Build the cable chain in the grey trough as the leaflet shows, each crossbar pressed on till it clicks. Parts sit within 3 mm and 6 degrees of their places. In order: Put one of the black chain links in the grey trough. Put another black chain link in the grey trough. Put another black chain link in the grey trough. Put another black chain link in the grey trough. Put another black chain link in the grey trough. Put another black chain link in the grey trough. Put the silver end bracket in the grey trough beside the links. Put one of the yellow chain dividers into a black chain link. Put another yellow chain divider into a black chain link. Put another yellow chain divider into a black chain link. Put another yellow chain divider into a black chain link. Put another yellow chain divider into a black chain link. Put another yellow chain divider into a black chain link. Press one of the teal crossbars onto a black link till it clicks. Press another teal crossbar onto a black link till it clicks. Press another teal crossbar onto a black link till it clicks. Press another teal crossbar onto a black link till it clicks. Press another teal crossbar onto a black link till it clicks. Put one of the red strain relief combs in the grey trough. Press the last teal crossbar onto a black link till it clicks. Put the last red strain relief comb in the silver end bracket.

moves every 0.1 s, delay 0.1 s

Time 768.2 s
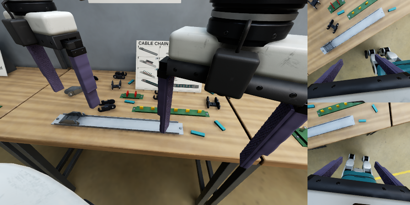C538 R523549285500600500587500451128e588495251 L453547318500600500587500451128e388492281

hold
B500500503
B500500512
B500500523
R499500500 L499500500 B500500535
B500500545
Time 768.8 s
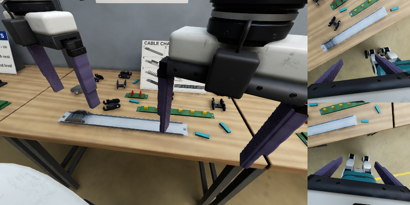C538 R523549285500600500587500451128e588495249 L453547318500600500587500451128e389492282

L499500500 B500500554
B500500561
R499500500 L499500499 B500500568
B500500572
B500500575
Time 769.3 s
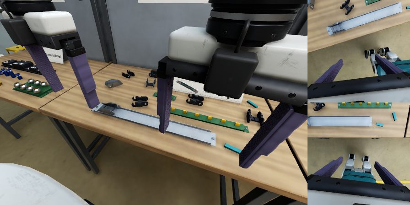C538 R522549285500600500587500451128e589495248 L452547318500600500587500451128e390493284

L500500500 B500500575
B500500574
B500500572
B500500567
B500500561
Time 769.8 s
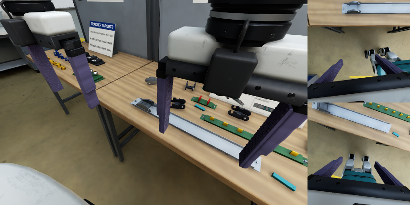C538 R522549285500600500587500451128e588495248 L452547318500600500587500451128e390493284

B500500553
B500500544
L501500500 B500500534
R501500500 B500500523
B500500511
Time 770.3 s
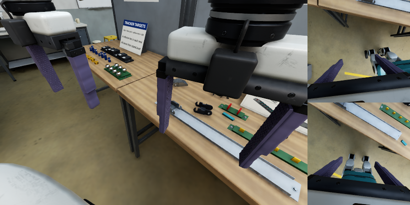C538 R523549285500600500587500451128e588495251 L453547318500600500587500451128e388493281

L501500501 B502500508
R501500500 B508500519
L500500500 B516501537
B523501551
L499501501 B526501558
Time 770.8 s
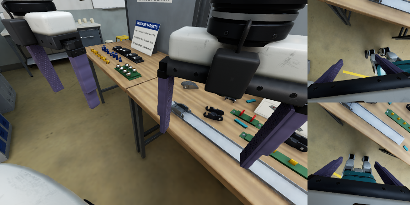C538 R523549286500600500587500451128e588495248 L453547318500600500587500451128e389493282

R499500501 B525501558
B521501551
R499500499 B515501538
B508500520
B504500501
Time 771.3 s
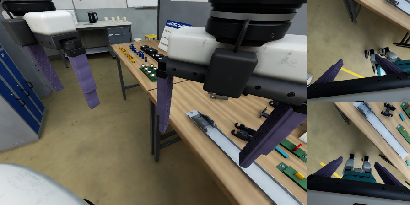C538 R522549285500600500587500451128e588495249 L452547318500600500587500451128e389493281

L501499499 B508500485
R501500500 B516500472
R503501502 L502501503 B525499460
B532499449
L502500501 B537498440
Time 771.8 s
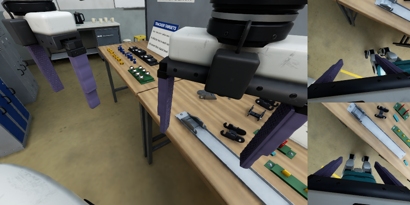C538 R523549285500600500587500451128e587495251 L453547318500600500587500451128e387493277

B541497434
B544497430
R501500500 L502500500 B545497427
L501500500 B545497427
B543497431
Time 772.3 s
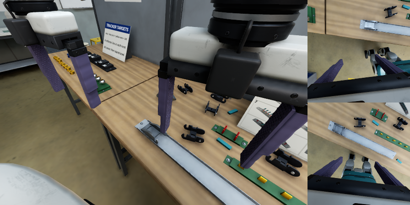C538 R523549285500600500587500451128e586495251 L453547318500600500587500451128e386492276

B539498437
B534498445
B528499455
B521499466
B513500478
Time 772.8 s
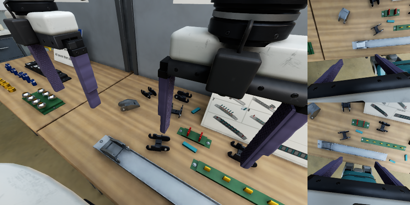C538 R523549285500600500587500451128e587495251 L453547318500600500587500451128e387492279

L498500499
R498499499
L498500498
hold
hold
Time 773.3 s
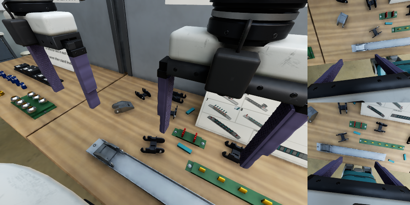C538 R523549285500600500587500451128e588495251 L453547318500600500587500451128e389492281

hold
hold
hold
L500500501
L499500503500498498500
L497500506500496496500
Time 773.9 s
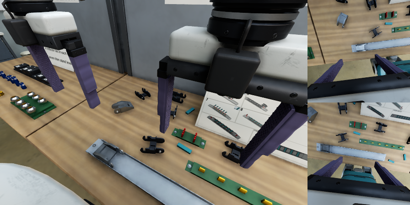C538 R523549285500600500587500451128e588495251 L453547318500600500588500452128e388493281

L496499510499494494500
L495499513499492493500e491513500
L493501516499491491500e489516499
L492503519498490490500
L491505521497489489500
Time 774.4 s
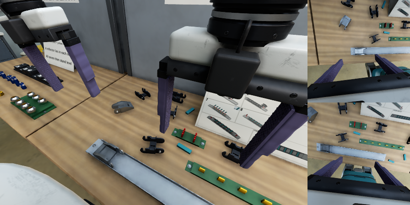C538 R523549285500600500587500451128e588495251 L449548326517599498593483467128e382503282

L491508523496487488500
L492511525495487487500
L493515527494487488500e493532510
L496520528493488488500e496535514
L500525528491489489500e499538518
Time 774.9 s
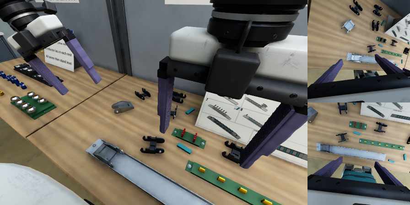C538 R523549285500600500587500451128e588495251 L446553339539592495591461491128e378517285

L505530528490489490500e503537521
L511533527490491492500e508535524
L517535526490493494500e514534527
Re500500500 L523537525489494496500e519529530
L529536523489495498500e523523531
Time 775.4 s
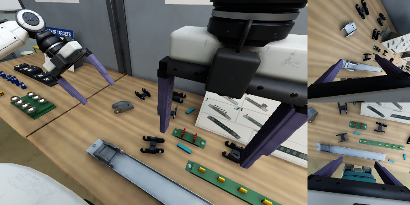C538 R523549285500600500587500451128e588495251 L452571354556582485583446516128e381537298

L534534522491497501500e529518534
L536534519492499504500e531512531
L536530517494499507500e534504531
L534526517496499509500e536500529
L531521517498500511500e537494526
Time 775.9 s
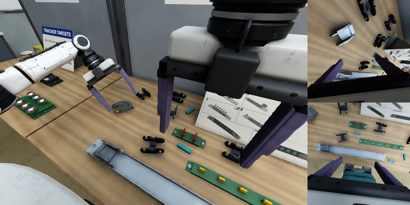C538 R523549285500600500587500451128e588495251 L471589365551582474586456527128e398546316

L528516517501500512500e537489524
L524511517503500513500e535486519
L518506518504499514500e534483516
Re501501500 L513501521506499514500e532480513
L510496522508499513500e531479510
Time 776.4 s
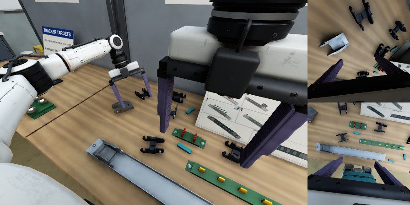C538 R523549285500600500587500451128e588495251 L484595376527594477594479526128e423537330

L506491521509498513500e527477507
L503488520509498512500e523479504
L502486520509498510500e520482502
L500486518508498509500e518485501
L499486515507498507500e514485500
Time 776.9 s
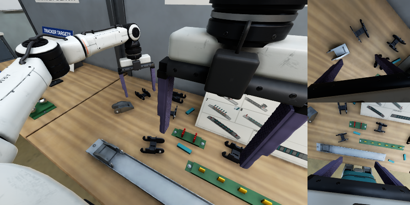C538 R523549285500600500587500451128e588495251 L487590386508599492596494527128e435528332

L499488512506498505500e511487500
L499491509504498504500e509491499
L499495505502499503500
L499498502501500501500
L500500500
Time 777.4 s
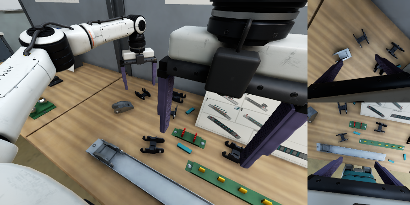C538 R523549285500600500587500451128e588495251 L486585391500600500595500530128e441522331

hold
hold
R506506503500505500460 L501504505503498501460
R514513507500511500460 L501509511507495503460
R525523514500521500460 L501515520513490505460
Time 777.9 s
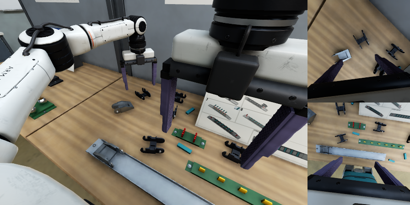C538 R525551286500600500585500447128e589496251 L486586393499600503595500532128e441522331

R535531519500529500460 L502520528518486508500
R541537522500534500471e523514491 L501523533520484510460
R544539523500536500500e522514491 L500523533520483511475
R544540523500536500500e520516492 L499520528517486510500
R544540523501537500500 L500515520513490509500
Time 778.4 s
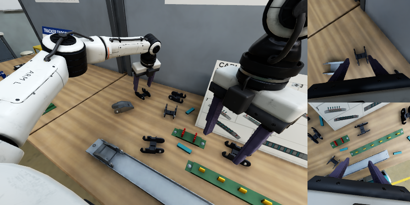C538 R545570297500600499539499408076e600503247 L487597408477592532582500557075e449526332

R544540524501537500500 L500512511507494505500
R544539524501536500500 L500510504503498502500
R544539523500536499500 L499508502
R542538522500535499500 L500506500
R535532519501529499500 L500503500
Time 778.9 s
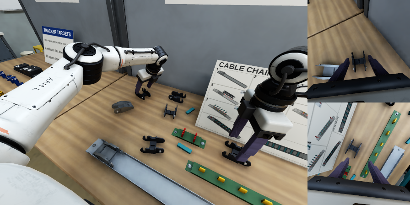C538 R570592310500600499469499405076e607514246 L486603412468587539578500563075e458531332

R525524514501521499500
R513516508501511500500e500505502
R505512503501504500500
R501508501
R500506500
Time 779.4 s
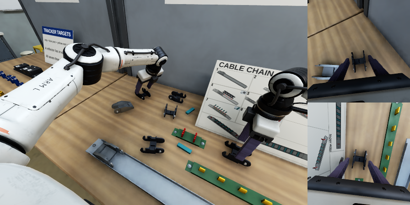C538 R580604315500600500444500417076e608520247 L486604412468587539578500563075e457531332

hold
hold
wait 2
R499504499 L499503501
R498507498500501500500 L498507501500499500500
R498511498 L498510501
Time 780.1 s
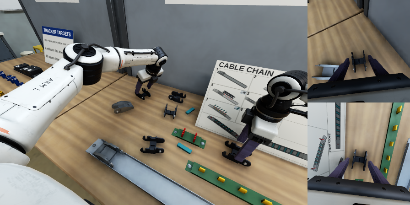C538 R580605315500600500445500417076e608521247 L486604413468587539578500563075e457532332

R499512499 L500512500
R500511500 L500511500
R500508500 L500508500
hold
hold
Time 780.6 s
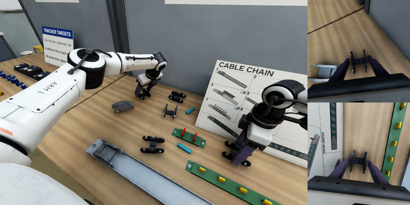C538 R579611314500600500444500417076e608523248 L486610413468587538577500564075e458535332

R500500500 L500500500
hold
R500500500500500500460 L500500500500500500460
R500500500500500500460 L500500500500500500460
R500500500500500500460 L500500500500500500460
L500500500500500500460
R500500500500500500460 L500500500500500500460
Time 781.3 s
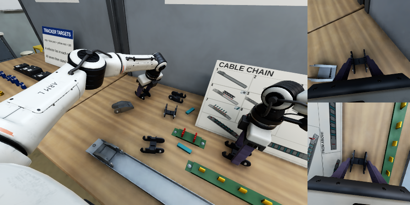C538 R579611314500600500444500417059e608524248 L486610413468587539577500564057e458535332

R500500500500500500490 L500500500500500500490
R500499500500500500490 L500499500500500500490
R500493500500500500490 L500494500500500500490
R500486500 L500486500
R499479499500498500500 L500478498500502500500e493482499
R497475498500495500500 L500473495500504500500e485479499
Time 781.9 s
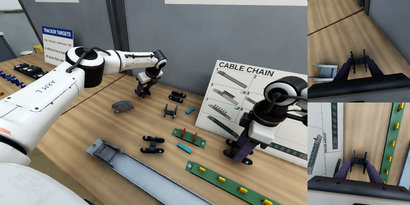C538 R579607314500600500444500417058e608522247 L486606413468587539577500563057e458534332

R493479493500488500500 L498476486500511500500e468477500
R488485490500480500500 L498482478499518500500
R485490487500474500500 L497487472499523500500
R482495484499469500500 L498492465499529500500
R480498482499465500500 L499497460499533500500
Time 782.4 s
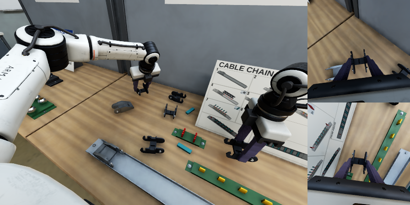C538 R573598309500600501477500403058e609518244 L485595402482586547593500536057e438522331

R477499479500460500500e502497497 L498498454499537500500e439498480
R474499476500453500500e501497497 L498498446499542500500e435504473
R471499474500449500500 L498498439499546500500e434513466
R470499474499448500500 L497500437499548500500
R470499474499448500500 L497501436499548500500
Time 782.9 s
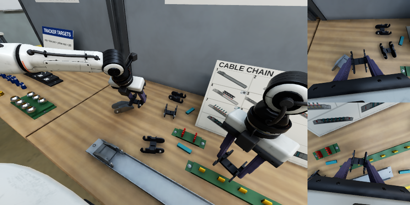C538 R559598296500600501560501420058e611517243 L484594373521586546591500459057e403523318

R471500473499448500500 L497501435499548500500
R471499473500448500500e495500506 L496501434499548501500
R470499474500448500500e492500509 L494502434500549500500
R471499475499450500500e492500510 L493503434499549500500
R473499476499452500500e490501511 L492504433499548500500
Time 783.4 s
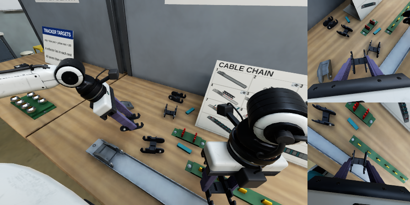C538 R542597282500600501600500508058e608518246 L480594337549586512522501403057e381538298

R478499480500460500500e491501510 L492505437499545500500
R485500486500473500500e494502507 L491505444499540500500
R492500493499486501500e495501504 L492507459499530500500
R497500498499495501500e499501501 L495510477499517500500
L498509491500508501500
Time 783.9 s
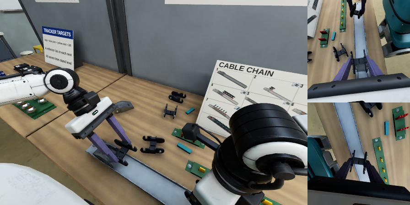C538 R533597274500600500581500559058e604518251 L476597308545586477454500411057e378542292

L500507497
L500504500
hold
hold
L500500500
hold
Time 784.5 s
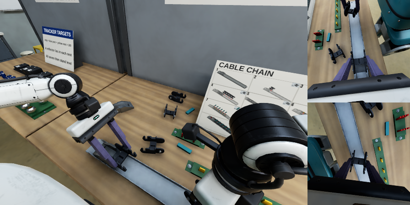C538 R533597274500600500581500559058e604518251 L476600307543587475450500413057e378541293

L500501500
L500503500
L500506499
L500508499
L500510500
L499511501
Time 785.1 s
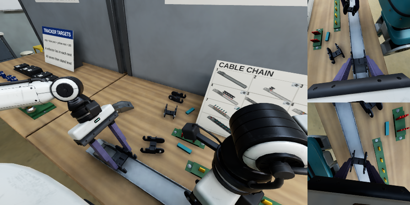C538 R533597274500600500581500559058e604518251 L476603306543587475450500413057e378541293

L499511500
L500510500
L500508500
L500506500
L500503500
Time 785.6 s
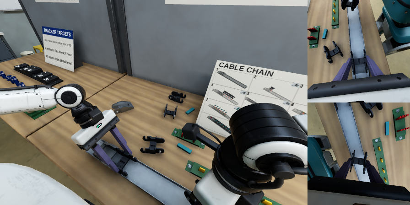C538 R533597274500600500581500559058e604518251 L476608306543587475450500413057e378541293

L500501500
L500501500500500500500
hold
hold
L500501500500500500518
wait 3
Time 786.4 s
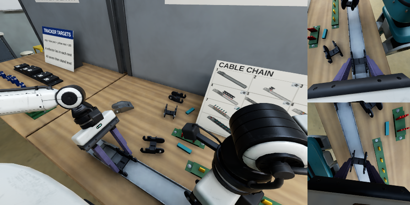C538 R533597274500600500581500559058e604518251 L476609307544586475450500413057e378541293

hold
hold
L500496500
L500491500
L500486500
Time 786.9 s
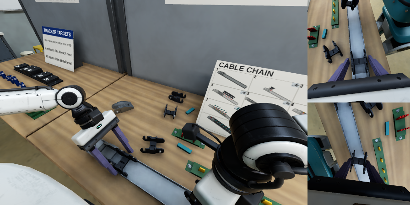C538 R533597274500600500581500559058e604518251 L476608307544586475450500413075e378541293

L500481500
L503481501501499502500
L507486505502497505500
L513491510505494510500
L521496516508491517500
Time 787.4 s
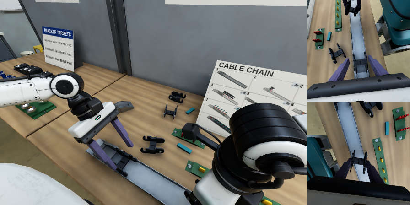C538 R533597274500600500581500559058e604518251 L477600307541588477452500412075e380539295

L526499520509488522500
L529500522509486524500e574464559
L530501521508486524500e586475550
L530502519507486525500
L526503517506487523500
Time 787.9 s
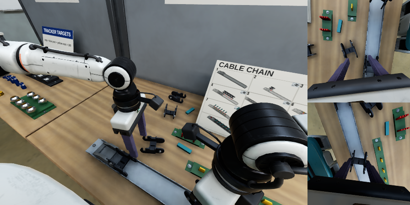C538 R533597274500600500581500559058e604518251 L491599318504600498473499404075e414521324

L521505513504490518500
L513507508502494511500
L506509503501497505500
L502509501
L500507501
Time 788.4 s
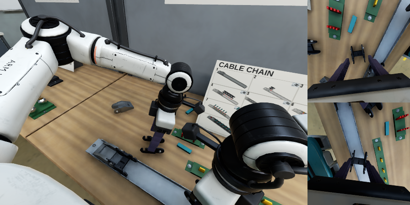C538 R533597274500600500581500559058e604518251 L501602324474597502490500401075e446518330

L500505500
L500502500
hold
hold
L499503500
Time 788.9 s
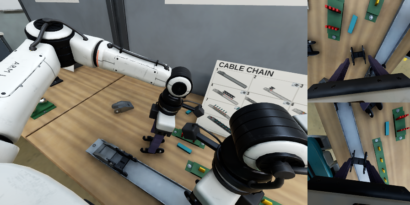C538 R533597274500600500581500559058e604518251 L501604324475597503490500401075e446519331

L498507500
L499511500
L500512500
L500511500
L500508501
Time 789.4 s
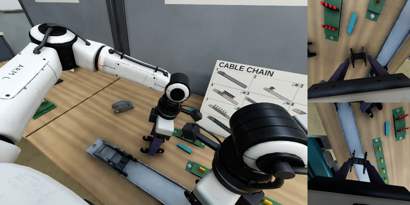C538 R533597274500600500581500559058e604518251 L500609324475597503490500401075e446521331

L500504500
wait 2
L500500500
L500500500500500500460
L500500500500500501460
L500500500500500501460
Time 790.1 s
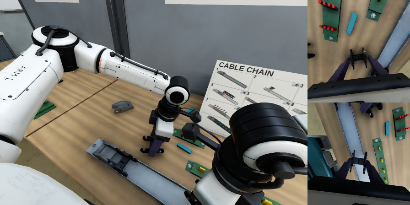C538 R533597274500600500581500559058e604518251 L501611324475597503490500401075e447522332

L500500500500500500460
L500500500500500500490
L500500500500500500490
L500499500500500500490
L500494500
L500487500
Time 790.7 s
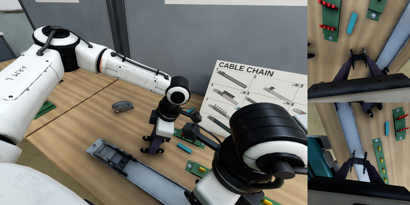C538 R533597274500600500581500559058e604518251 L500610324474597503490500401057e447522331

L500478499500499500500e496487497
L499473498500495500500e495484496
L496476494500483500500e492488497
L493482489500471500500e490492497
L492489485499459500500e486494497
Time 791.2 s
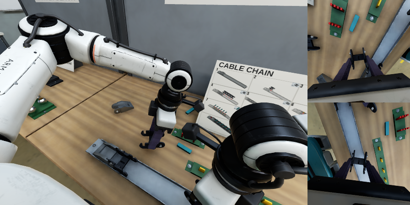C538 R533597274500600500581500559058e604518251 L500599323474597500502500400057e444516330

L491495482499451500500
L491498481500448500500
L492499481500447500500e471499495
L493499482499447500500e467497492
L493499483499447500500
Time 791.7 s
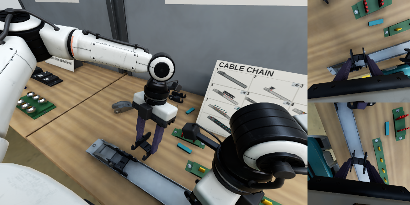C538 R533597274500600500581500559058e604518251 L495596313485597480581500441057e432514328

L492500483499447500500
L493501484500447500500
L493502485500447501500e462501483
L493502486499448500500e465502481
L493502488499453500500
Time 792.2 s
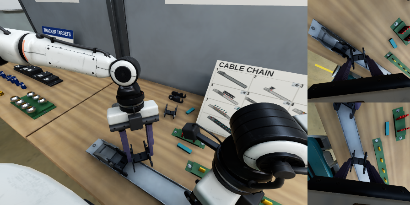C538 R533597274500600500581500559058e604518251 L491596304510597477592500538057e411515321

L494503490499459500500
L496506493499472500500
L498508497500486501500e494510499
L499507499500495501500
L499505500
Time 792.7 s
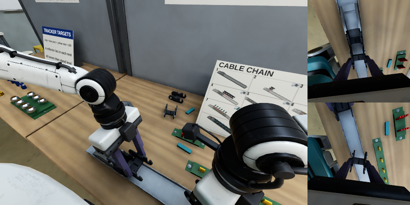C538 R533597274500600500581500559058e604518251 L488599299522597487551500586057e400520315

hold
L500501500500500500500
hold
hold
L500502500
L500505500500499500500
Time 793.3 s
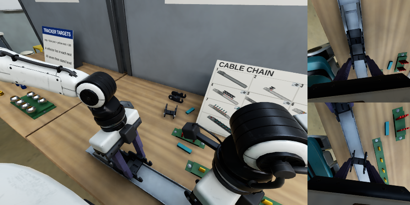C538 R533597274500600500581500559058e604518251 L488600299522597487550500586057e400521315

L500507500
L499509500
L499511500
L500512500
L500510500e501509503
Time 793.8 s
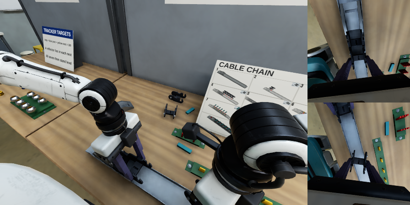C538 R533597274500600500581500559058e604518251 L488605299522597487550500587057e400522316

L500509500e499509502
L500507500e499506501
L500504500
L500502500
hold
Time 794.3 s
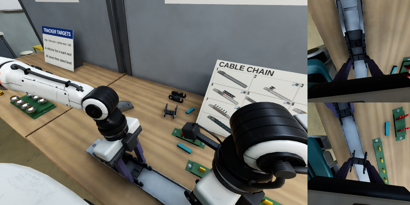C538 R533596274500600500581500559058e604518251 L488609299522597487550500587057e400526317

hold
L500500500
hold
hold
hold
L500500500500500500518
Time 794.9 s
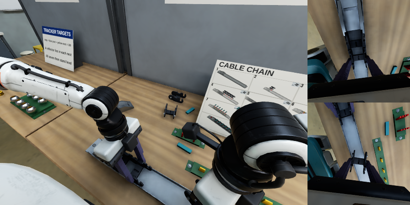C538 R533596274500600500581500559058e604518251 L488609299522597487550500587057e400526317

hold
hold
hold
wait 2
L500498500
L500494500
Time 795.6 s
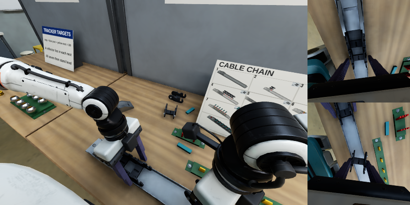C538 R533596274500600500581500559058e604518251 L488609299522597487550500587075e400526317

L500488499
L500482500
L501481503500502500500
L504484510500505501500
R498500501500499500500 L510488521501511502500
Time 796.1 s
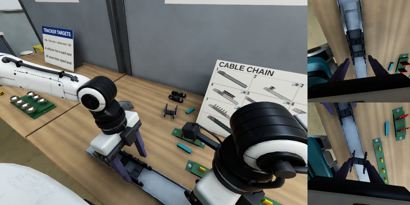C538 R533596274500600500581500559058e604518251 L488602300522597487551500586075e399524316

R491500504500497500500 L518492536503519503500
R481501510500493500500 L523495547503525504500e541485521
R468502517500488500500 L525497554504528504500e547487520
R458502523500485500500 L526498557505530503500e548493518
R452501526501483500500 L527499558506530502500
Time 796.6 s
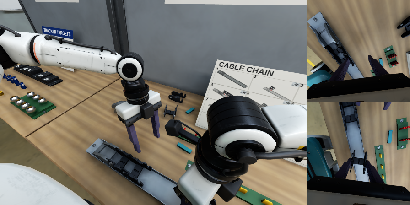C538 R525597279500600499574500567058e596519258 L498597321511598485579501561075e417517325

R453501525501483501500 L528500559507530502500
R459502521501485501500 L528502559507530502500
R469504517501489501500 L528503559507530501500e548507506
R482506510501494501500 L528504559507530500500e548510503
R493506504501497501500 L526505555507527499500e546513501
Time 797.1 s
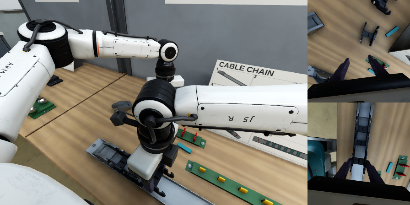C538 R502598291501600499552500585058e573522270 L514597353500600491600500508075e445519331

R498506502 L521508544507522499500e538512499
R500505500 L514509531506515499500
L506510517504508499500
L502510507
L501508503
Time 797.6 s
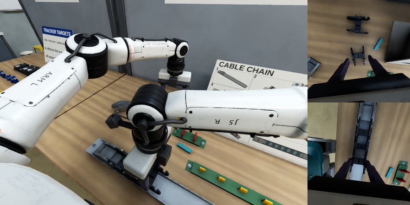C538 R500601292500600500550500587058e572524271 L524602373500600499596500471075e463527330

L500506501
hold
hold
hold
R501502501 L499503499
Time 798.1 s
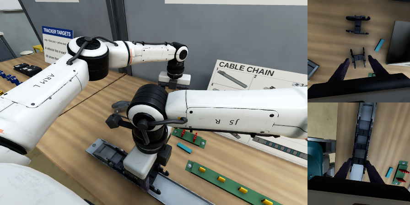C538 R500601292500600500550500587058e572524271 L525604373500600500596500472075e463527331

R501505501 L498507497
R500508501 L499511498
R500509500 L500513500
R500511500 L500511500
R500512499 L500508500
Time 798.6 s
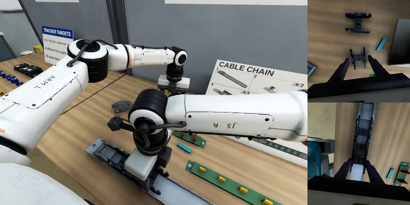C538 R500604292500600500550500587058e572526271 L524609373500600500596500472075e462529331

R500510500
R500509500
R500507500
R500504500
R500502500
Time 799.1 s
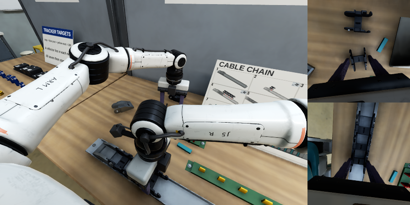C538 R500610292500600500550500587058e571528271 L524611373500600500596500472075e462531331

hold
hold
R500501500500500500518 L500500500500501500460
L500500500500501500460
L500500500500500500460
hold
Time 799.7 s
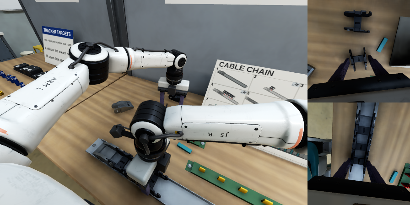C538 R501610292500600500550500587072e571529272 L524611373500600500596500471075e462531331

hold
L500500500500500500460
L500500500500500500490
L500500500500500500490
R500497500 L500500500500500500490
R500491500
R500485500 L500497500
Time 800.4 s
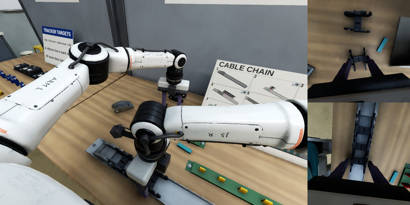C538 R500610292500600500550500587076e571528271 L524611373500600500596500471057e462531331

R500481500 L500490500
R504481499500504500500 L500481499
R511485498500510500500 L499474496499502500500
R522491497500522500500e520488491 L498473487499507501500e492482499
R536495495500536500500 L497476474500515501500e483479499
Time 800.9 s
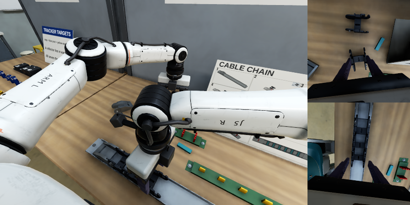C538 R503601292500600500556500583076e574524270 L524603372500600500595500470057e461527331

R545496492500545500500 L496482460500524500500e475483500
R550497491499550500500 L494490447499531500500e473488500
R552497492499552500500 L493495441499535500500e476490499
R552497492499553500500 L494497439499536500500e481491498
R552497492499553500500 L494498438499536501500
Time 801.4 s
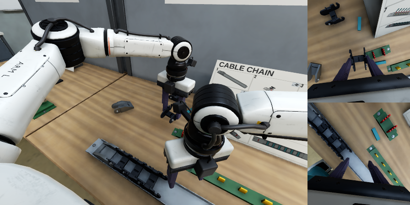C538 R527598288500600500599500512076e595518258 L521595348501600501570500429057e448518331

R552498492499552499500 L493500438499536501500
R552499492499552499500e530493463 L493501439499536501500
R552499492500552499500e527494461 L494501439499536500500
R552499491500552499500e525498460 L494502439499536500500
R552499491499553500500e522500460 L493504438499536501500
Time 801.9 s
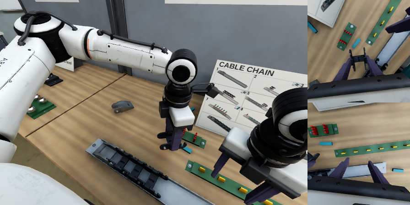C538 R556597283500600500562501422076e614514237 L517594315501600501509501400057e444516330

R552500492499553500500e519501461 L494505443499533501500
R552501492500552499500e516503462 L495506451498529501500
R552501492500552499500e512504465 L497508464498521500500
R552501493500552499500e510505467 L498510480499511500500
R552501492500552500500e507506471 L499509492499505500500
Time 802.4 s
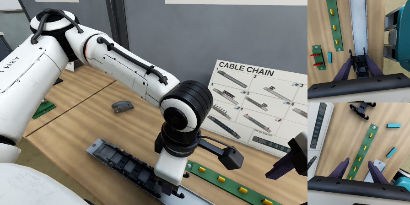C538 R585597278500600500465500406076e624516215 L514597287500600500454500411057e453515329

R552502492499552500500 L500507498
R552502492499552499500 L500505500500500500500
R552503492500552499500
R552503492500552499500e502505482
R551503492500552499500e501503487
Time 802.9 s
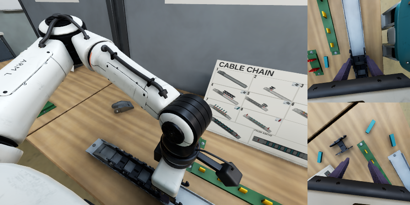C538 R617599272499600500400499490076e627521198 L513601285500600500450500413057e455517330

R545503493500546499500e501504492
R536504494500536499500e501504497
R524506497500523499500e500501498
R511509499500510499500
R503509500500503499500
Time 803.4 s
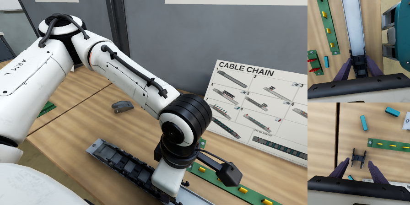C538 R637601269500600500417500555076e628522196 L513601285500600500450500413057e455517330

R500508500
R500505500
R500502500
hold
hold
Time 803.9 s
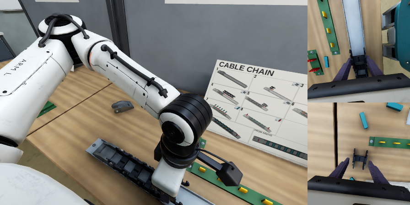C538 R637604269500600500417500556076e628523196 L513601285500600500450500413057e455517330

R498500499 L500502499
R496500499 L500505499
R497503499 L499507500
R499507500 L499509500
R500511500 L500511500
R500513500 L500512500
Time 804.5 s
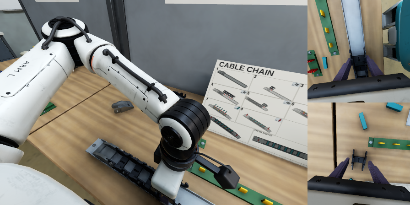C538 R636606269500600500417500556076e628524195 L513604285500600500450500413057e456518330

R500511500 L500511500
R500507500 L500509500
R500504500 L500507500
L500504500
L500502500
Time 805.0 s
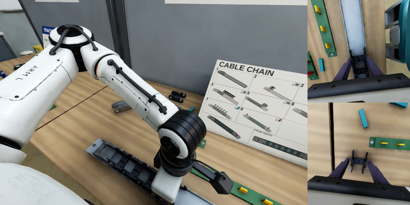C538 R636611269500600500417500556076e628525196 L513609285500600500450500413057e457522331

hold
hold
L500500500
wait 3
R500500500500500500460 L500500500500500500510
R500500500500500500460
R500500500500500500460
hold
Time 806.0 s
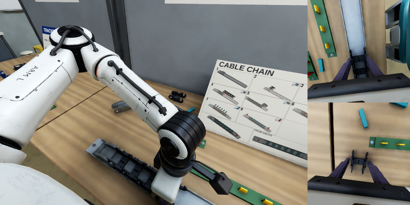C538 R636611269500600500417500556075e628525196 L513610285500600500450500413065e457522331

R500500500500500500460
R500500500500500500490
R500497500500500500490 L500498500
R500491500500500500490 L500493500
R499484500500499500500 L500487500
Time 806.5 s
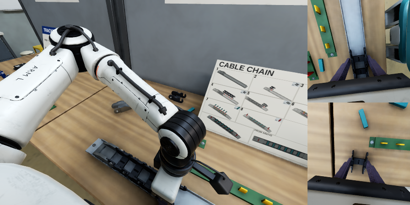C538 R636610269500600500417500556058e628525196 L513609285500600500450500413067e457522331

R497478500500498500500 L500482500
R491475500500495500500 L500481503
R477478500499488500500 L502484511501500500500
R461485500499480500500 L504489524502500499500
R448493501500473501500 L508493542504500498500
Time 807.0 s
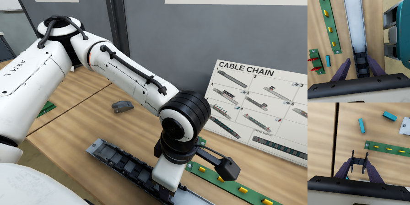C538 R628598269501600500410501544058e627522194 L514600288500600501450501413067e454517330

R441497500500469501500e498492508 L510495556505500497500e480500501
R438499500500468501500e497489514 L511496562505499497500e481501501
R437499500499468501500 L511496565506499497500e487502500
R438499500499467501500 L511498566507500497500e489505501
R439499500500468501500 L512498566507500496500e494505501
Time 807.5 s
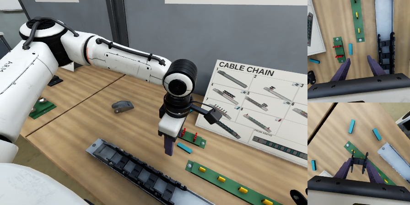C538 R595597269501600500401501485058e626517201 L520597320506599510451511413067e444518331

R441499500500470501500 L512499566506499497500e499504501
R449499500500474501500 L512500566506499497500
R464500500500481502500 L512501566507500496500
R479500500500489502500 L512501565507500496500
L513502565507500497500e516509502
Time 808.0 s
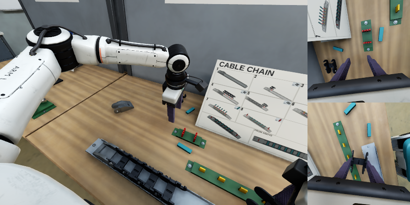C538 R570596269501600500419500442058e622512217 L526597357512597520453523415067e444522331

R498500501 L513503566507500497500e520508501
R500500501500500500500 L513503565507500496500e524511501
L512504560507500496500e525514500
R500500500 L510505548506499497500e523513498
L507508533505499498500e518511498
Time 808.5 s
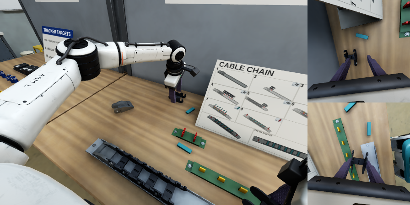C538 R568596269500600500420500440058e621512219 L532599391517594530455534418067e456528332

L505511516
L503511506
L502510501
L501507500
hold
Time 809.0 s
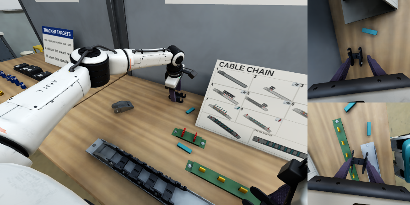C538 R568596269500600500420500440058e621512219 L534604398518593533455537419067e462533331

hold
hold
L499500497500500500460
L499501495500501500460
L500503498500501500460
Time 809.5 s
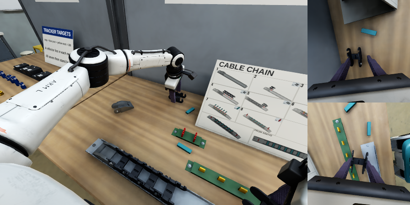C538 R568596269500600500420500440058e621512219 L534605397518593533455538419067e461533332

L501506501
L502510503500500500473
L503512504
L502510504
L501507503
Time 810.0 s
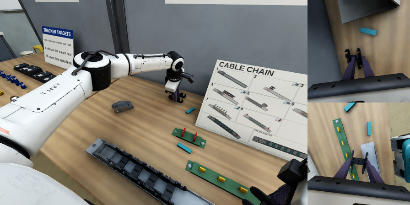C538 R568596269500600500420500440058e621512219 L535609398518593533455537419025e463536331

hold
L501501500
hold
L500500500
L500500500500500500474
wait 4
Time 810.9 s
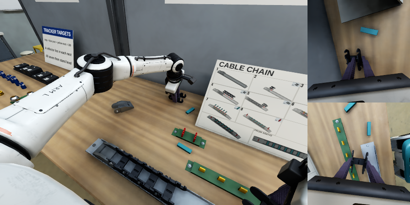C538 R568596269500600500420500440058e621512219 L535611399518593533455538419025e464537331

hold
hold
hold
L500498500
L500492500
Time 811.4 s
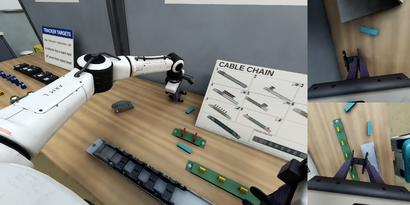C538 R568596269500600500420500440058e621512219 L535611399518593533455538419008e464537331

L500484500
L499475500
L500470500
L500472500e501484499
L500480500
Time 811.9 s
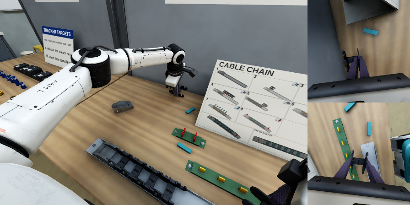C538 R568596269500600500420500440058e621512219 L535600399518593533455538419008e463533331

L500490500
L500497500
hold
hold
B496500499
B485500497
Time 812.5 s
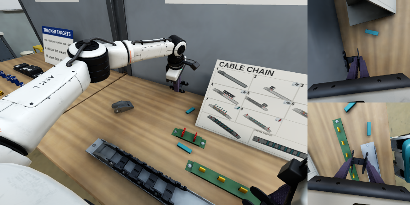C538 R568596269500600500420500440058e621512219 L535595399518593533455538419008e463529331

B473500495
B471500494
B481500496
hold
hold
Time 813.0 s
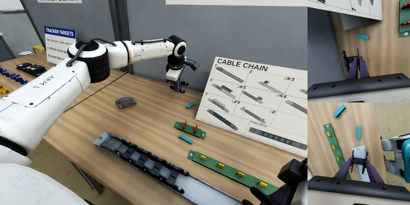C538 R569596270501600501420501440058e622512220 L535594399518592534455538419008e463529332

hold
hold
hold
hold
hold
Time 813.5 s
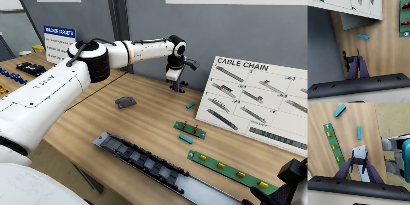C538 R568596269500600500420500440058e621512219 L535595399518593533455538419008e463529331

hold
R508500492500498500500 L499500491499500500500
R516500485500497500500 L499500479498500501500
R519500482500496500500 L498500461497500502500
R517500484500496500500 L498501446495500502500
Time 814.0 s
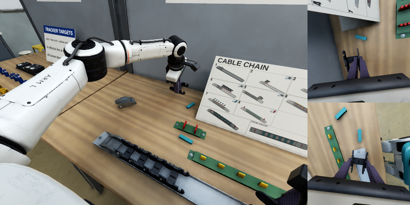C538 R572596266500600500421500438058e623513213 L535595394517593532455536419008e460528331

R510500490 L496502438494500503500e481487500
L496501433493500503500e487487499
L496501432493500504500e492491499
L496502432493500504500e496493499
L497502432493500503500e500491498
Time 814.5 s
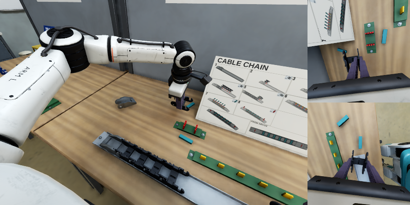C538 R577596262500600500424500435058e625516206 L532596360513596523453526416008e450523332

L497502432493500503500
L496501431493500504500
L497501431493500504500
L497501432494500503500e516493497
L497501431494500503500e520492496
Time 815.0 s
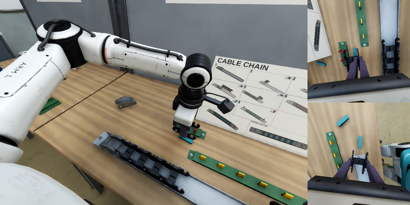C538 R577596262500600500424500435058e625516206 L530596323507599513452514413008e453519331

L497501432493500504500e524494495
L497501435493500503500
L498501446494500502500
L498502459496500502500
L499505477
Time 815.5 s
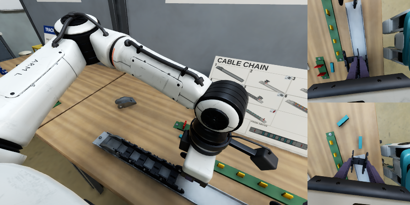C538 R577596262500600500424500435058e625516206 L528597288501600503452503412008e465516328

L500508491
L500508498499501500500
L500506500
hold
L500501500
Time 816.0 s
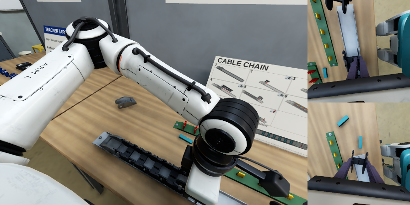C538 R577596262500600500424500435058e625516206 L527600282500600500451500413008e469518327

hold
hold
L500502500
L500505500499500501500
L500507500
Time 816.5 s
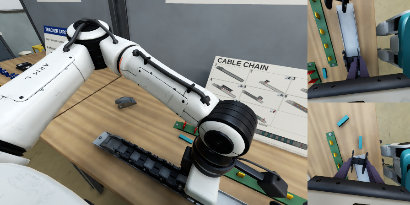C538 R577596262500600500424500435058e625516206 L527602282499600500451500413008e470519327

L500509500
L500511500
L500511500
L500510501e503502499
L500509500
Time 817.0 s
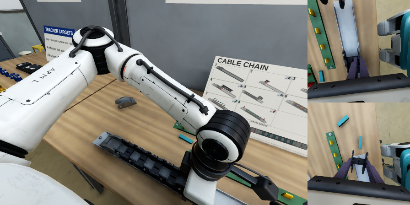C538 R577596262500600500424500435058e625516206 L527607282499600500451499413008e471522327

L500507500
L500505500
hold
hold
L500500500
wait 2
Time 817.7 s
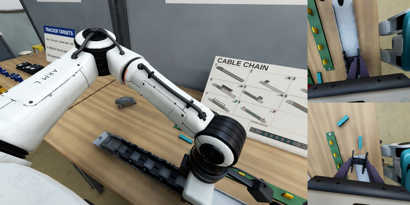C538 R577596262500600500424500435058e625516206 L527610282499600500451499413008e471523327

hold
L500500500500500500522
hold
hold
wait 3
L500498500
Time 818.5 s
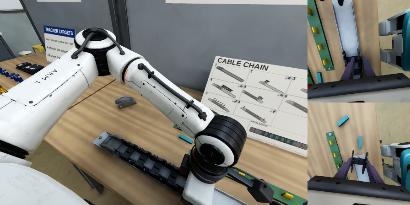C538 R577596262500600500424500435058e625516206 L527610282499600500451499413030e471523327

L500493500
L500488500
L500483500
R498500501500499500500 L498481503500499500500
R492500505500497500500 L494484510500497500500
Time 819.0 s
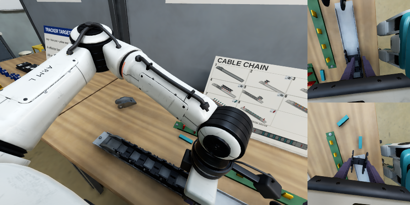C538 R576596262500600500424500435058e625516206 L527603282499600500451499413030e470520327

R482500511500494500500 L488489521500494500500
R468501518500490500500 L479493536500490500500
R458502523500487500500 L472495548500487500500e450499507
R453502525500486500500 L468496554500486500500e447500503
R454502525501486500500 L467497555500485500500
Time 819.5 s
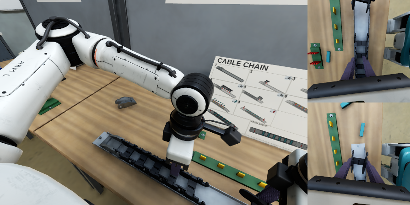C538 R561597270501600500436500423058e620513223 L517598300500600499467499405030e453518330

R459502522501487501500e471496542 L467497556501485501500
R468502517500490501500 L467498557501485501500
R482505510500494501500 L468498556501485500500
R493507504 L467499556501485500500
R498506501 L467500556501485501500e477504493
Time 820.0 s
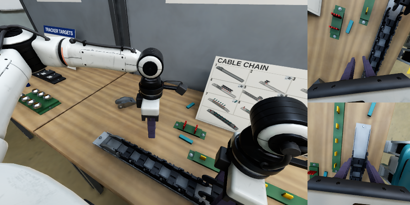C538 R544599280500600500451500413058e607511244 L499597332500600499496499400030e426522329

R500504500 L467501556501485501500e483502494
L468501557501485500500e488504496
L468502557501485500500e493505498
R500500500 L467502556501485501500e498505500
L468503556501485501500e504504502
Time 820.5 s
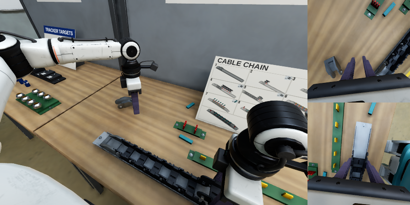C538 R544601280500600500451500413058e607512245 L481598363500600499525499403030e416525326

L469504556501485500500e510504505
L471504552502486500500e514504507
L477504542502489501500
L485506529502493501500
L494509515502496500500
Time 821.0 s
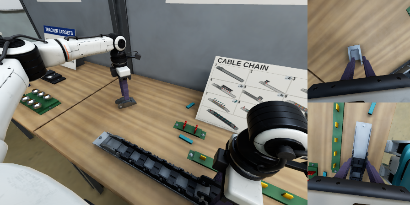C538 R544601280500600500451500413058e607512245 L465600390500600499548499413030e422528328

L500509506
L501508502
L501506500
hold
L501500500
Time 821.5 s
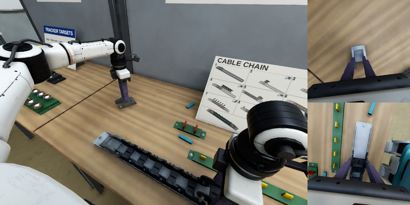C538 R544601280500600500451500413058e607512245 L464604392500600500550500414030e423530329

hold
hold
R500502500 L500500499499500500540
R500505500 L500500498499500500540
R500508500 L501500498500501500540
R500509500 L500500499500501500540
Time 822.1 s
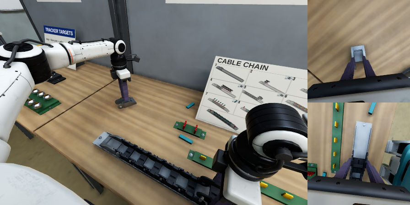C538 R544602280500600500451500413058e607513245 L464604392500600500550500413032e423530329

R500511500 L500500500500500500533
R500512499 L500501500
R500511499 L500504500
R500508500 L500507500
R500506501 L500510500
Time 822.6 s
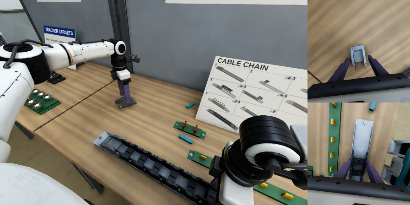C538 R544608280500600500451500413058e607516247 L464605392500600500550500413075e423530329

R500505501 L500512500
R500503500 L500511500
L500508500
L500505500
hold
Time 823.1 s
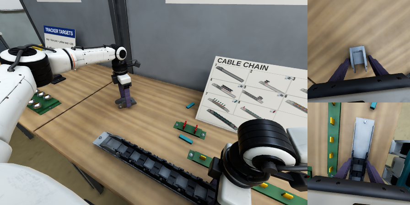C538 R544610280500600500451500413058e607517248 L464611392500600500550500413075e423533330

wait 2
R500501499500500500510 L500499500500500500460
L500500500500500500460
L500500500500500500460
L500500500500500500460
L500500500500500500490
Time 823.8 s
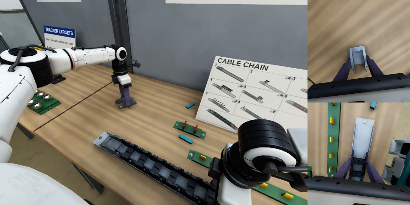C538 R544610280500600500451500413067e607517247 L464611392500600500550500413057e424533330

L500500500500500500490
R500497500 L500496500500500500490
R500491500 L500490500
R501485500 L501481499
R501481500 L502474497
R504480500 L508472490500502500500e496486497
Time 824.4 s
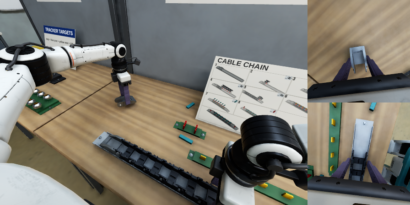C538 R544606280500600500451500413068e607515246 L464606392500600500550500413057e423531329

R513483499 L518477478500506500500e494484496
R528487498 L528484465500509500500
R545492496e524500465 L536491455500511500500
R557495495e527503456 L540495450499512500500
R562496495 L542496449499513500500
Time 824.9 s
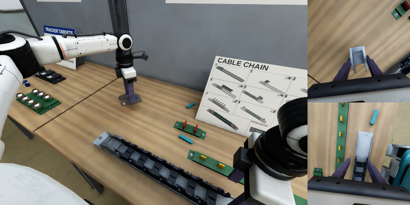C538 R556598279500600500451500413068e615513235 L476596377500600501538501408057e419525327

R564499494 L542497449499513500500
R565501494 L542497448499512500500e516493504
R565502495 L542498448499513500500e521492505
R565503495 L542498449499513500500e527493506
R558506495 L542499449499512499500e533494506
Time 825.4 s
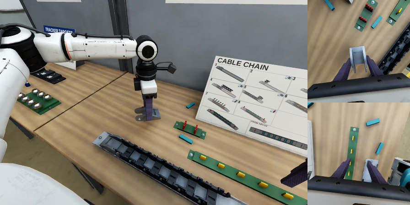C538 R591597276499600500451500413068e626519209 L498594348499600501515501401057e426521329

R545509496 L542500448499513499500e536492504
R529512498 L541500448499513500500
R514514500 L541500449499512500500
R504513501 L541501450499512499500
R501511500500500499500 L541502449499513499500e549496494
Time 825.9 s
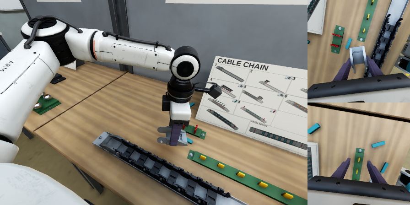C538 R612603274499600500451500413068e628524201 L521594319499600501491500400057e448518331

R500506500 L541502449500513499500e551496490
L541502449500513499500e554499485
R499501500 L541502449499513500500e553501481
L541503450499512500500e553502476
R500500500 L538504453500511499500
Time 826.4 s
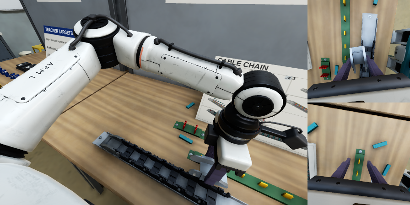C538 R613606274500600500451500413068e628525201 L544596291499600500466500406057e478517323

L532504460500510498500
L522505473500507499500
L512507487500503499500
L505508496499501499500
L501506500
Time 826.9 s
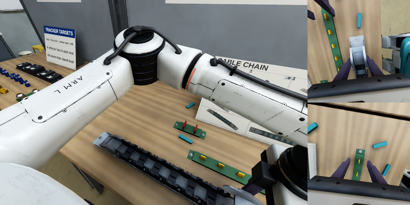C538 R612606274500600500451500413068e628525201 L558599272499600501452500412057e496520312

L500504501
hold
hold
hold
R499502499500500500460 L499501500
R498505499500500500460 L499504500501501500500
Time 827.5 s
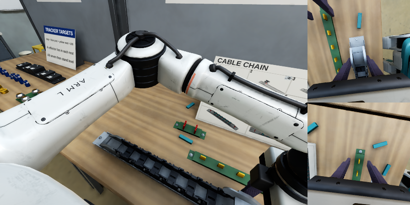C538 R613606274500600500451500413068e628525201 L559601272500600500452500412057e497521312

R498507499500500500460 L500507500
R499508500 L500509499
R500507500500500500460 L500511500
R500505500500500500470 L500511500
R500503500 L500510500
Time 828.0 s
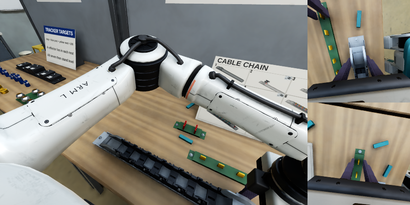C538 R612609273500600500451500413028e628526202 L559605272500600501451500413057e497523312

L500509500e500501500
L500506500
L500504500
hold
hold
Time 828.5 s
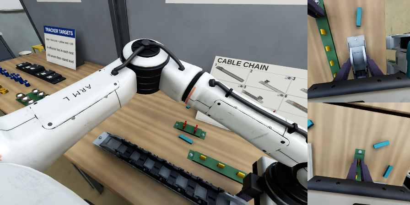C538 R612610273500600500451500413014e628527202 L559610272500600500451500413057e498525312

hold
L500500500500500500500
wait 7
R500500500500500500486 L500500500500500500510
hold
hold
hold
hold
hold
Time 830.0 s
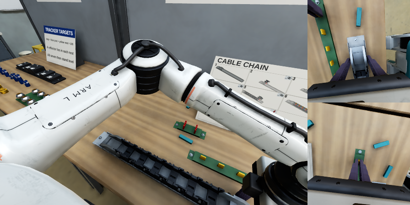C538 R612610273500600500451500413004e628527202 L559610272500600500451500413067e498525312

R500498500 L500499500
R500493500 L500494500
R500486501 L500489501
R500479501500501500500 L499484501
R501475503500505500500 L501481502
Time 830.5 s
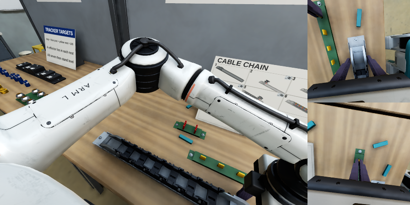C538 R612607273500600500451500413004e628526201 L559607272500600500451500413067e497524312

R503479509500515500500 L506482508
R505485515500526500500 L512486519
R507492521500535500500e496491519 L521492535
R508496525500541500500 L527498545
R508498525500542500500 L525504543e508508495
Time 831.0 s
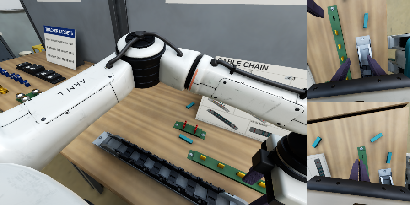C538 R614597280500600500423500437004e627521206 L564599281500600500451500413067e497522312

R507498522500538500500 L520509533
R506498516501527499500 L512512518
R503499510501516499500 L504514506
R501500504500508500500 L501513502
R500500501500502500500 L501509500
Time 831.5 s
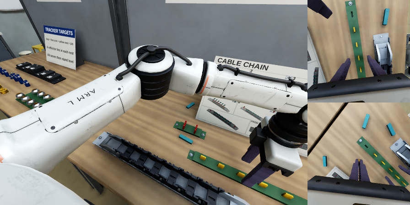C538 R617596290500600500400500492004e625520216 L573603295499600499451499413067e500527310

L500504500
hold
hold
L500501500500499500460
L499503500500499500460
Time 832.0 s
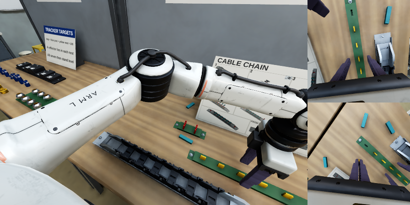C538 R618596290500600500400500494004e625520216 L573606295500600500451500413067e500529310

L497505500500500500460
L498507501500500500460
L499508500500500500470
L500507499
L500504500
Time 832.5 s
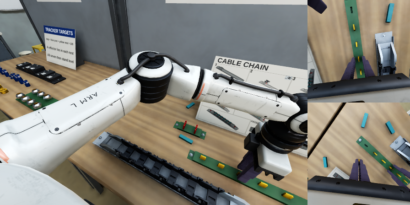C538 R618596290500600500400500494004e625520216 L572609295500600500452500412027e500530311

L500502500
L500501500
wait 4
L500500500500500500486
hold
hold
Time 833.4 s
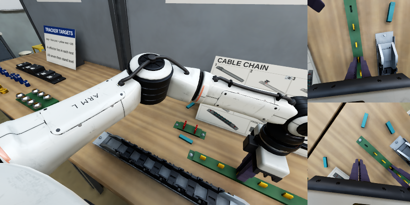C538 R618596290500600500400500493004e625520216 L572610295500600500452500412014e500531311

hold
hold
hold
L500496500
L500490500
L499482500
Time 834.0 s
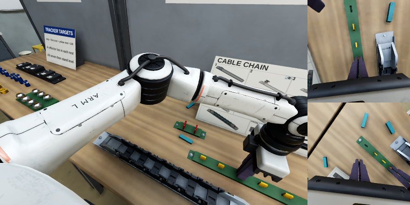C538 R617596290500600500400500493004e625520216 L572610295500600500452500412004e500531311

L497475500e497482500
R496500500500499500500 L488474502e489481506
R489500498500496500500 L475477504e478484515
R475500497500490500500 L461483507e465486523
R460500495500485500500 L450490509e456488526
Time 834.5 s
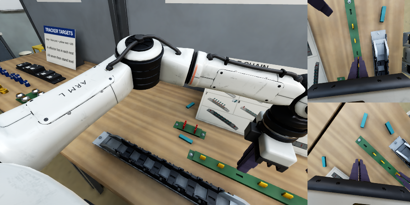C538 R615596290500600500400500491004e624519216 L566597296500600500452501412004e494522315

R449501493500481500500 L443496509e451491525
R444501492500478501500 L441498509
R443501491499478501500 L441499510
R443502491499478501500e490492520 L441500510
R442502491500477501500 L441501510e445498508
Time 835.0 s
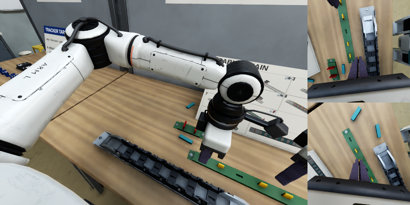C538 R588597286501600500410501455004e622517221 L536594302501600500452501412004e466518328

R442501491500478501500 L441502510e443499504
R442501492500478501500 L442503509
R443502492500478500500 L442505509
R449503493500481501500 L448508509
R460506494499485501500 L459511507
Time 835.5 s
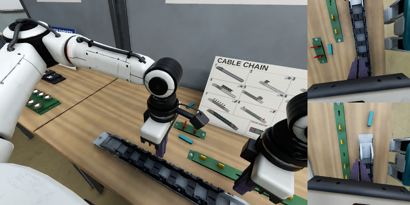C538 R556598282501600500438501422004e613513237 L504595307501600500452501412004e432520330

R475511496499490501500 L474515504
R489515498500495501500 L488519502
R497516499 L496519501e499504500
R500514500 L500514500e502502501
R500509500 L500508500
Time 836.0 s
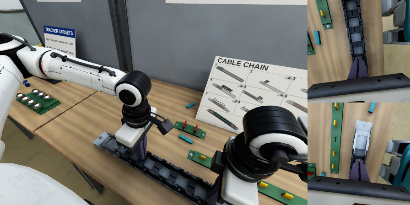C538 R543604280500600500452500412004e607516246 L491604309500600500452500412004e419525327

L500504500
hold
hold
R502500500 L499500500
R503500500 L498500500
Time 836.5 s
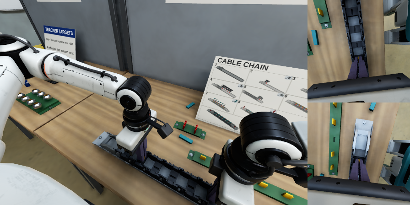C538 R543606280500600500451500413004e607517247 L492606309500600500452500412004e420526328

R502502499 L499501500
R500504499 L500503500
R500504500 L500504500
R500504501 L500504500
R500504500 L500504500
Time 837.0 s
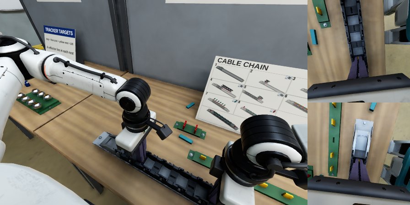C538 R544607280500600500451500413004e608518247 L491607309500600500452500412004e420526328

R500504500 L500504500
R500503500 L500503500
R500503500 L500503500
hold
hold
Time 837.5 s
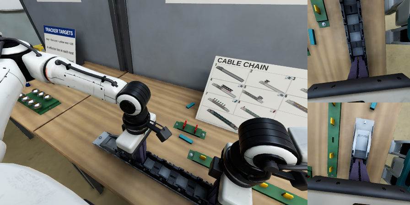C538 R544609280500600500451500413004e607519247 L491609309500600500452500412004e420527328

R500501500500500500510 L500500500500500500510
hold
hold
hold
R500500500
R500494500
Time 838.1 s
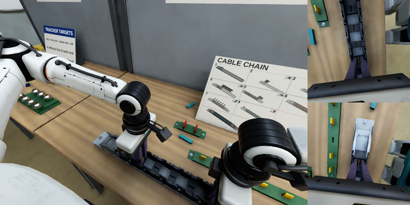C538 R544609280500600500451500413014e607519247 L491609309500600500452500412014e420527328

R500488499 L500499500
R500483499 L500495500
R501481501500501500500e501487494 L500489500
R505483501500507500500 L500483500
R510488500500516500500 L502480500
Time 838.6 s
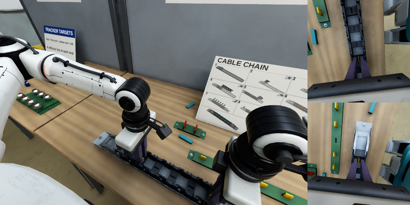C538 R544602280500600500450500414014e608515245 L491606309500600500452500412014e419526327

R518492500500529500500 L509483499
R525495501500541500500 L519486498
R530496501500548500500e511493479 L536491497
R532496501500551500500e511492477 L552494496
R532497501500552500500e511495478 L560496495
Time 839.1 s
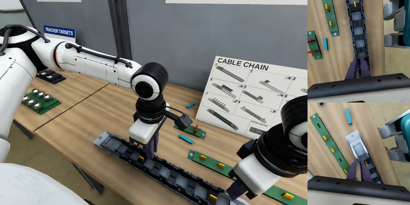C538 R557598280500600500406500467014e613511236 L503598308500600500452500412014e429522329

R532498501500552500500e510497479 L564497495
R532499501500552500500e509498480 L565499494
R532500501500552500500e508499481 L565501495
R532500501500552500500e506498482 L565503495
R532501501499552500500 L562505495
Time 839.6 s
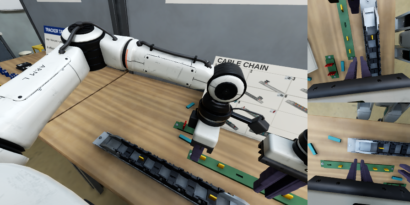C538 R575597281500600501422499563014e619510224 L539597305499600500452499412014e465520329

R532502501499552499500 L551507496e544507482
R532503501500552499500 L537510498e532507485
R531503501500552499500 L521513500e517508492
R531504501500550500500 L508515501
R525506501500541500500e507511490 L502513502
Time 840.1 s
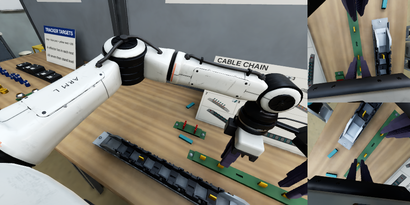C538 R594599281500600500520500598014e622510214 L560603303499600500452499412014e488525320

R518508500500530499500e506512494 L500509501
R510511500500517499500 L500505500
R504513500500506499500
R501512500500501500500 L499500501
R500509500
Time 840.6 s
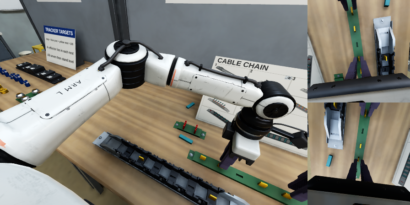C538 R599604281500600500549500587014e624514213 L560606303500600500452500412014e488527320

R500504501
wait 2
R500500500
hold
R498503499 L499502500
R497505499 L498505499
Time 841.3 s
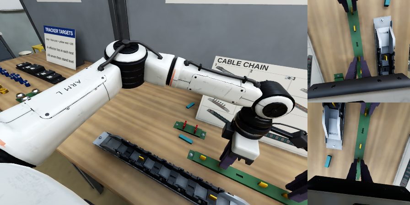C538 R599606281500600500548500588014e624515214 L560606303500600500452500412014e488527320

R498507499 L499507499
R499508500 L500508500
R500507500 L500507500
R501505500 L500505500
R500503500 L500503500
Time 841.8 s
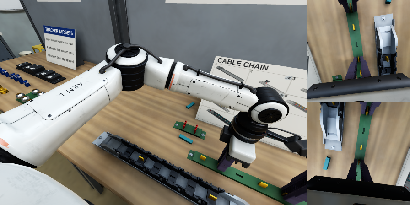C538 R599610281500600500548500588014e624516215 L559610303500600500452500412014e488529320

R500501500
hold
hold
R500500500500500500486 L500500500500500500486
hold
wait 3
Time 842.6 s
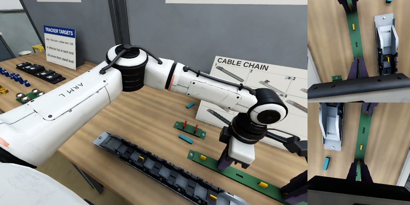C538 R599610281500600500548500588006e624517215 L559610303500600500452500412004e488529321

hold
R500496500 L500497500
R500490500 L500490500
R499482500500499500500 L499482500
R498475500500497500500 L497475500
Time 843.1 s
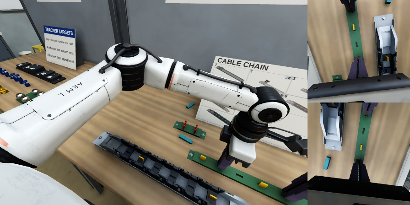C538 R599608281500600500548500588004e624516214 L559608303500600500452500412004e487528321

R491474501500489500500 L488473502e489481503
R482478501500476500500 L475477504e476482509
R471484502499463499500 L461484507
R463490504499452499500e492492519 L449491509
R458496504500446500500e491494522 L443495509
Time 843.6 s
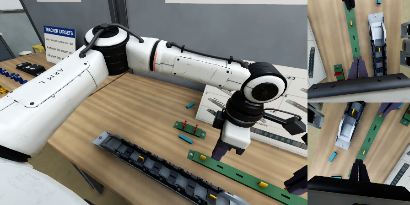C538 R591596282501600500514500599004e622512215 L549596305501600500452501412004e476520325

R458498504500445501500e491498523 L441497509
R458498503500445501500e490500525 L441499509
R458498503500444501500e488500526 L441500510
R458499504500444500500 L441501510
R458501504500445500500 L441502509
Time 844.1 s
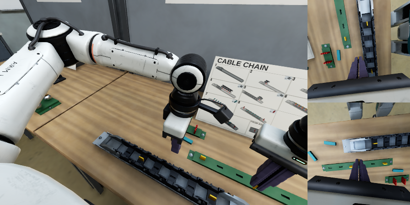C538 R568594284501600500420500560004e616510229 L517594310501600500452501412004e444519331

R458502504500445501500 L441503509
R458503503500444501500 L441504510e439510481
R459503503500444501500e478505528 L448507509e447511479
R459504504500445500500 L459512506e460513481
R464506504500451500500 L473516504
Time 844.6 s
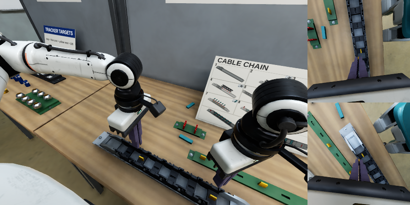C538 R544595286501600500409500458004e606512246 L486596315501600500452501412004e410524323

R472511503500462501500 L488519503
R482515501500475501500 L497518501
R491518501500488501500 L500514501
R497518500 L500509500
R500514500
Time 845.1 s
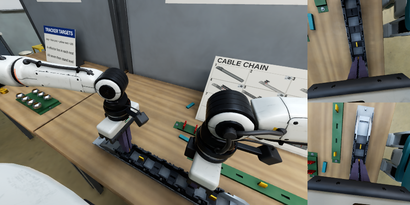C538 R531603287500600500451500413004e597519257 L478606317500600500452500412004e404530320

R500509500
hold
hold
hold
R500501500 L500502500
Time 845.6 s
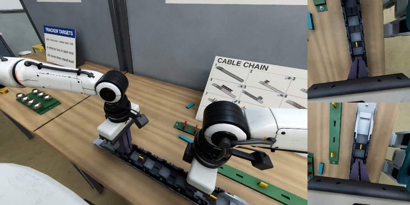C538 R531606287500600500451500413004e597521258 L478606317500600500452500412004e404530320

R500503500 L500504500
R500504500 L500504500
R500504500 L501504500
R500504500 L500504500
R500504500501499500500 L500504500
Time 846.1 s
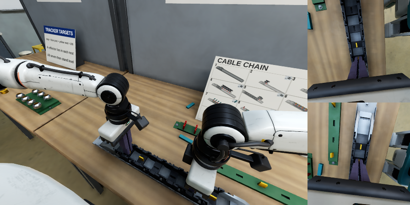C538 R531608287500600500451500413004e597521258 L478608316500600500452500412004e404531320

R500504500 L500503500
R500503500500500500500 L500503500
hold
hold
R500501500500500500510 L500500500500500500510
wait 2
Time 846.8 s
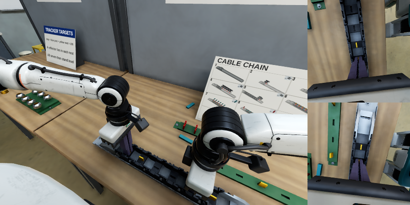C538 R531609287500600500451500413004e597522258 L478609317500600500452500412004e404531320

hold
hold
hold
R500499500
R500494500
R500488500
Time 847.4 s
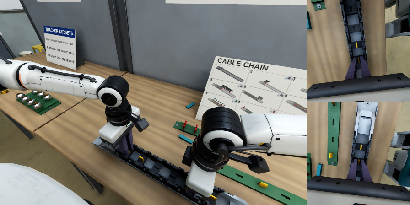C538 R531609287500600500451500413014e597522258 L478609317500600500452500412014e404531320

R500483500 L500495500
R501481500500501500500 L500489500
R505484500500507500500 L500483499
R510488500500516500500 L501480500
R518492500500529500500e510490488 L509482499
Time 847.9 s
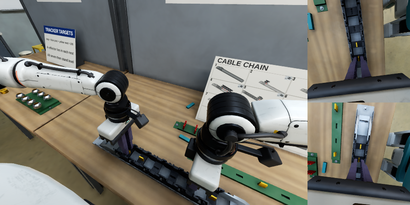C538 R532600287500600501444501417014e599517255 L478604316500600500452500412014e404529320

R525494501500541500500e513489484 L520486498
R530496501499548500500e516491481 L536491497e539485519
R532497501500551500500 L551494497e555483522
R533497501500552500500 L560496496
R533498501500552500500 L564497494
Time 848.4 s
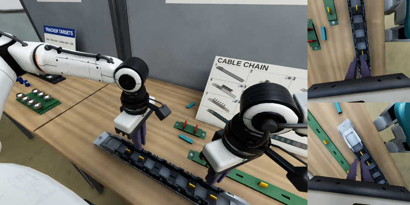C538 R547597288500600500401500487014e608512244 L497597315499600500452500412014e428522329

R532499501500552500500 L565499494
R532499501500552500500 L565501494e565497502
R532500501500552500500e510493482 L564503495e562499495
R532501501500552500500 L562505496e559504492
R532502501500552499500 L551508496e547507491
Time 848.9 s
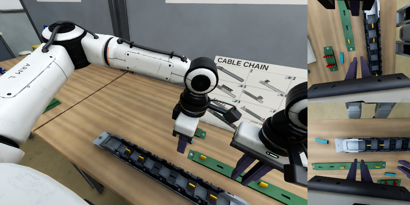C538 R565597288500600500436499577014e614510233 L533598311499600500452499412014e464521329

R532503501499552500500 L537510497
R531503501500552500500 L521513500
R530504501500550499500 L508515501
R525506501500541499500 L501513501
R518508500500530500500 L500509501
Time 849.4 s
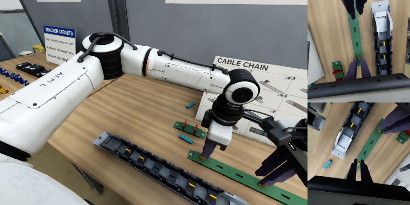C538 R581599288500600500520500598014e618510226 L547603310499600500452499412014e475525327

R510511500500517500500 L500505501
R504513500500506500500
R501512500
R500509500e498500504
hold
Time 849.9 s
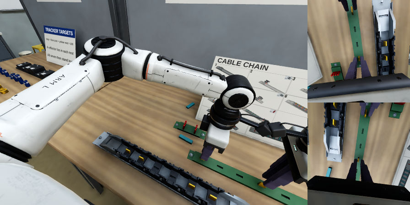C538 R586605288500600500548500587014e619512225 L547606310500600500452500412014e475526327

hold
R500500499
hold
R500501500
R499503500 L499502499
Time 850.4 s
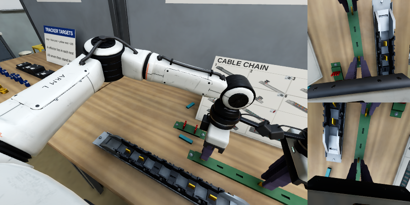C538 R586606288500600500548500588014e619512226 L547606310500600500452500412014e474526327

R498505499 L498505499
R498507499 L498507499
R499508500 L500508500
R500507500 L501507501
R500505500 L500505500
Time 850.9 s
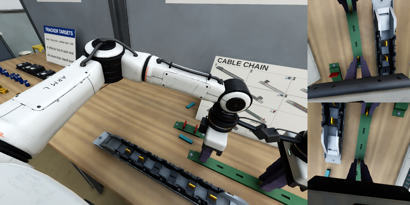C538 R586609288500600500548500588014e619513227 L546609310500600500452500412014e474528327

hold
L500501500
hold
hold
R500500500500500500486 L500500500500500500486
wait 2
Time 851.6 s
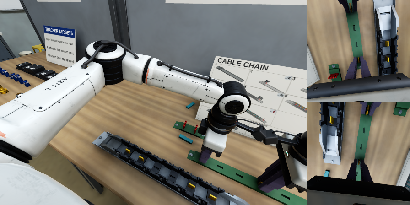C538 R586610288500600500548500588014e619514227 L546610310500600500452500412014e475529327

hold
hold
hold
R500499500 L500499500
R500494500 L500494500
R500487500 L500487500
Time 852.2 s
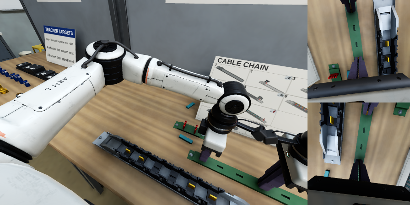C538 R586610288500600500548500588004e619513227 L546610310500600500452500412004e474529327

R498479498500499500500 L499479501500499500500e497487499
R495473495500495500500 L497475505500497500500e495484499
R487475486500485499500 L493478515500491500500
R477481475499473499500 L488483527500485500500
R468488469499462500500 L484489536500480500500
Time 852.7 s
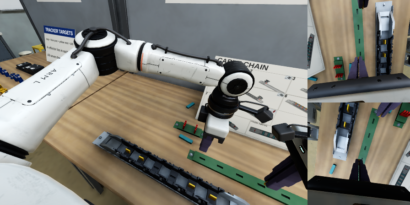C538 R581598283501600501533499595004e619509223 L544598315500600500461500408004e471522327

R463494467499455500500 L482495538500478500500
R461497471499452500500e496495505 L486498530500482501500
R460498477499451501500e492494513 L491499519500489501500
R460498484499451501500 L496500509501495500500
R461499490499451501500
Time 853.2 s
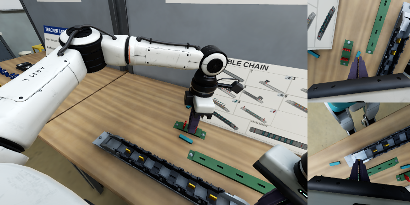C538 R560594268501600500447500585004e617506223 L537596330500600500491500400004e463522330

R462500496499451501500 L500500500
R463501503500451501500
R463501510500451501500e477503534 L500500500
R464501516500451501500e473505535
R465502523500451501500e473510535
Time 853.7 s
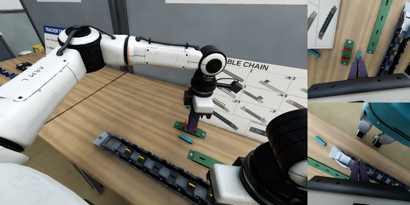C538 R539594270501600500400501506004e607506241 L537596330500600501491501400004e462522330

R466503529500451501500
R466504536501452501500
R468505540501453500500
R474508536501461500500
R481512529501472501500
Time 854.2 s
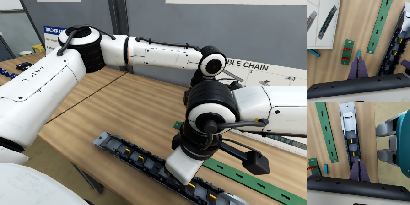C538 R521597288501600499435500424004e591514260 L537596330500600501491501400004e462522330

R490516518501484501500
R497518508501493500500
R500516502
R500512500
hold
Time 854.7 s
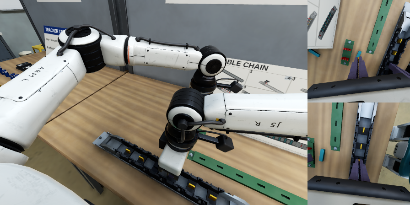C538 R517606295500600500452500412004e584522266 L537596330500600501491501400004e462522330

hold
R501500500
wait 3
R501502500
R502503500500501500500
R501504500
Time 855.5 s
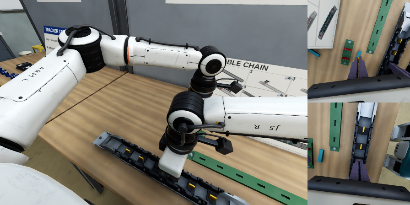C538 R517607295501600500452500412004e584522266 L537596330500600501491501400004e462522330

R500504500
R500504500
R500504500
R500504500
R500503500
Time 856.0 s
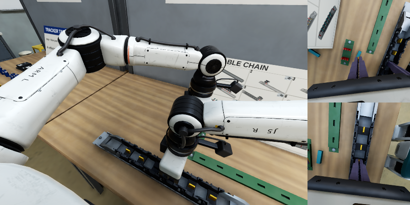C538 R518609295500600500451500413004e584524266 L537596330500600501491501400004e462522330

hold
hold
R500500500
hold
hold
hold
R500500500500500500510
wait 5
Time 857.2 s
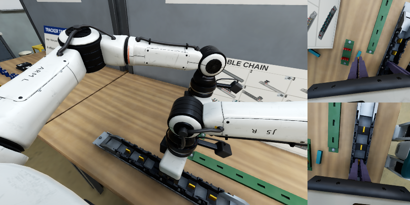C538 R518609295500600500451500413014e584524266 L537596330500600501491501400004e462522330

R500498500
R500494500
R500488500
R500483500
R503481499500501500500
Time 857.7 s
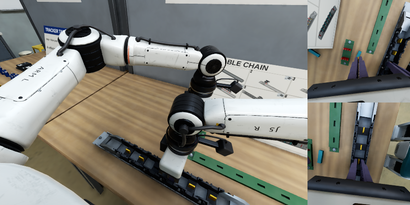C538 R518606295500600500451500413014e584522265 L537596330500600500491501400004e462522330

R510485495500503500500
R522489490500507500500
R539493483500512500500
R551495478500516500500 L498500497500501500500
R557496475500518500500 L491500492500503501500
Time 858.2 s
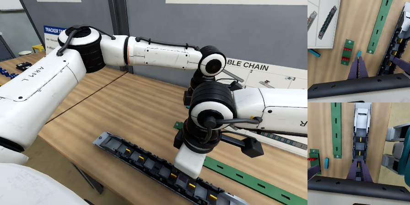C538 R528599290500600501442501419014e595518258 L537596330500600500491500400004e462522330

R559497473499519500500 L480501483500507501500
R560498472499519500500e542498445 L466502470499512500500
R561498473499519499500 L455502461499516500500
R561499473499519499500 L450501456499518501500e461495500
R561500473499519499500 L452503457499518501500
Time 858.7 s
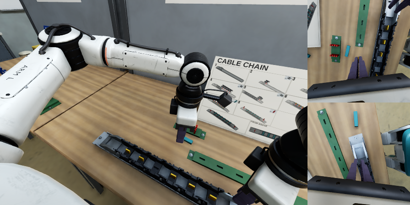C538 R560597275499600501417500444014e619517229 L523597318501600501473501404004e449521331

R561501472499519499500 L461507465499515501500
R561502473499519499500 L473511476499510501500
R562503473499519499500 L486515488499505502500
R562503473499519499500 L495517496
R561504473499519499500 L499514499
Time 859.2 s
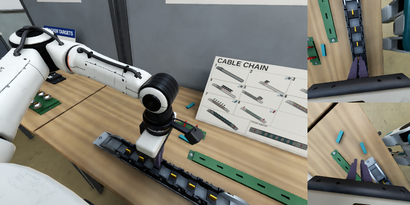C538 R593598260499600501403499478014e628526193 L504602302500600500452500412004e436523331

R556506475499517499500 L500510500
R545510480500514499500
R532514486500510499500
R517518493499505499500
R506519498
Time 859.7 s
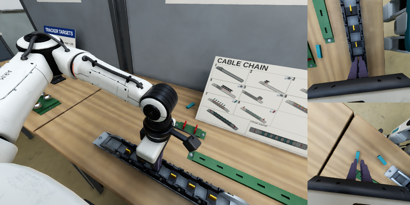C538 R619602247499600501400499507014e625535172 L504606302499600500452500412004e437525332

R502516500
R501510500
R500504500
hold
hold
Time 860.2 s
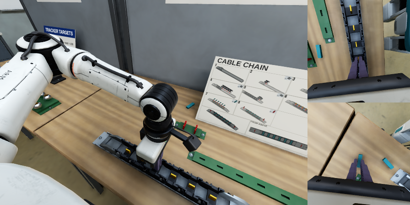C538 R621609247500600500400500508014e625536172 L504606302499600500452500412004e437525332

R498500500500500500515 L500502500500500499500
R497500500 L500504500
L500504500
L501504500
L501504500
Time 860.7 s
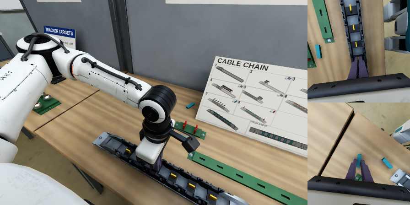C538 R620609247500600500400500508028e625536172 L504607302500600500452500412004e437526332

R500501500 L500504500
R500502500 L499504500
R500504500 L499503500
R500507500
R500508500 L500501500
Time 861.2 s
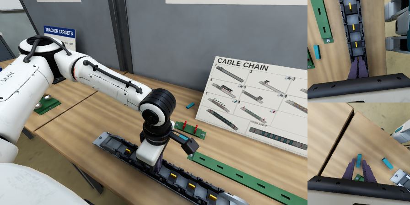C538 R620610247500600500400500508029e625536172 L504609302500600500452500412004e437527332

R500507500
R500505500
hold
hold
hold
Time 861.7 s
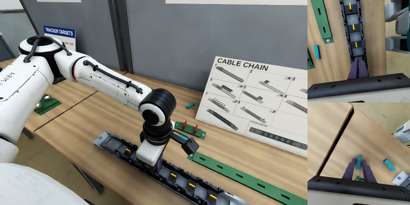C538 R620613247500600500400500508029e625536173 L504609302500600500452500412004e437527332

R500500500500500500471 L500501500500501500510
hold
L500501500500500500500
hold
hold
hold
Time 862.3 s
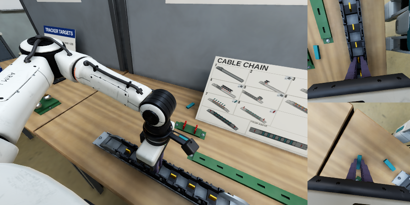C538 R620613247500600500400500508015e625536173 L504610302500600500451500413014e437527332

R500496500 L500497500
R500490500 L500491500
R498482501500499500500 L500486500e499489498
R496474501500497500500 L500482500
R488473505500490500500e501491506 L503481503500498500500
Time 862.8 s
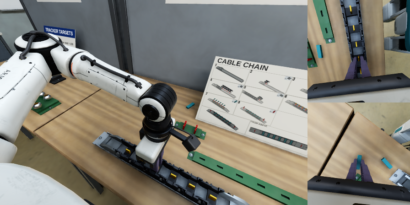C538 R620607247500600500400500506015e625536172 L504605302500600500451500413014e437525331

R474477512500478500500e503485516 L507485511499495498500
R459483519499465500500e507484528 L514490524498491496500
R447489524499454500500e507483541 L523493538497485494500
R440496526500449500500e505482550 L530495548497480492500
R439498527500447501500e501483556 L532497553498478490500
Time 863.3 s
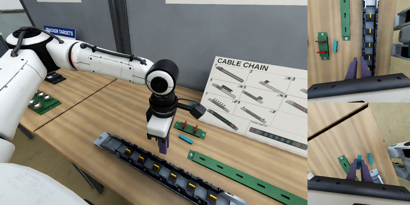C538 R599597257501600500415501447015e628528185 L513598315507600497468500405014e434523331

R438499527500447501500e495482562 L534496556499477490500
R438499527500448501500e488485566 L535497557500477490500
R439500527500447501500e482490566 L535499558501477489500
R439502528500447502500e475493565 L534499559502477489500
R438503528500447502500 L534500559503477489500
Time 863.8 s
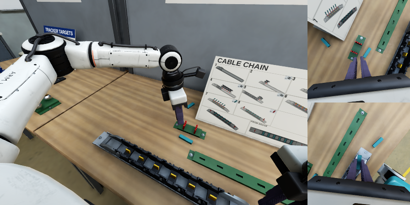C538 R566597272502600500501500400015e623519220 L532597346526597502512499401014e439526332

R438503528501447501500 L534501559504477489500
R442504526501451501500 L534503559505477490500e529507501
R448506524500456501500 L533503559506477491500e534505499
R461508518501467501500 L529505553506479492500e532508497
R478509511501481501500 L523509542505484493500e529511497
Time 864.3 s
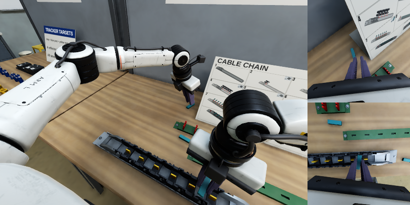C538 R535600285501600499580498441015e603520252 L550598378537590523552500415014e454531332

R491508506501491501500 L516514527504489495500
R497507503 L508518513
R499505501 L503518504502498499500
L501515501
L501509499
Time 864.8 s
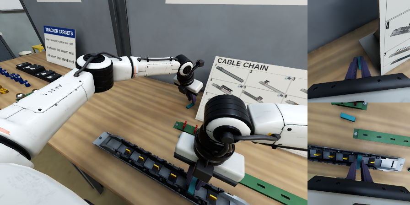C538 R531603287500600500587500451015e598523257 L555607388539587532564500423014e464538331

L500504499
hold
hold
hold
R500502500 L499500498500501500515
R500504500 L498500497
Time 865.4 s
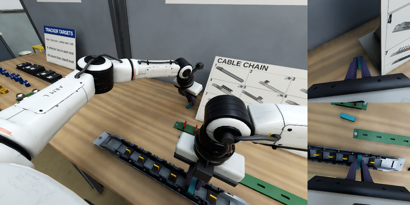C538 R531603287500600500587500451015e598523257 L555608388539587532564500423014e464538331

R500505500
R500506500
R500507500
R500507500
R500508500 L500502499
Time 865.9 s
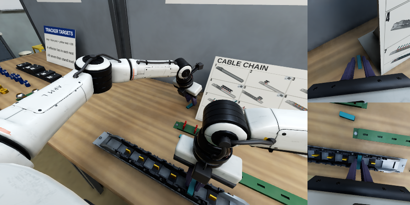C538 R531606288501600500587500451015e598524258 L555608387539586532563500422029e463538332

R500509500 L500505500
R500509500 L500508501
R500508500 L500509501
R500505500 L500507501
R500501500 L500505501
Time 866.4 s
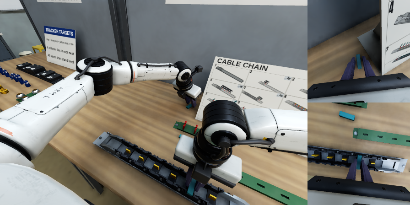C538 R531606288500600500587500451015e598525258 L555611387539587532563500422029e463540332

hold
R500500500
hold
hold
R500501500500500500514 L500500500500500500471
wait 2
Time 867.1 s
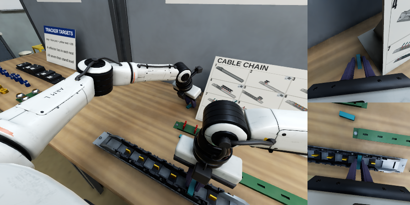C538 R531606287500600500587500451015e598525258 L555612387539587532563500422029e463540331

hold
hold
hold
R500499500 L500499500
R500495500 L500494500
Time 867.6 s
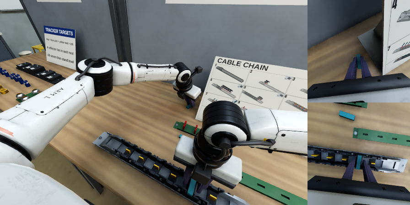C538 R531606287500600500587500451029e598525258 L555612387539587532563500422015e463540331

R500491500 L500486500
R500489500 L499478498500502500500
R502489500 L496473494500506500500e490483502
R509490502500505501500 L489474482500517500500e474487504
R519493503499511501500 L481479469499529501500e460494503
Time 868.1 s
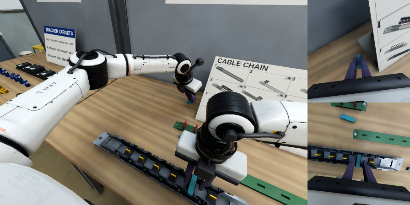C538 R531601288500600500587500450029e598522257 L553601385541586529557500418015e460535332

R537495505498520501500 L472488457499541501500
R552496508497528502500e531498469 L465494447499550500500
R561496509497533503500 L461497442499553500500
R564497509498535503500 L460498442499554500500
R565498509498536503500 L459500442499554501500e485506498
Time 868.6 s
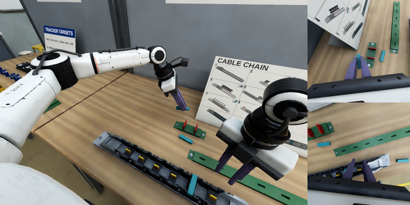C538 R557598291495600497553500415029e612522243 L535596359549587489476501403015e437537333

R566498511499536503500 L457500443499555501500
R566498511499536503500 L455501444499555501500
R565499511499536503500 L454502445498554501500
R565500511500536503500 L453503447499554501500e500500500
R566500512501536503500 L453504449499554501500e501499500
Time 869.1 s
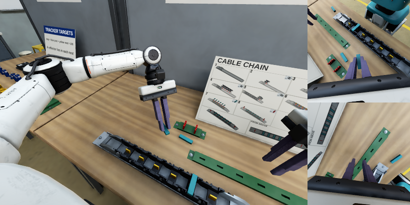C538 R594597297487599502485500401029e623526225 L511596328515587453404501471015e431540332

R566501512502536503500 L456505454499550501500e504500501
R566502513502536502500e502502492 L462507461499543501500
R567502513503535502500 L473508474499530501500
R567501514503535501500 L485509486499517501500
R567504513503536501500 L494509494499508501500
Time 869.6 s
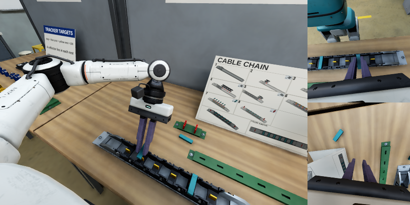C538 R631597302485598515425499434029e625528219 L491599309478587456411500545015e431540332

R565505514504534501500 L498506498
R554507511503528500500 L500503500
R539511509502521499500
R521516507502512498500
R508519504501504498500
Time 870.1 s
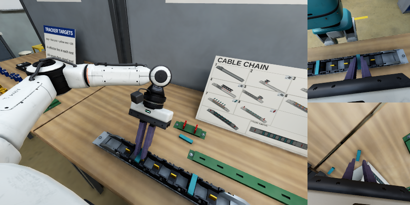C538 R660602307494597525402499481029e623532227 L490601308475586456413500549015e432541332

R502516502
R500511502
R499506501
hold
hold
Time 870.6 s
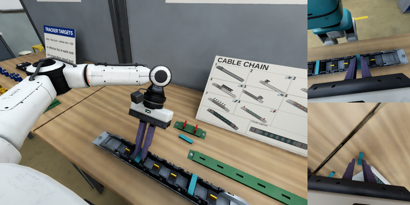C538 R661608308496597525402500482029e622536228 L490601308475586456413500549015e432541332

R498500499 L500502499
R495500498 L499503499
R496502498 L499505499
R499504499 L500506500
R500507500 L500507500
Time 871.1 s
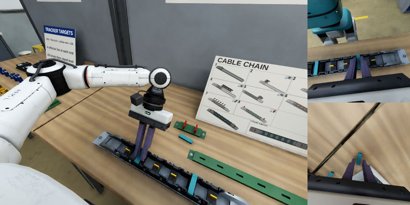C538 R660609307496597525402500482029e623536226 L490603307475586456413500549015e432542332

R500508501 L500507500
R500507500 L500508499
R500505500 L500509499
R500503501 L500509499
L500508499
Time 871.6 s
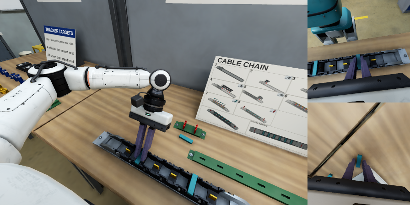C538 R660612307496597525402500482029e623537227 L490604308475586456413500549015e432543332

L500505500
L500501500
hold
hold
hold
hold
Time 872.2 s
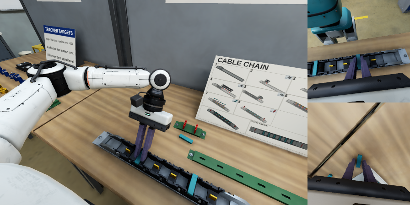C538 R660612307496597525402500482029e623537227 L490604307475586456413500549015e432543332

R500500500500500500471 L500501500500499500514
hold
hold
hold
hold
hold
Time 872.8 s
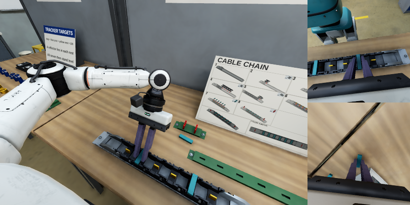C538 R660612307496597525402500482015e623537227 L490604307476586456412500548029e432543332

R500499500 L500499500
R500494500 L500495500
R500486500 L500492501
R498478499500498500500 L500490500
R493473498500495500500 L502489500501499500500
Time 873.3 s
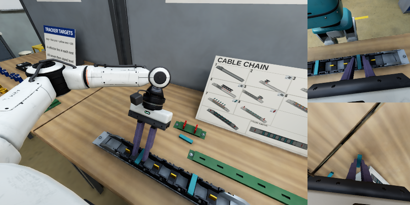C538 R659608307496597525402500482015e623536226 L490601308476586456412500548029e431542332

R478475495500487500500 L508489504503494499500
R461480491500478501500 L518491508505486498500
R446488488500469501500e506490479 L533494515509473497500e501491499
R435494485499462501500 L547496523514462497500e504488501
R431497483499459500500 L553498528517455499500e513486502
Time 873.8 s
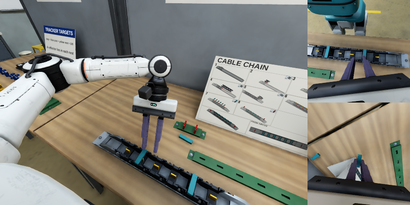C538 R636597302485597521421501439015e626529216 L504597314495593464401499511029e433538332

R430497483499458501500 L555500531518452502500
R430498483499458501500 L554502531517452505500
R431499483499459501500e498496508 L551505530516453507500
R431501482499459501500e497496512 L541511524513461507500
R432501482499458502500e495498518 L529516518509471506500
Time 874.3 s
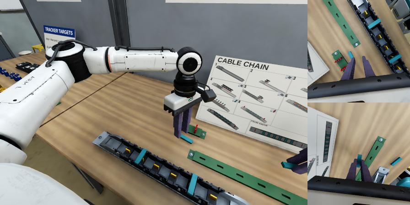C538 R602596294476597506480501402015e626529215 L530598328504600493424499436029e449531333

R432503482499459501500e492500525 L516520510505484504500
R432503483499459501500e489500530 L506521504503494501500
R433503483499459501500e485498535 L501518501
R435503483500460501500 L499513500
R440504484500462501500 L500507500500500500500
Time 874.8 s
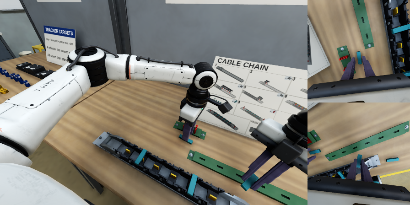C538 R564598285479597485557500418015e621528230 L536608332500600500439500421029e461533331

R447506486500467501500
R464508491500477501500
R480509496500488500500
R492507498500495500500
R498505499
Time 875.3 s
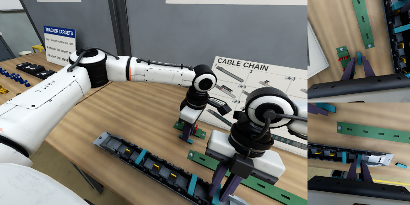C538 R543602280488597477587500451015e610529247 L536609332500600500439500421029e461534332

hold
hold
hold
R500502501 L498502499
R500504500 L498505499
R500506500 L499507499
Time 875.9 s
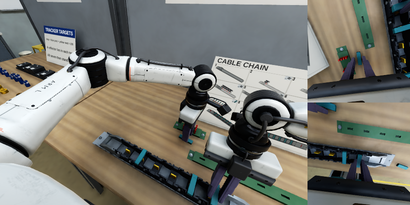C538 R543603280488597478587500451015e610530248 L536609332500600500439500421029e461534332

R501507500 L500508500
R500507500 L500507500
R500507500 L500505500
R500508499
R499510499
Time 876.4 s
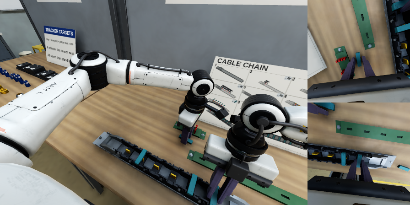C538 R544605280488597478587500451015e610531248 L536613332500600500439500421029e461536332

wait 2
R500506500
R500502500e501498499
R500501500e501498499
Re500499500
hold
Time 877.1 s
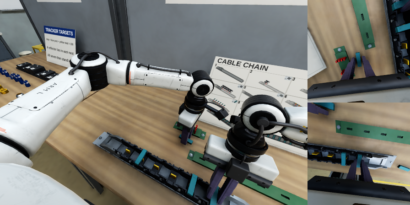C538 R543605279487597478587500451015e610531248 L536613332500600500439500421029e461536332

hold
R500501500500500500514 L500500500500500500471
hold
hold
hold
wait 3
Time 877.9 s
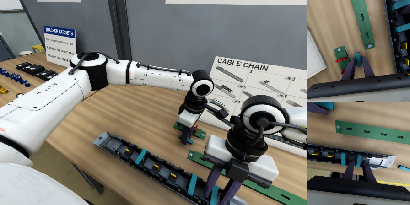C538 R543606279487597477587500451029e610531248 L536613332500600500439500421016e461536332

hold
R500498500 L500497500
R500494500 L500491500
R500490500 L499482500500501500500
R500489500 L497473499500502500500
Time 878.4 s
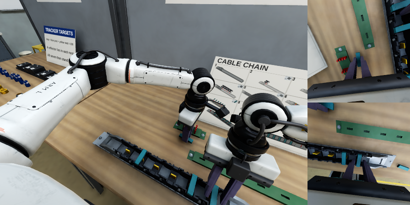C538 R543604279487597477587500451029e610531248 L536610332500600500439500421015e461535332

R503489498501504500500 L489471497500508500500
R508490494501510499500 L476475493500517501500
R517492488502521498500 L463482490500526501500
R529494482503533497500e528489455 L452490487499533501500
R538496476504542496500 L446496485499538501500e447500498
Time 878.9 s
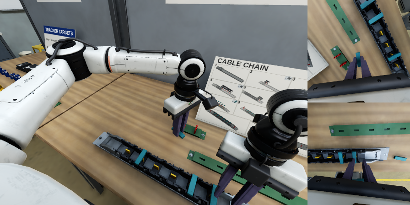C538 R549598275485598484573500432029e615527241 L523597328500600501417501444015e450529332

R542497473503546494500 L444499484499540501500e446501494
R543498471502548493500 L444500484499540501500e446501489
R544500471501549493500 L444503485499539501500
R545503471499548493500 L447505486500537501500
R546504470497548493500 L452506487500534501500
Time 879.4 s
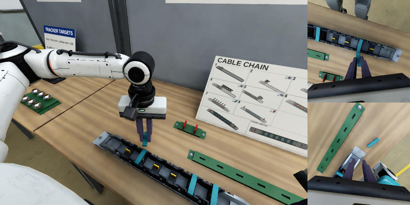C538 R573597260490599502491501400029e628524205 L492597320501600501401501516015e420530328

R541508473497543494500 L464509490499526501500
R532512478497534495500 L479511494499516501500
R522517485497522496500 L490511497500507501500
R511520494498510498500 L497508499500502501500
R503519498 L499504500
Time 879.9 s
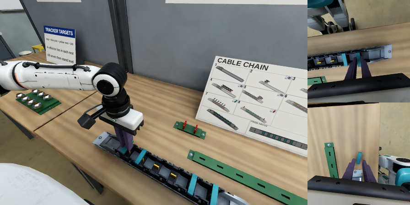C538 R589604248499600501434500425029e628531183 L478602317500600500412500548015e403534320

R501515500499500499500 L500502501
R500509500
hold
hold
R500500500
hold
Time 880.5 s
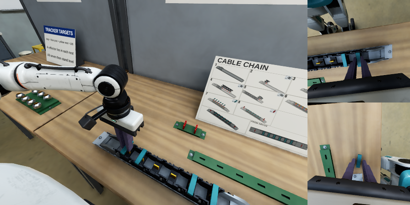C538 R590609248500600500433500425029e628533184 L478603317500600500412500548015e403535320

R500501500 L500501499
R499503500e500497502 L499503499
R499506500500501500500 L499505499500501500500
R499507500 L500506500
R500507500 L500506500
R500506501 L500506500
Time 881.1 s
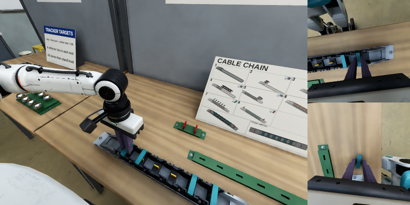C538 R589612248500600500433500426029e628533185 L478605316500600500413500549015e403535320

R500504500 L500507500
L500509500
L500509500
R500500501
L500507500
L500503500
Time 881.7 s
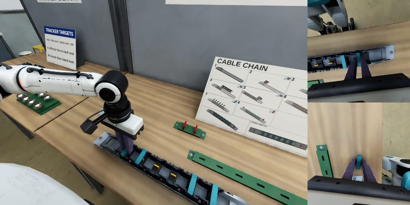C538 R589614248500600500433500426029e628534185 L478606317500600501413500549015e403536321

L500501500
hold
hold
R500500500500500500471 L500501500500500500510
L500501500500500500508
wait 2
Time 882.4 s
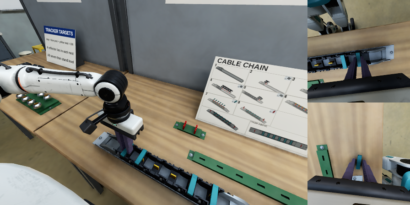C538 R589614248500600500433500426029e628534185 L478606316500600500413500549015e403536320

hold
hold
R500496500 L500497500
R500490500 L500493500
R499482501501499500500 L500490500
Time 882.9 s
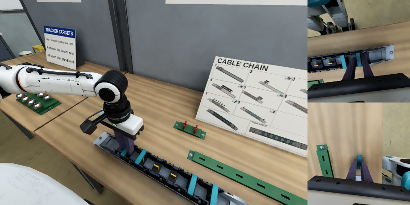C538 R589613248500600500433500426015e628533185 L478606316500600500413500549023e403536320

R497474502500498500500 L500489500
R488473507499492500500 L504489502
R475476516500482500500 L511490507
R462483525500472500500e498477555 L523493514
R450490532499464500500e492476572 L538494521e538492521
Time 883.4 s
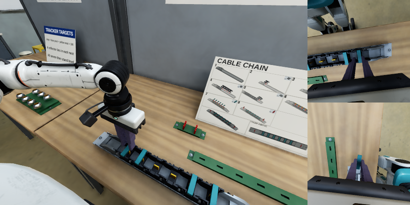C538 R584600252500600501444501417015e628528192 L480600318500600500413500549023e405534322

R444495536500460501500e483481578 L549495527e549491521
R442498537500459501500 L554496530
R441499537501459501500 L556498530
R441501537501459502500 L556501531
R442502538501459502500e456502558 L556502531501499499500
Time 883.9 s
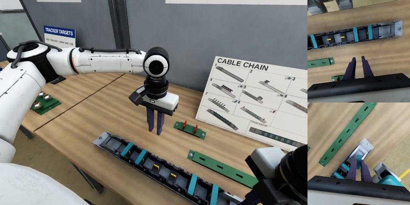C538 R554597271501600500516499401015e617519234 L507597332499600500413499549023e432531332

R442503538501459501500e451504553 L556504530
R445505536501461501500e452507544 L549506527
R451506532501465501500 L538508522
R463507525501474501500 L525509515
R479510515501485501500 L512511508
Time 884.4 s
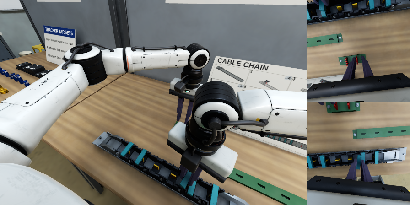C538 R523599291501600499579499439015e591521262 L534599346499600499412500548023e461532331

R492510507501493501500 L504511503
R498508503 L501508501
R500505502 L500505500
hold
hold
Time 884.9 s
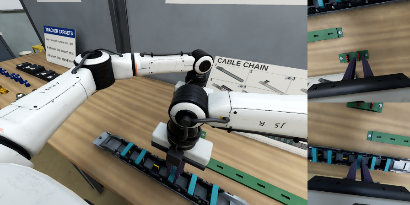C538 R517603295500600500587500451015e586525265 L538604348500600500412500548023e465535331

hold
R501502499 L499503499500500500495
R501504499 L498507498e497499500
R500505500 L499510498
R500505500 L500509500
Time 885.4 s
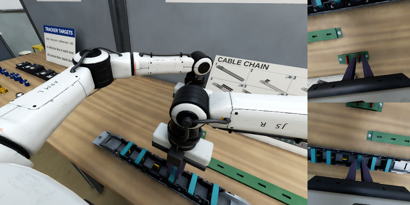C538 R518603295500600500587500451015e586524265 L537605348500600501412500548023e464533331

R500506500 L500508500
R500508500 L500507500
R500507500 L500504500
R500509500500499500500
L500501501
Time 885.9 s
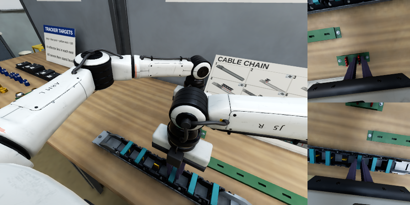C538 R518604295500600500587500451015e586526266 L537608348500600501412500548018e464535331

hold
R500504500e500499501
R500501500e499496501
R500500500
hold
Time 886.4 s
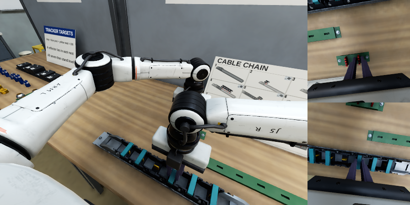C538 R518606295500600500587500452015e586527266 L537610348500600500412500548018e464536331

hold
hold
R500500500500500500514 L500500500500500500482
L500500500
hold
hold
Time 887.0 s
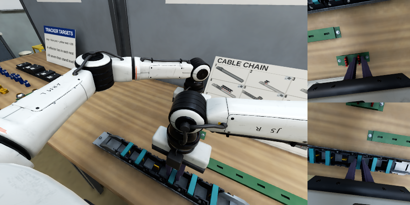C538 R518606295500600500587500452028e586526266 L537610348500600500412500548018e464536331

hold
hold
R500499500 L500499500
R500495500 L500493500
R500490500 L500485500
R500487500 L500478500
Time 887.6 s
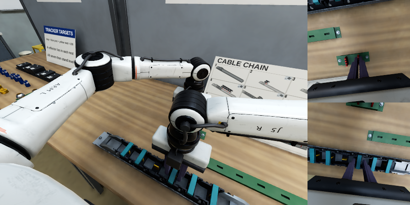C538 R518605295500600500587500452029e586526265 L537609348500600500412500548005e464536331

R500486500 L500474500
R500490500 L500476500
R500495500 L500482500
L500491500
hold
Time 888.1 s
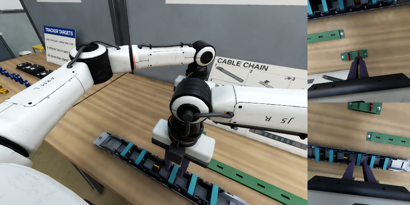C538 R518599295500600500587500452029e586523265 L537596348500600501412500548005e464530331

hold
B500500501
B503500510
B507500526
L499500501 B511500542
L498500501 B515501554
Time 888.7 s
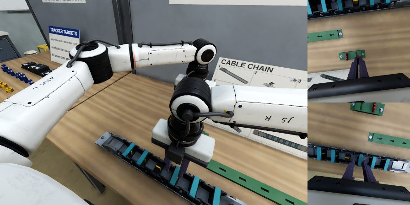C538 R518599295500600500588500452029e586523265 L537596348500600501413499548005e464530331

B517501561
B516501561
B514501554
B511501543
B507500528
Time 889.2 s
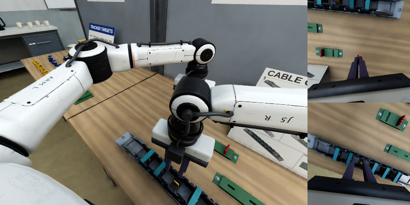C538 R518599295500600500588500452029e586523265 L537596348500600500412500548005e464530331

hold
L502500499
hold
hold
hold
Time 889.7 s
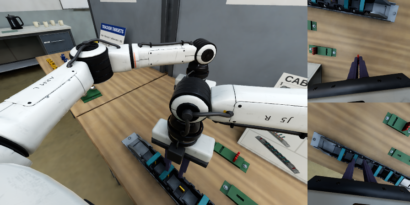C538 R518599295500600500588500452029e586523265 L537596348500600500413500548005e464530331

hold
hold
R507499497 L490500499500502500500
R517498493 L478500497500504500500
R531497486 L464500494500507500500
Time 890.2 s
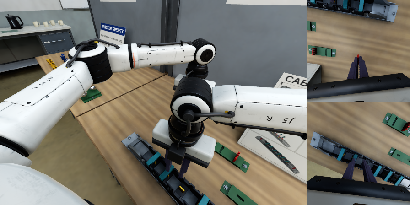C538 R519599294500600500587500452029e587523264 L535596348500600501413499549005e462530331

R544498480 L454500493499510500500
R553498476500501500500 L459500494499508500500
R558498473499504500500 L472500496499505501500
R560499471497511501500e544500448 L487500497
R560499470496519501500 L497500499
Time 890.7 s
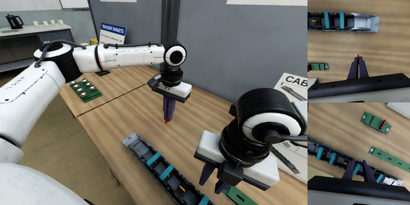C538 R544598283499600501586501449029e610523246 L516596345501600501420500561005e441531333

R558498469496530502500
R557499469495538504500
R557499469495543506500 L500500500
R557499469496546506500
R556499470497547507500e504512420
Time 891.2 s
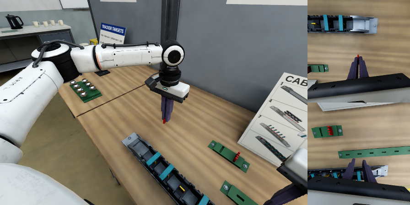C538 R575597266490599497542501409029e628527208 L515596345500600500421500561005e441531333

R557500472498547507500
R558500474500547507500
R559500475501547506500
R560500477503547506500
R562500480504547505500
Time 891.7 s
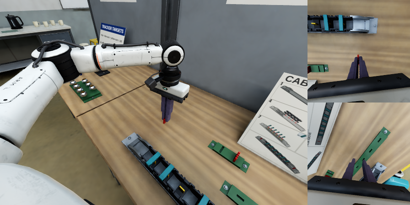C538 R607597250478597511455500411029e623536167 L515596345500600500421500561005e441531333

R565500484505547504500
R567500487506546503500e483510476
R569501491506546502500
R570501497507547501500
R571501504507546499500
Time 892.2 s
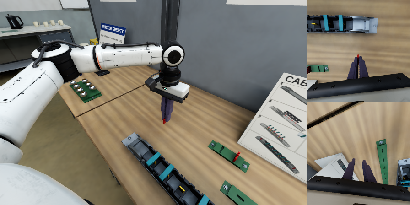C538 R643597241492593537402499480029e613542150 L515596345500600500421500561005e441531333

R571500511507544497500
R569500519506538497500 L500500500500501500500
R566501526504531497500
R561502533503521497500
R556502538502511497500
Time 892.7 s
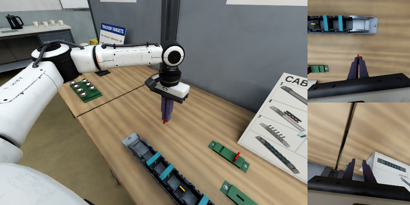C538 R681598247525588541416499554029e620539160 L515596345500600500421500562005e441531333

R549501541500505498500e519490562
R543501542e513491566
R534505537500500498500
R526508530
R515513519
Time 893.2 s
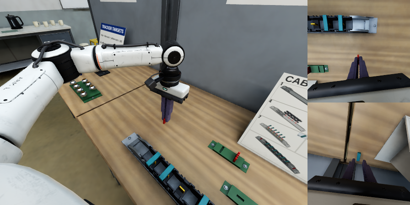C538 R707600266530587539423499563029e629535192 L515596345500600500421500562005e441531333

R505517510
R501517505
R500513503
R500507502
hold
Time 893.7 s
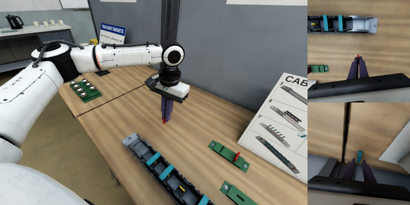C538 R711608271531587539422500563029e629539203 L515596345500600500421500562005e441531333

hold
R499502500
R499504500
R500507500
R500508500
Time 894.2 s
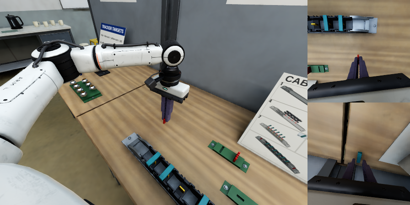C538 R711609271532587539422500563029e629540203 L515596345500600500421500562005e441531333

R500507500
R500505500
hold
hold
hold
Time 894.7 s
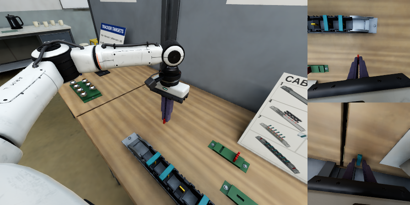C538 R711612271531587539422500563029e629541203 L515596345500600500421500562005e441531333

R500500500500500500471
hold
hold
hold
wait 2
R500496500
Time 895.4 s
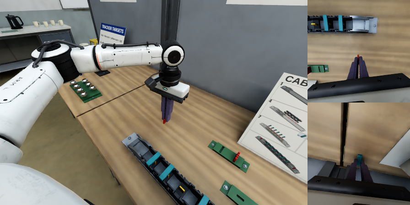C538 R711612271532587539422500563015e629541203 L515596345500600500421500562005e441531333

R500490500
R499482499
R498475498
R492475490
R483479480
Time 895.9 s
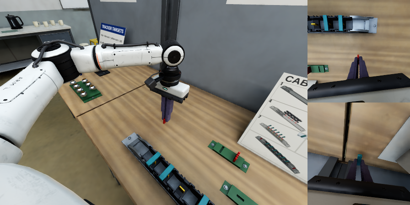C538 R710603271532586539422500563015e629538201 L515596345500600500421500562005e441531333

R473485470
R463492464
R456498462500497501500
R448499463500491501500
R441499466500484501500
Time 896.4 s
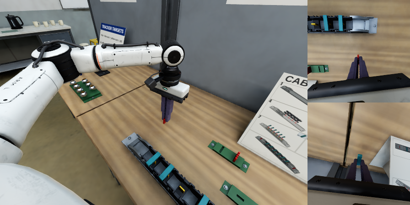C538 R691598253531586540421501561015e625537171 L515596345500600500421500562005e441531333

R436498472500474501500e472515453
R431499478499465502500e475515464 Le501497500
R427500486499458502500e480511475
R425499493499455501500e486507484
R425499499500454501500e495504495
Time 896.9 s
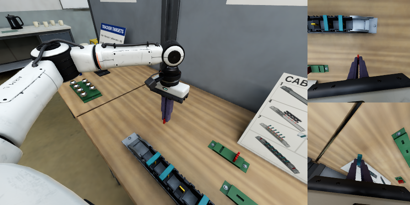C538 R654597241504587550400501505015e610544146 L515596345500600500421500562005e441531333

R425499504500453502500e503500503
R426500509499453502500e513494514
R427499514499453501500e521490525
R429500517500453501500
R431500519500453501500
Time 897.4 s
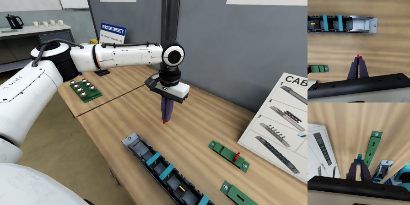C538 R613596246464587534432501426015e613543150 L515596345500600500421500562005e441531333

R433500521500454501500
R436500523500455501500
R438501524500455501500e520477585
R440501525500455501500
R441501527501457500500
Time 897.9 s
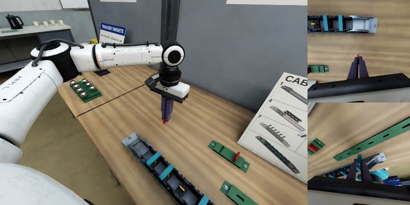C538 R578596258451587492515499401015e628532186 L515596345500600500421500562005e441530333

R441502528501461501500
R441502530501470501500
R440502531501479501500e466496575
R439502530501489501500e462497563
R440502528501496501500e462501551
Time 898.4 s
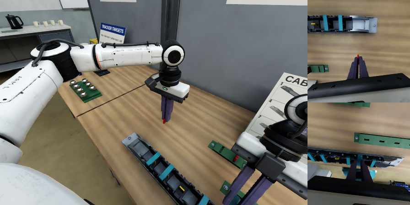C538 R545598274464586465568499426015e618527236 L515596345500600500421500562005e441531333

R445502524e465503540
R454503519
R469506512
R484507506
R494506503
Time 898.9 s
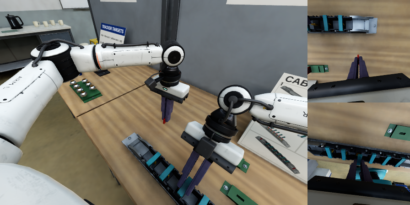C538 R522600283464587465569499428015e601528256 L515596345500600500421500562005e441531333

R499504502
R500502501
hold
hold
R501502500
R501504500
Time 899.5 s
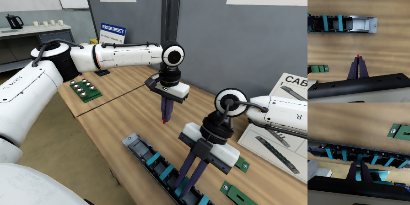C538 R521602284463586466569500427015e600530257 L515596345500600500421500562005e441531333

R501506500
R500506500
R500506500
R500507499
R499508499
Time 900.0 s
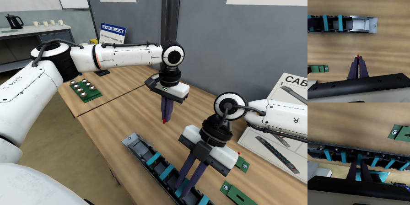C538 R521604284463586466569500427015e600531257 L515596345500600500421500562005e441531333

R499510499
hold
R499508499
R500505499
R500502500
R500501500
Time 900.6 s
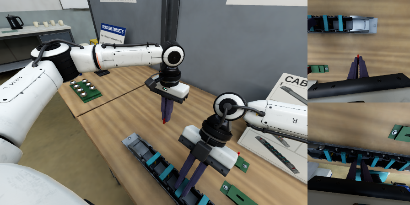C538 R521605284463586466568500427015e600531257 L515596345500600500421500562005e441531333

hold
hold
R500501500500499500510
R500501500500499500508
hold
hold
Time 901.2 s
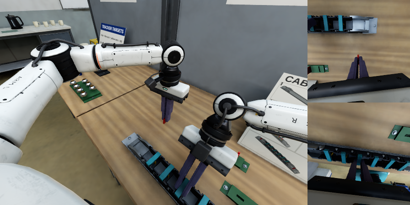C538 R521605284464586465569500428015e600531257 L515596345500600500421500562005e441531333

R500499500 L499500499
R500496500 L493501496
R500492500 L485501491500502500500
R500489499 L473501482500504500500
R501488500501500499500 L461502474500506500500
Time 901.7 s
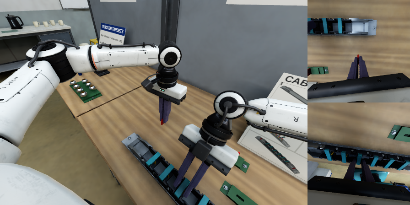C538 R521603284464586465569500428023e600530257 L510596342500600501423500563005e433531332

R508489504502500498500 L455503470499507500500e454501488
R519491510503500496500e504486494 L454503470499507501500e455501485
R537493519507500493500 L461506475499505501500e463502485
R553496526510500490500 L471509481499504501500e474505488
R562499530511500488500 L484514489e485506493
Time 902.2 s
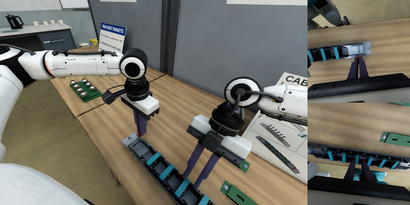C538 R531597289470591471569500428023e602524254 L489598328501600501430500571005e414532326

R565501532512500487500 L494517496499501501500
R566502533513500487500 L499515499
R563504531512500487500 L500511500
R552507526510500489500 L500506500
R539509519508500492500e505498494
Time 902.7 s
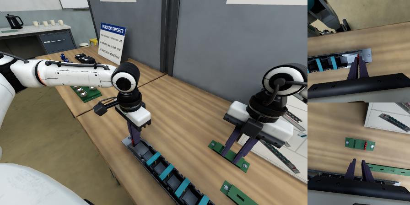C538 R566598305492599493569500428023e609519246 L485605325500600500431500573005e410535324

R522511511505500495500
R508511504
R501511501
R500507500
R500504500
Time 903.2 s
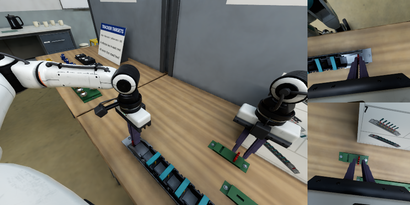C538 R577604311500600500569500428023e610521245 L485606325500600500431500573005e410535324

hold
R499500500
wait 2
R500500500
R500502499500500500495 L500501500
R499505498 L500503500
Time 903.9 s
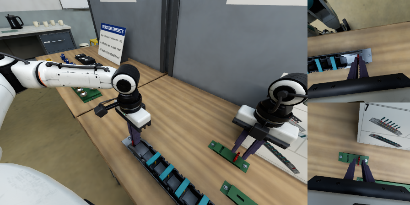C538 R577604311500600500569500428023e610521245 L485606325500600500431500573005e410535324

R499508498 L500504499
R500510500 L500504499
R500510500 L500504500
R500508500 L500504500
R500505500 L500504500
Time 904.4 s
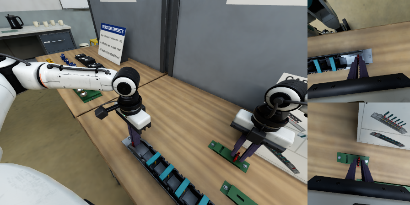C538 R577609310500600500569500428018e610523245 L485608325500600500431500573005e410536324

L500503500
L500502500
hold
hold
R500500500500500500482 L500501500500500500525
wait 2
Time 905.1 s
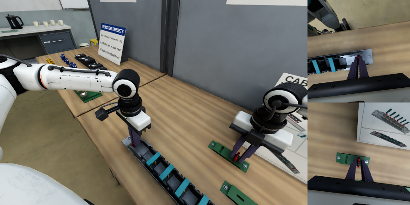C538 R577610310500600500569500428018e610524245 L485609325500600500431500573005e410536324

hold
hold
hold
hold
hold
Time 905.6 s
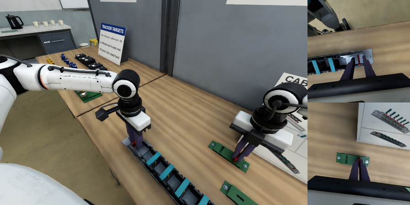C538 R577610310500600500569500428006e611524245 L485609325500600500431500573030e410536324

R500496500 L500497500
R500489500 L500491500
R500481500 L500485500
R500475500 L500480500
R500474500 L500482500
R500479500 L500487500
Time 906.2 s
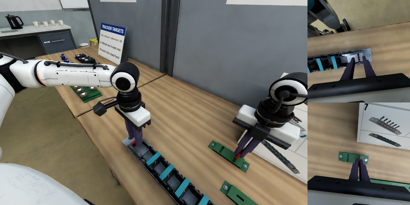C538 R577602310500600500569501428006e611520244 L485603325500600500431500573030e410534324

R500487500 L500493500
R500495500
hold
hold
hold
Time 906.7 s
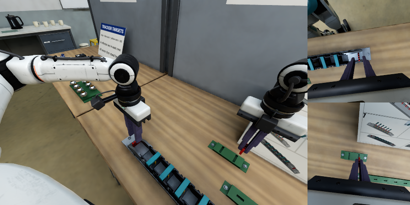C538 R577596310500600500569500428006e610518243 L485599325500600500431500573030e410533324

B498500495
B492500481
B485501463
R501499498 L501499499 B480501450
B479501447
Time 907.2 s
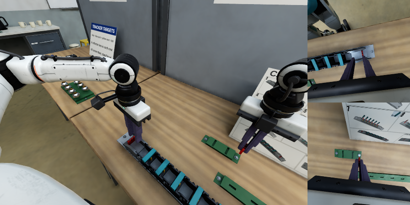C538 R577596310500600500569500428006e610518247 L485599325500600500431500573030e408533323

B481501453
B487500468
B494500486
R499501502 L499501501
hold
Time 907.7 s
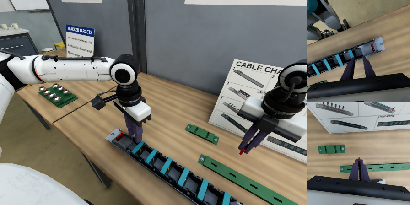C538 R577596310500600501569501428006e610518243 L485599325500600500431499573030e410533324

R499500500
hold
hold
hold
R499500492500499500500
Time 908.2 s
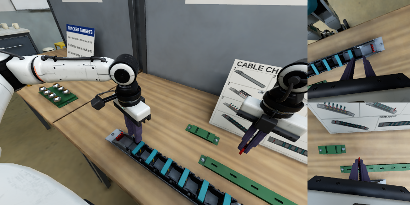C538 R577596310500600500569500428006e610518244 L485599325500600500431500573030e410533324

R498501481500498500500
R496501467500496500500
R494501454500494500500
R493502445499494500500
R493502441499494500500e517495463
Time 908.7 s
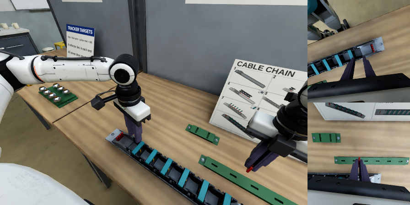C538 R574596293500600501574501433006e616517234 L485599325500600500431500573030e410533324

R493502441499493500500
R493502443498493500500
R494505453498495500500
R495509465498496501500
R498514480
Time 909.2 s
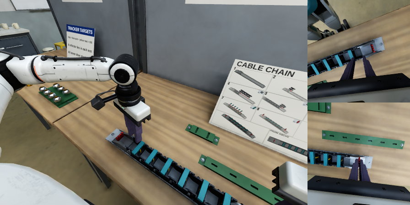C538 R570599264500600501581500441006e624517215 L485599325500600500431500573030e410533324

R499517493499499500500
R499515498
R500511500
R501506500
R500502500
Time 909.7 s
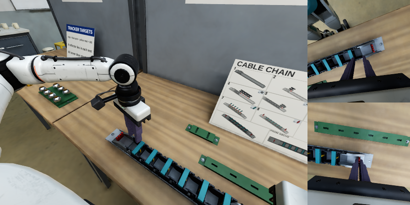C538 R570606261500600500582500443006e626521213 L485599325500600500431500573030e410533324

hold
hold
R500501500
R501503499501501500500e499498499
R501504499
R500504500500500500500
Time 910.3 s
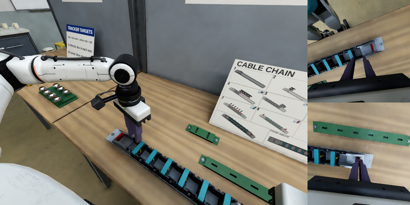C538 R570607260500600501582500442006e626521213 L485599325500600500431500573030e410533324

R500504500
R500504500
R500504500
R500503500
hold
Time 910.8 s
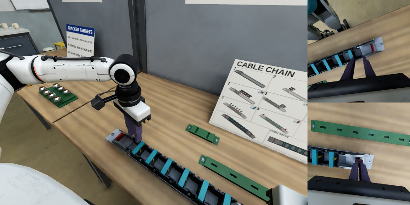C538 R570609260500600500582500442006e626522214 L485599325500600500431500573030e410533324

hold
R500501500500500500525
hold
hold
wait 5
R500497500
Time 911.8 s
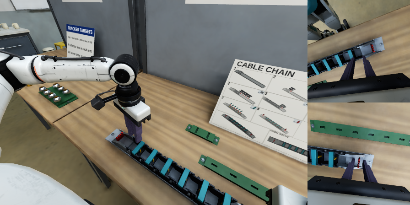C538 R570609260500600500582500442031e626522214 L485599325500600500431500573030e410533324

R500492500
R500486500
R500482500
R504482500500502500500
R511485499500505500500
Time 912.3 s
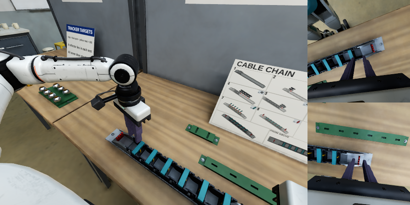C538 R570603260500600500582500442031e625520212 L485599325500600500431500573030e410533324

R524485498500511500500
R540481498500519500500
R550478497500523500500e503504458
R554477496499525500500e501504461
R555476496499526500500e499505469
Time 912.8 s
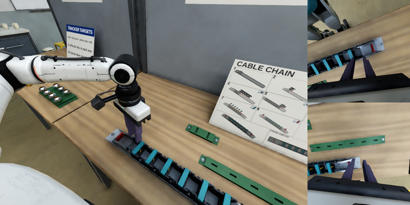C538 R593591259499600501556501417031e627521191 L485599325500600500431500573030e410533324

R553477496499525499500
R544482496499521499500
R530488498500514499500
R517493499500507499500
R507497500
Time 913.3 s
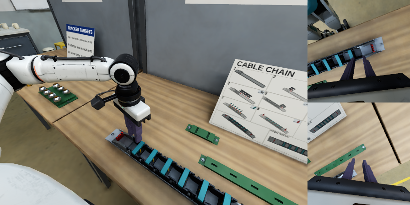C538 R612582257499600501526501404031e627523183 L485599325500600500431500573030e410533324

R501499500500501499500
hold
hold
L495496504500497500500
L488490508500494500500
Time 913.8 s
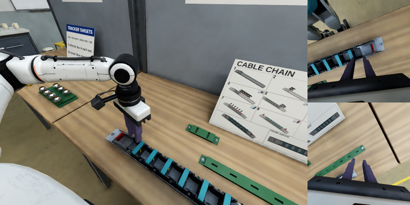C538 R613582257500600501525501403031e626523183 L485599325500600500431500572030e410533324

L478481515500490500500
L470474521500485500500
L467472524500483500500
L468473522500484500500
L476479517500488500500
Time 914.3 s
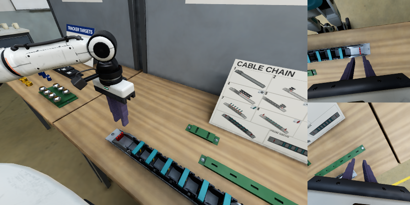C538 R613582257500600501525501403031e627523183 L470587336501600500415500553030e399532317

L485487510500493501500
L494494505500497501500
L498499502
hold
hold
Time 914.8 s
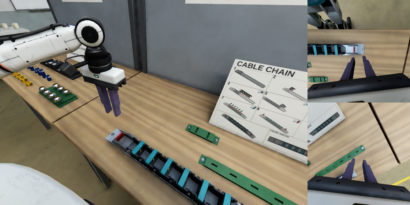C538 R613582257500600501525501403031e626523183 L465582340500600500410500545030e396531314

hold
hold
hold
hold
hold
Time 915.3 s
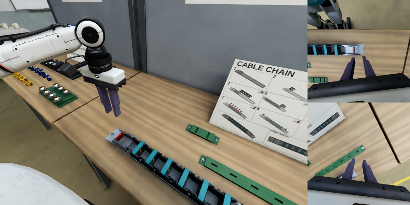C538 R613582257500600501525501403031e627523183 L465582340500600500411500545030e396531314

hold
hold
hold
hold
hold
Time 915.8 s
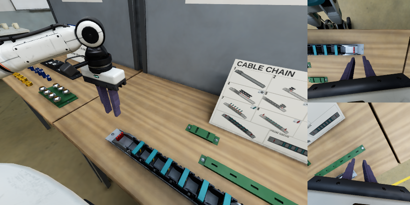C538 R613582257500600501525501403031e627523183 L465582340500600500411500545030e396531314

done
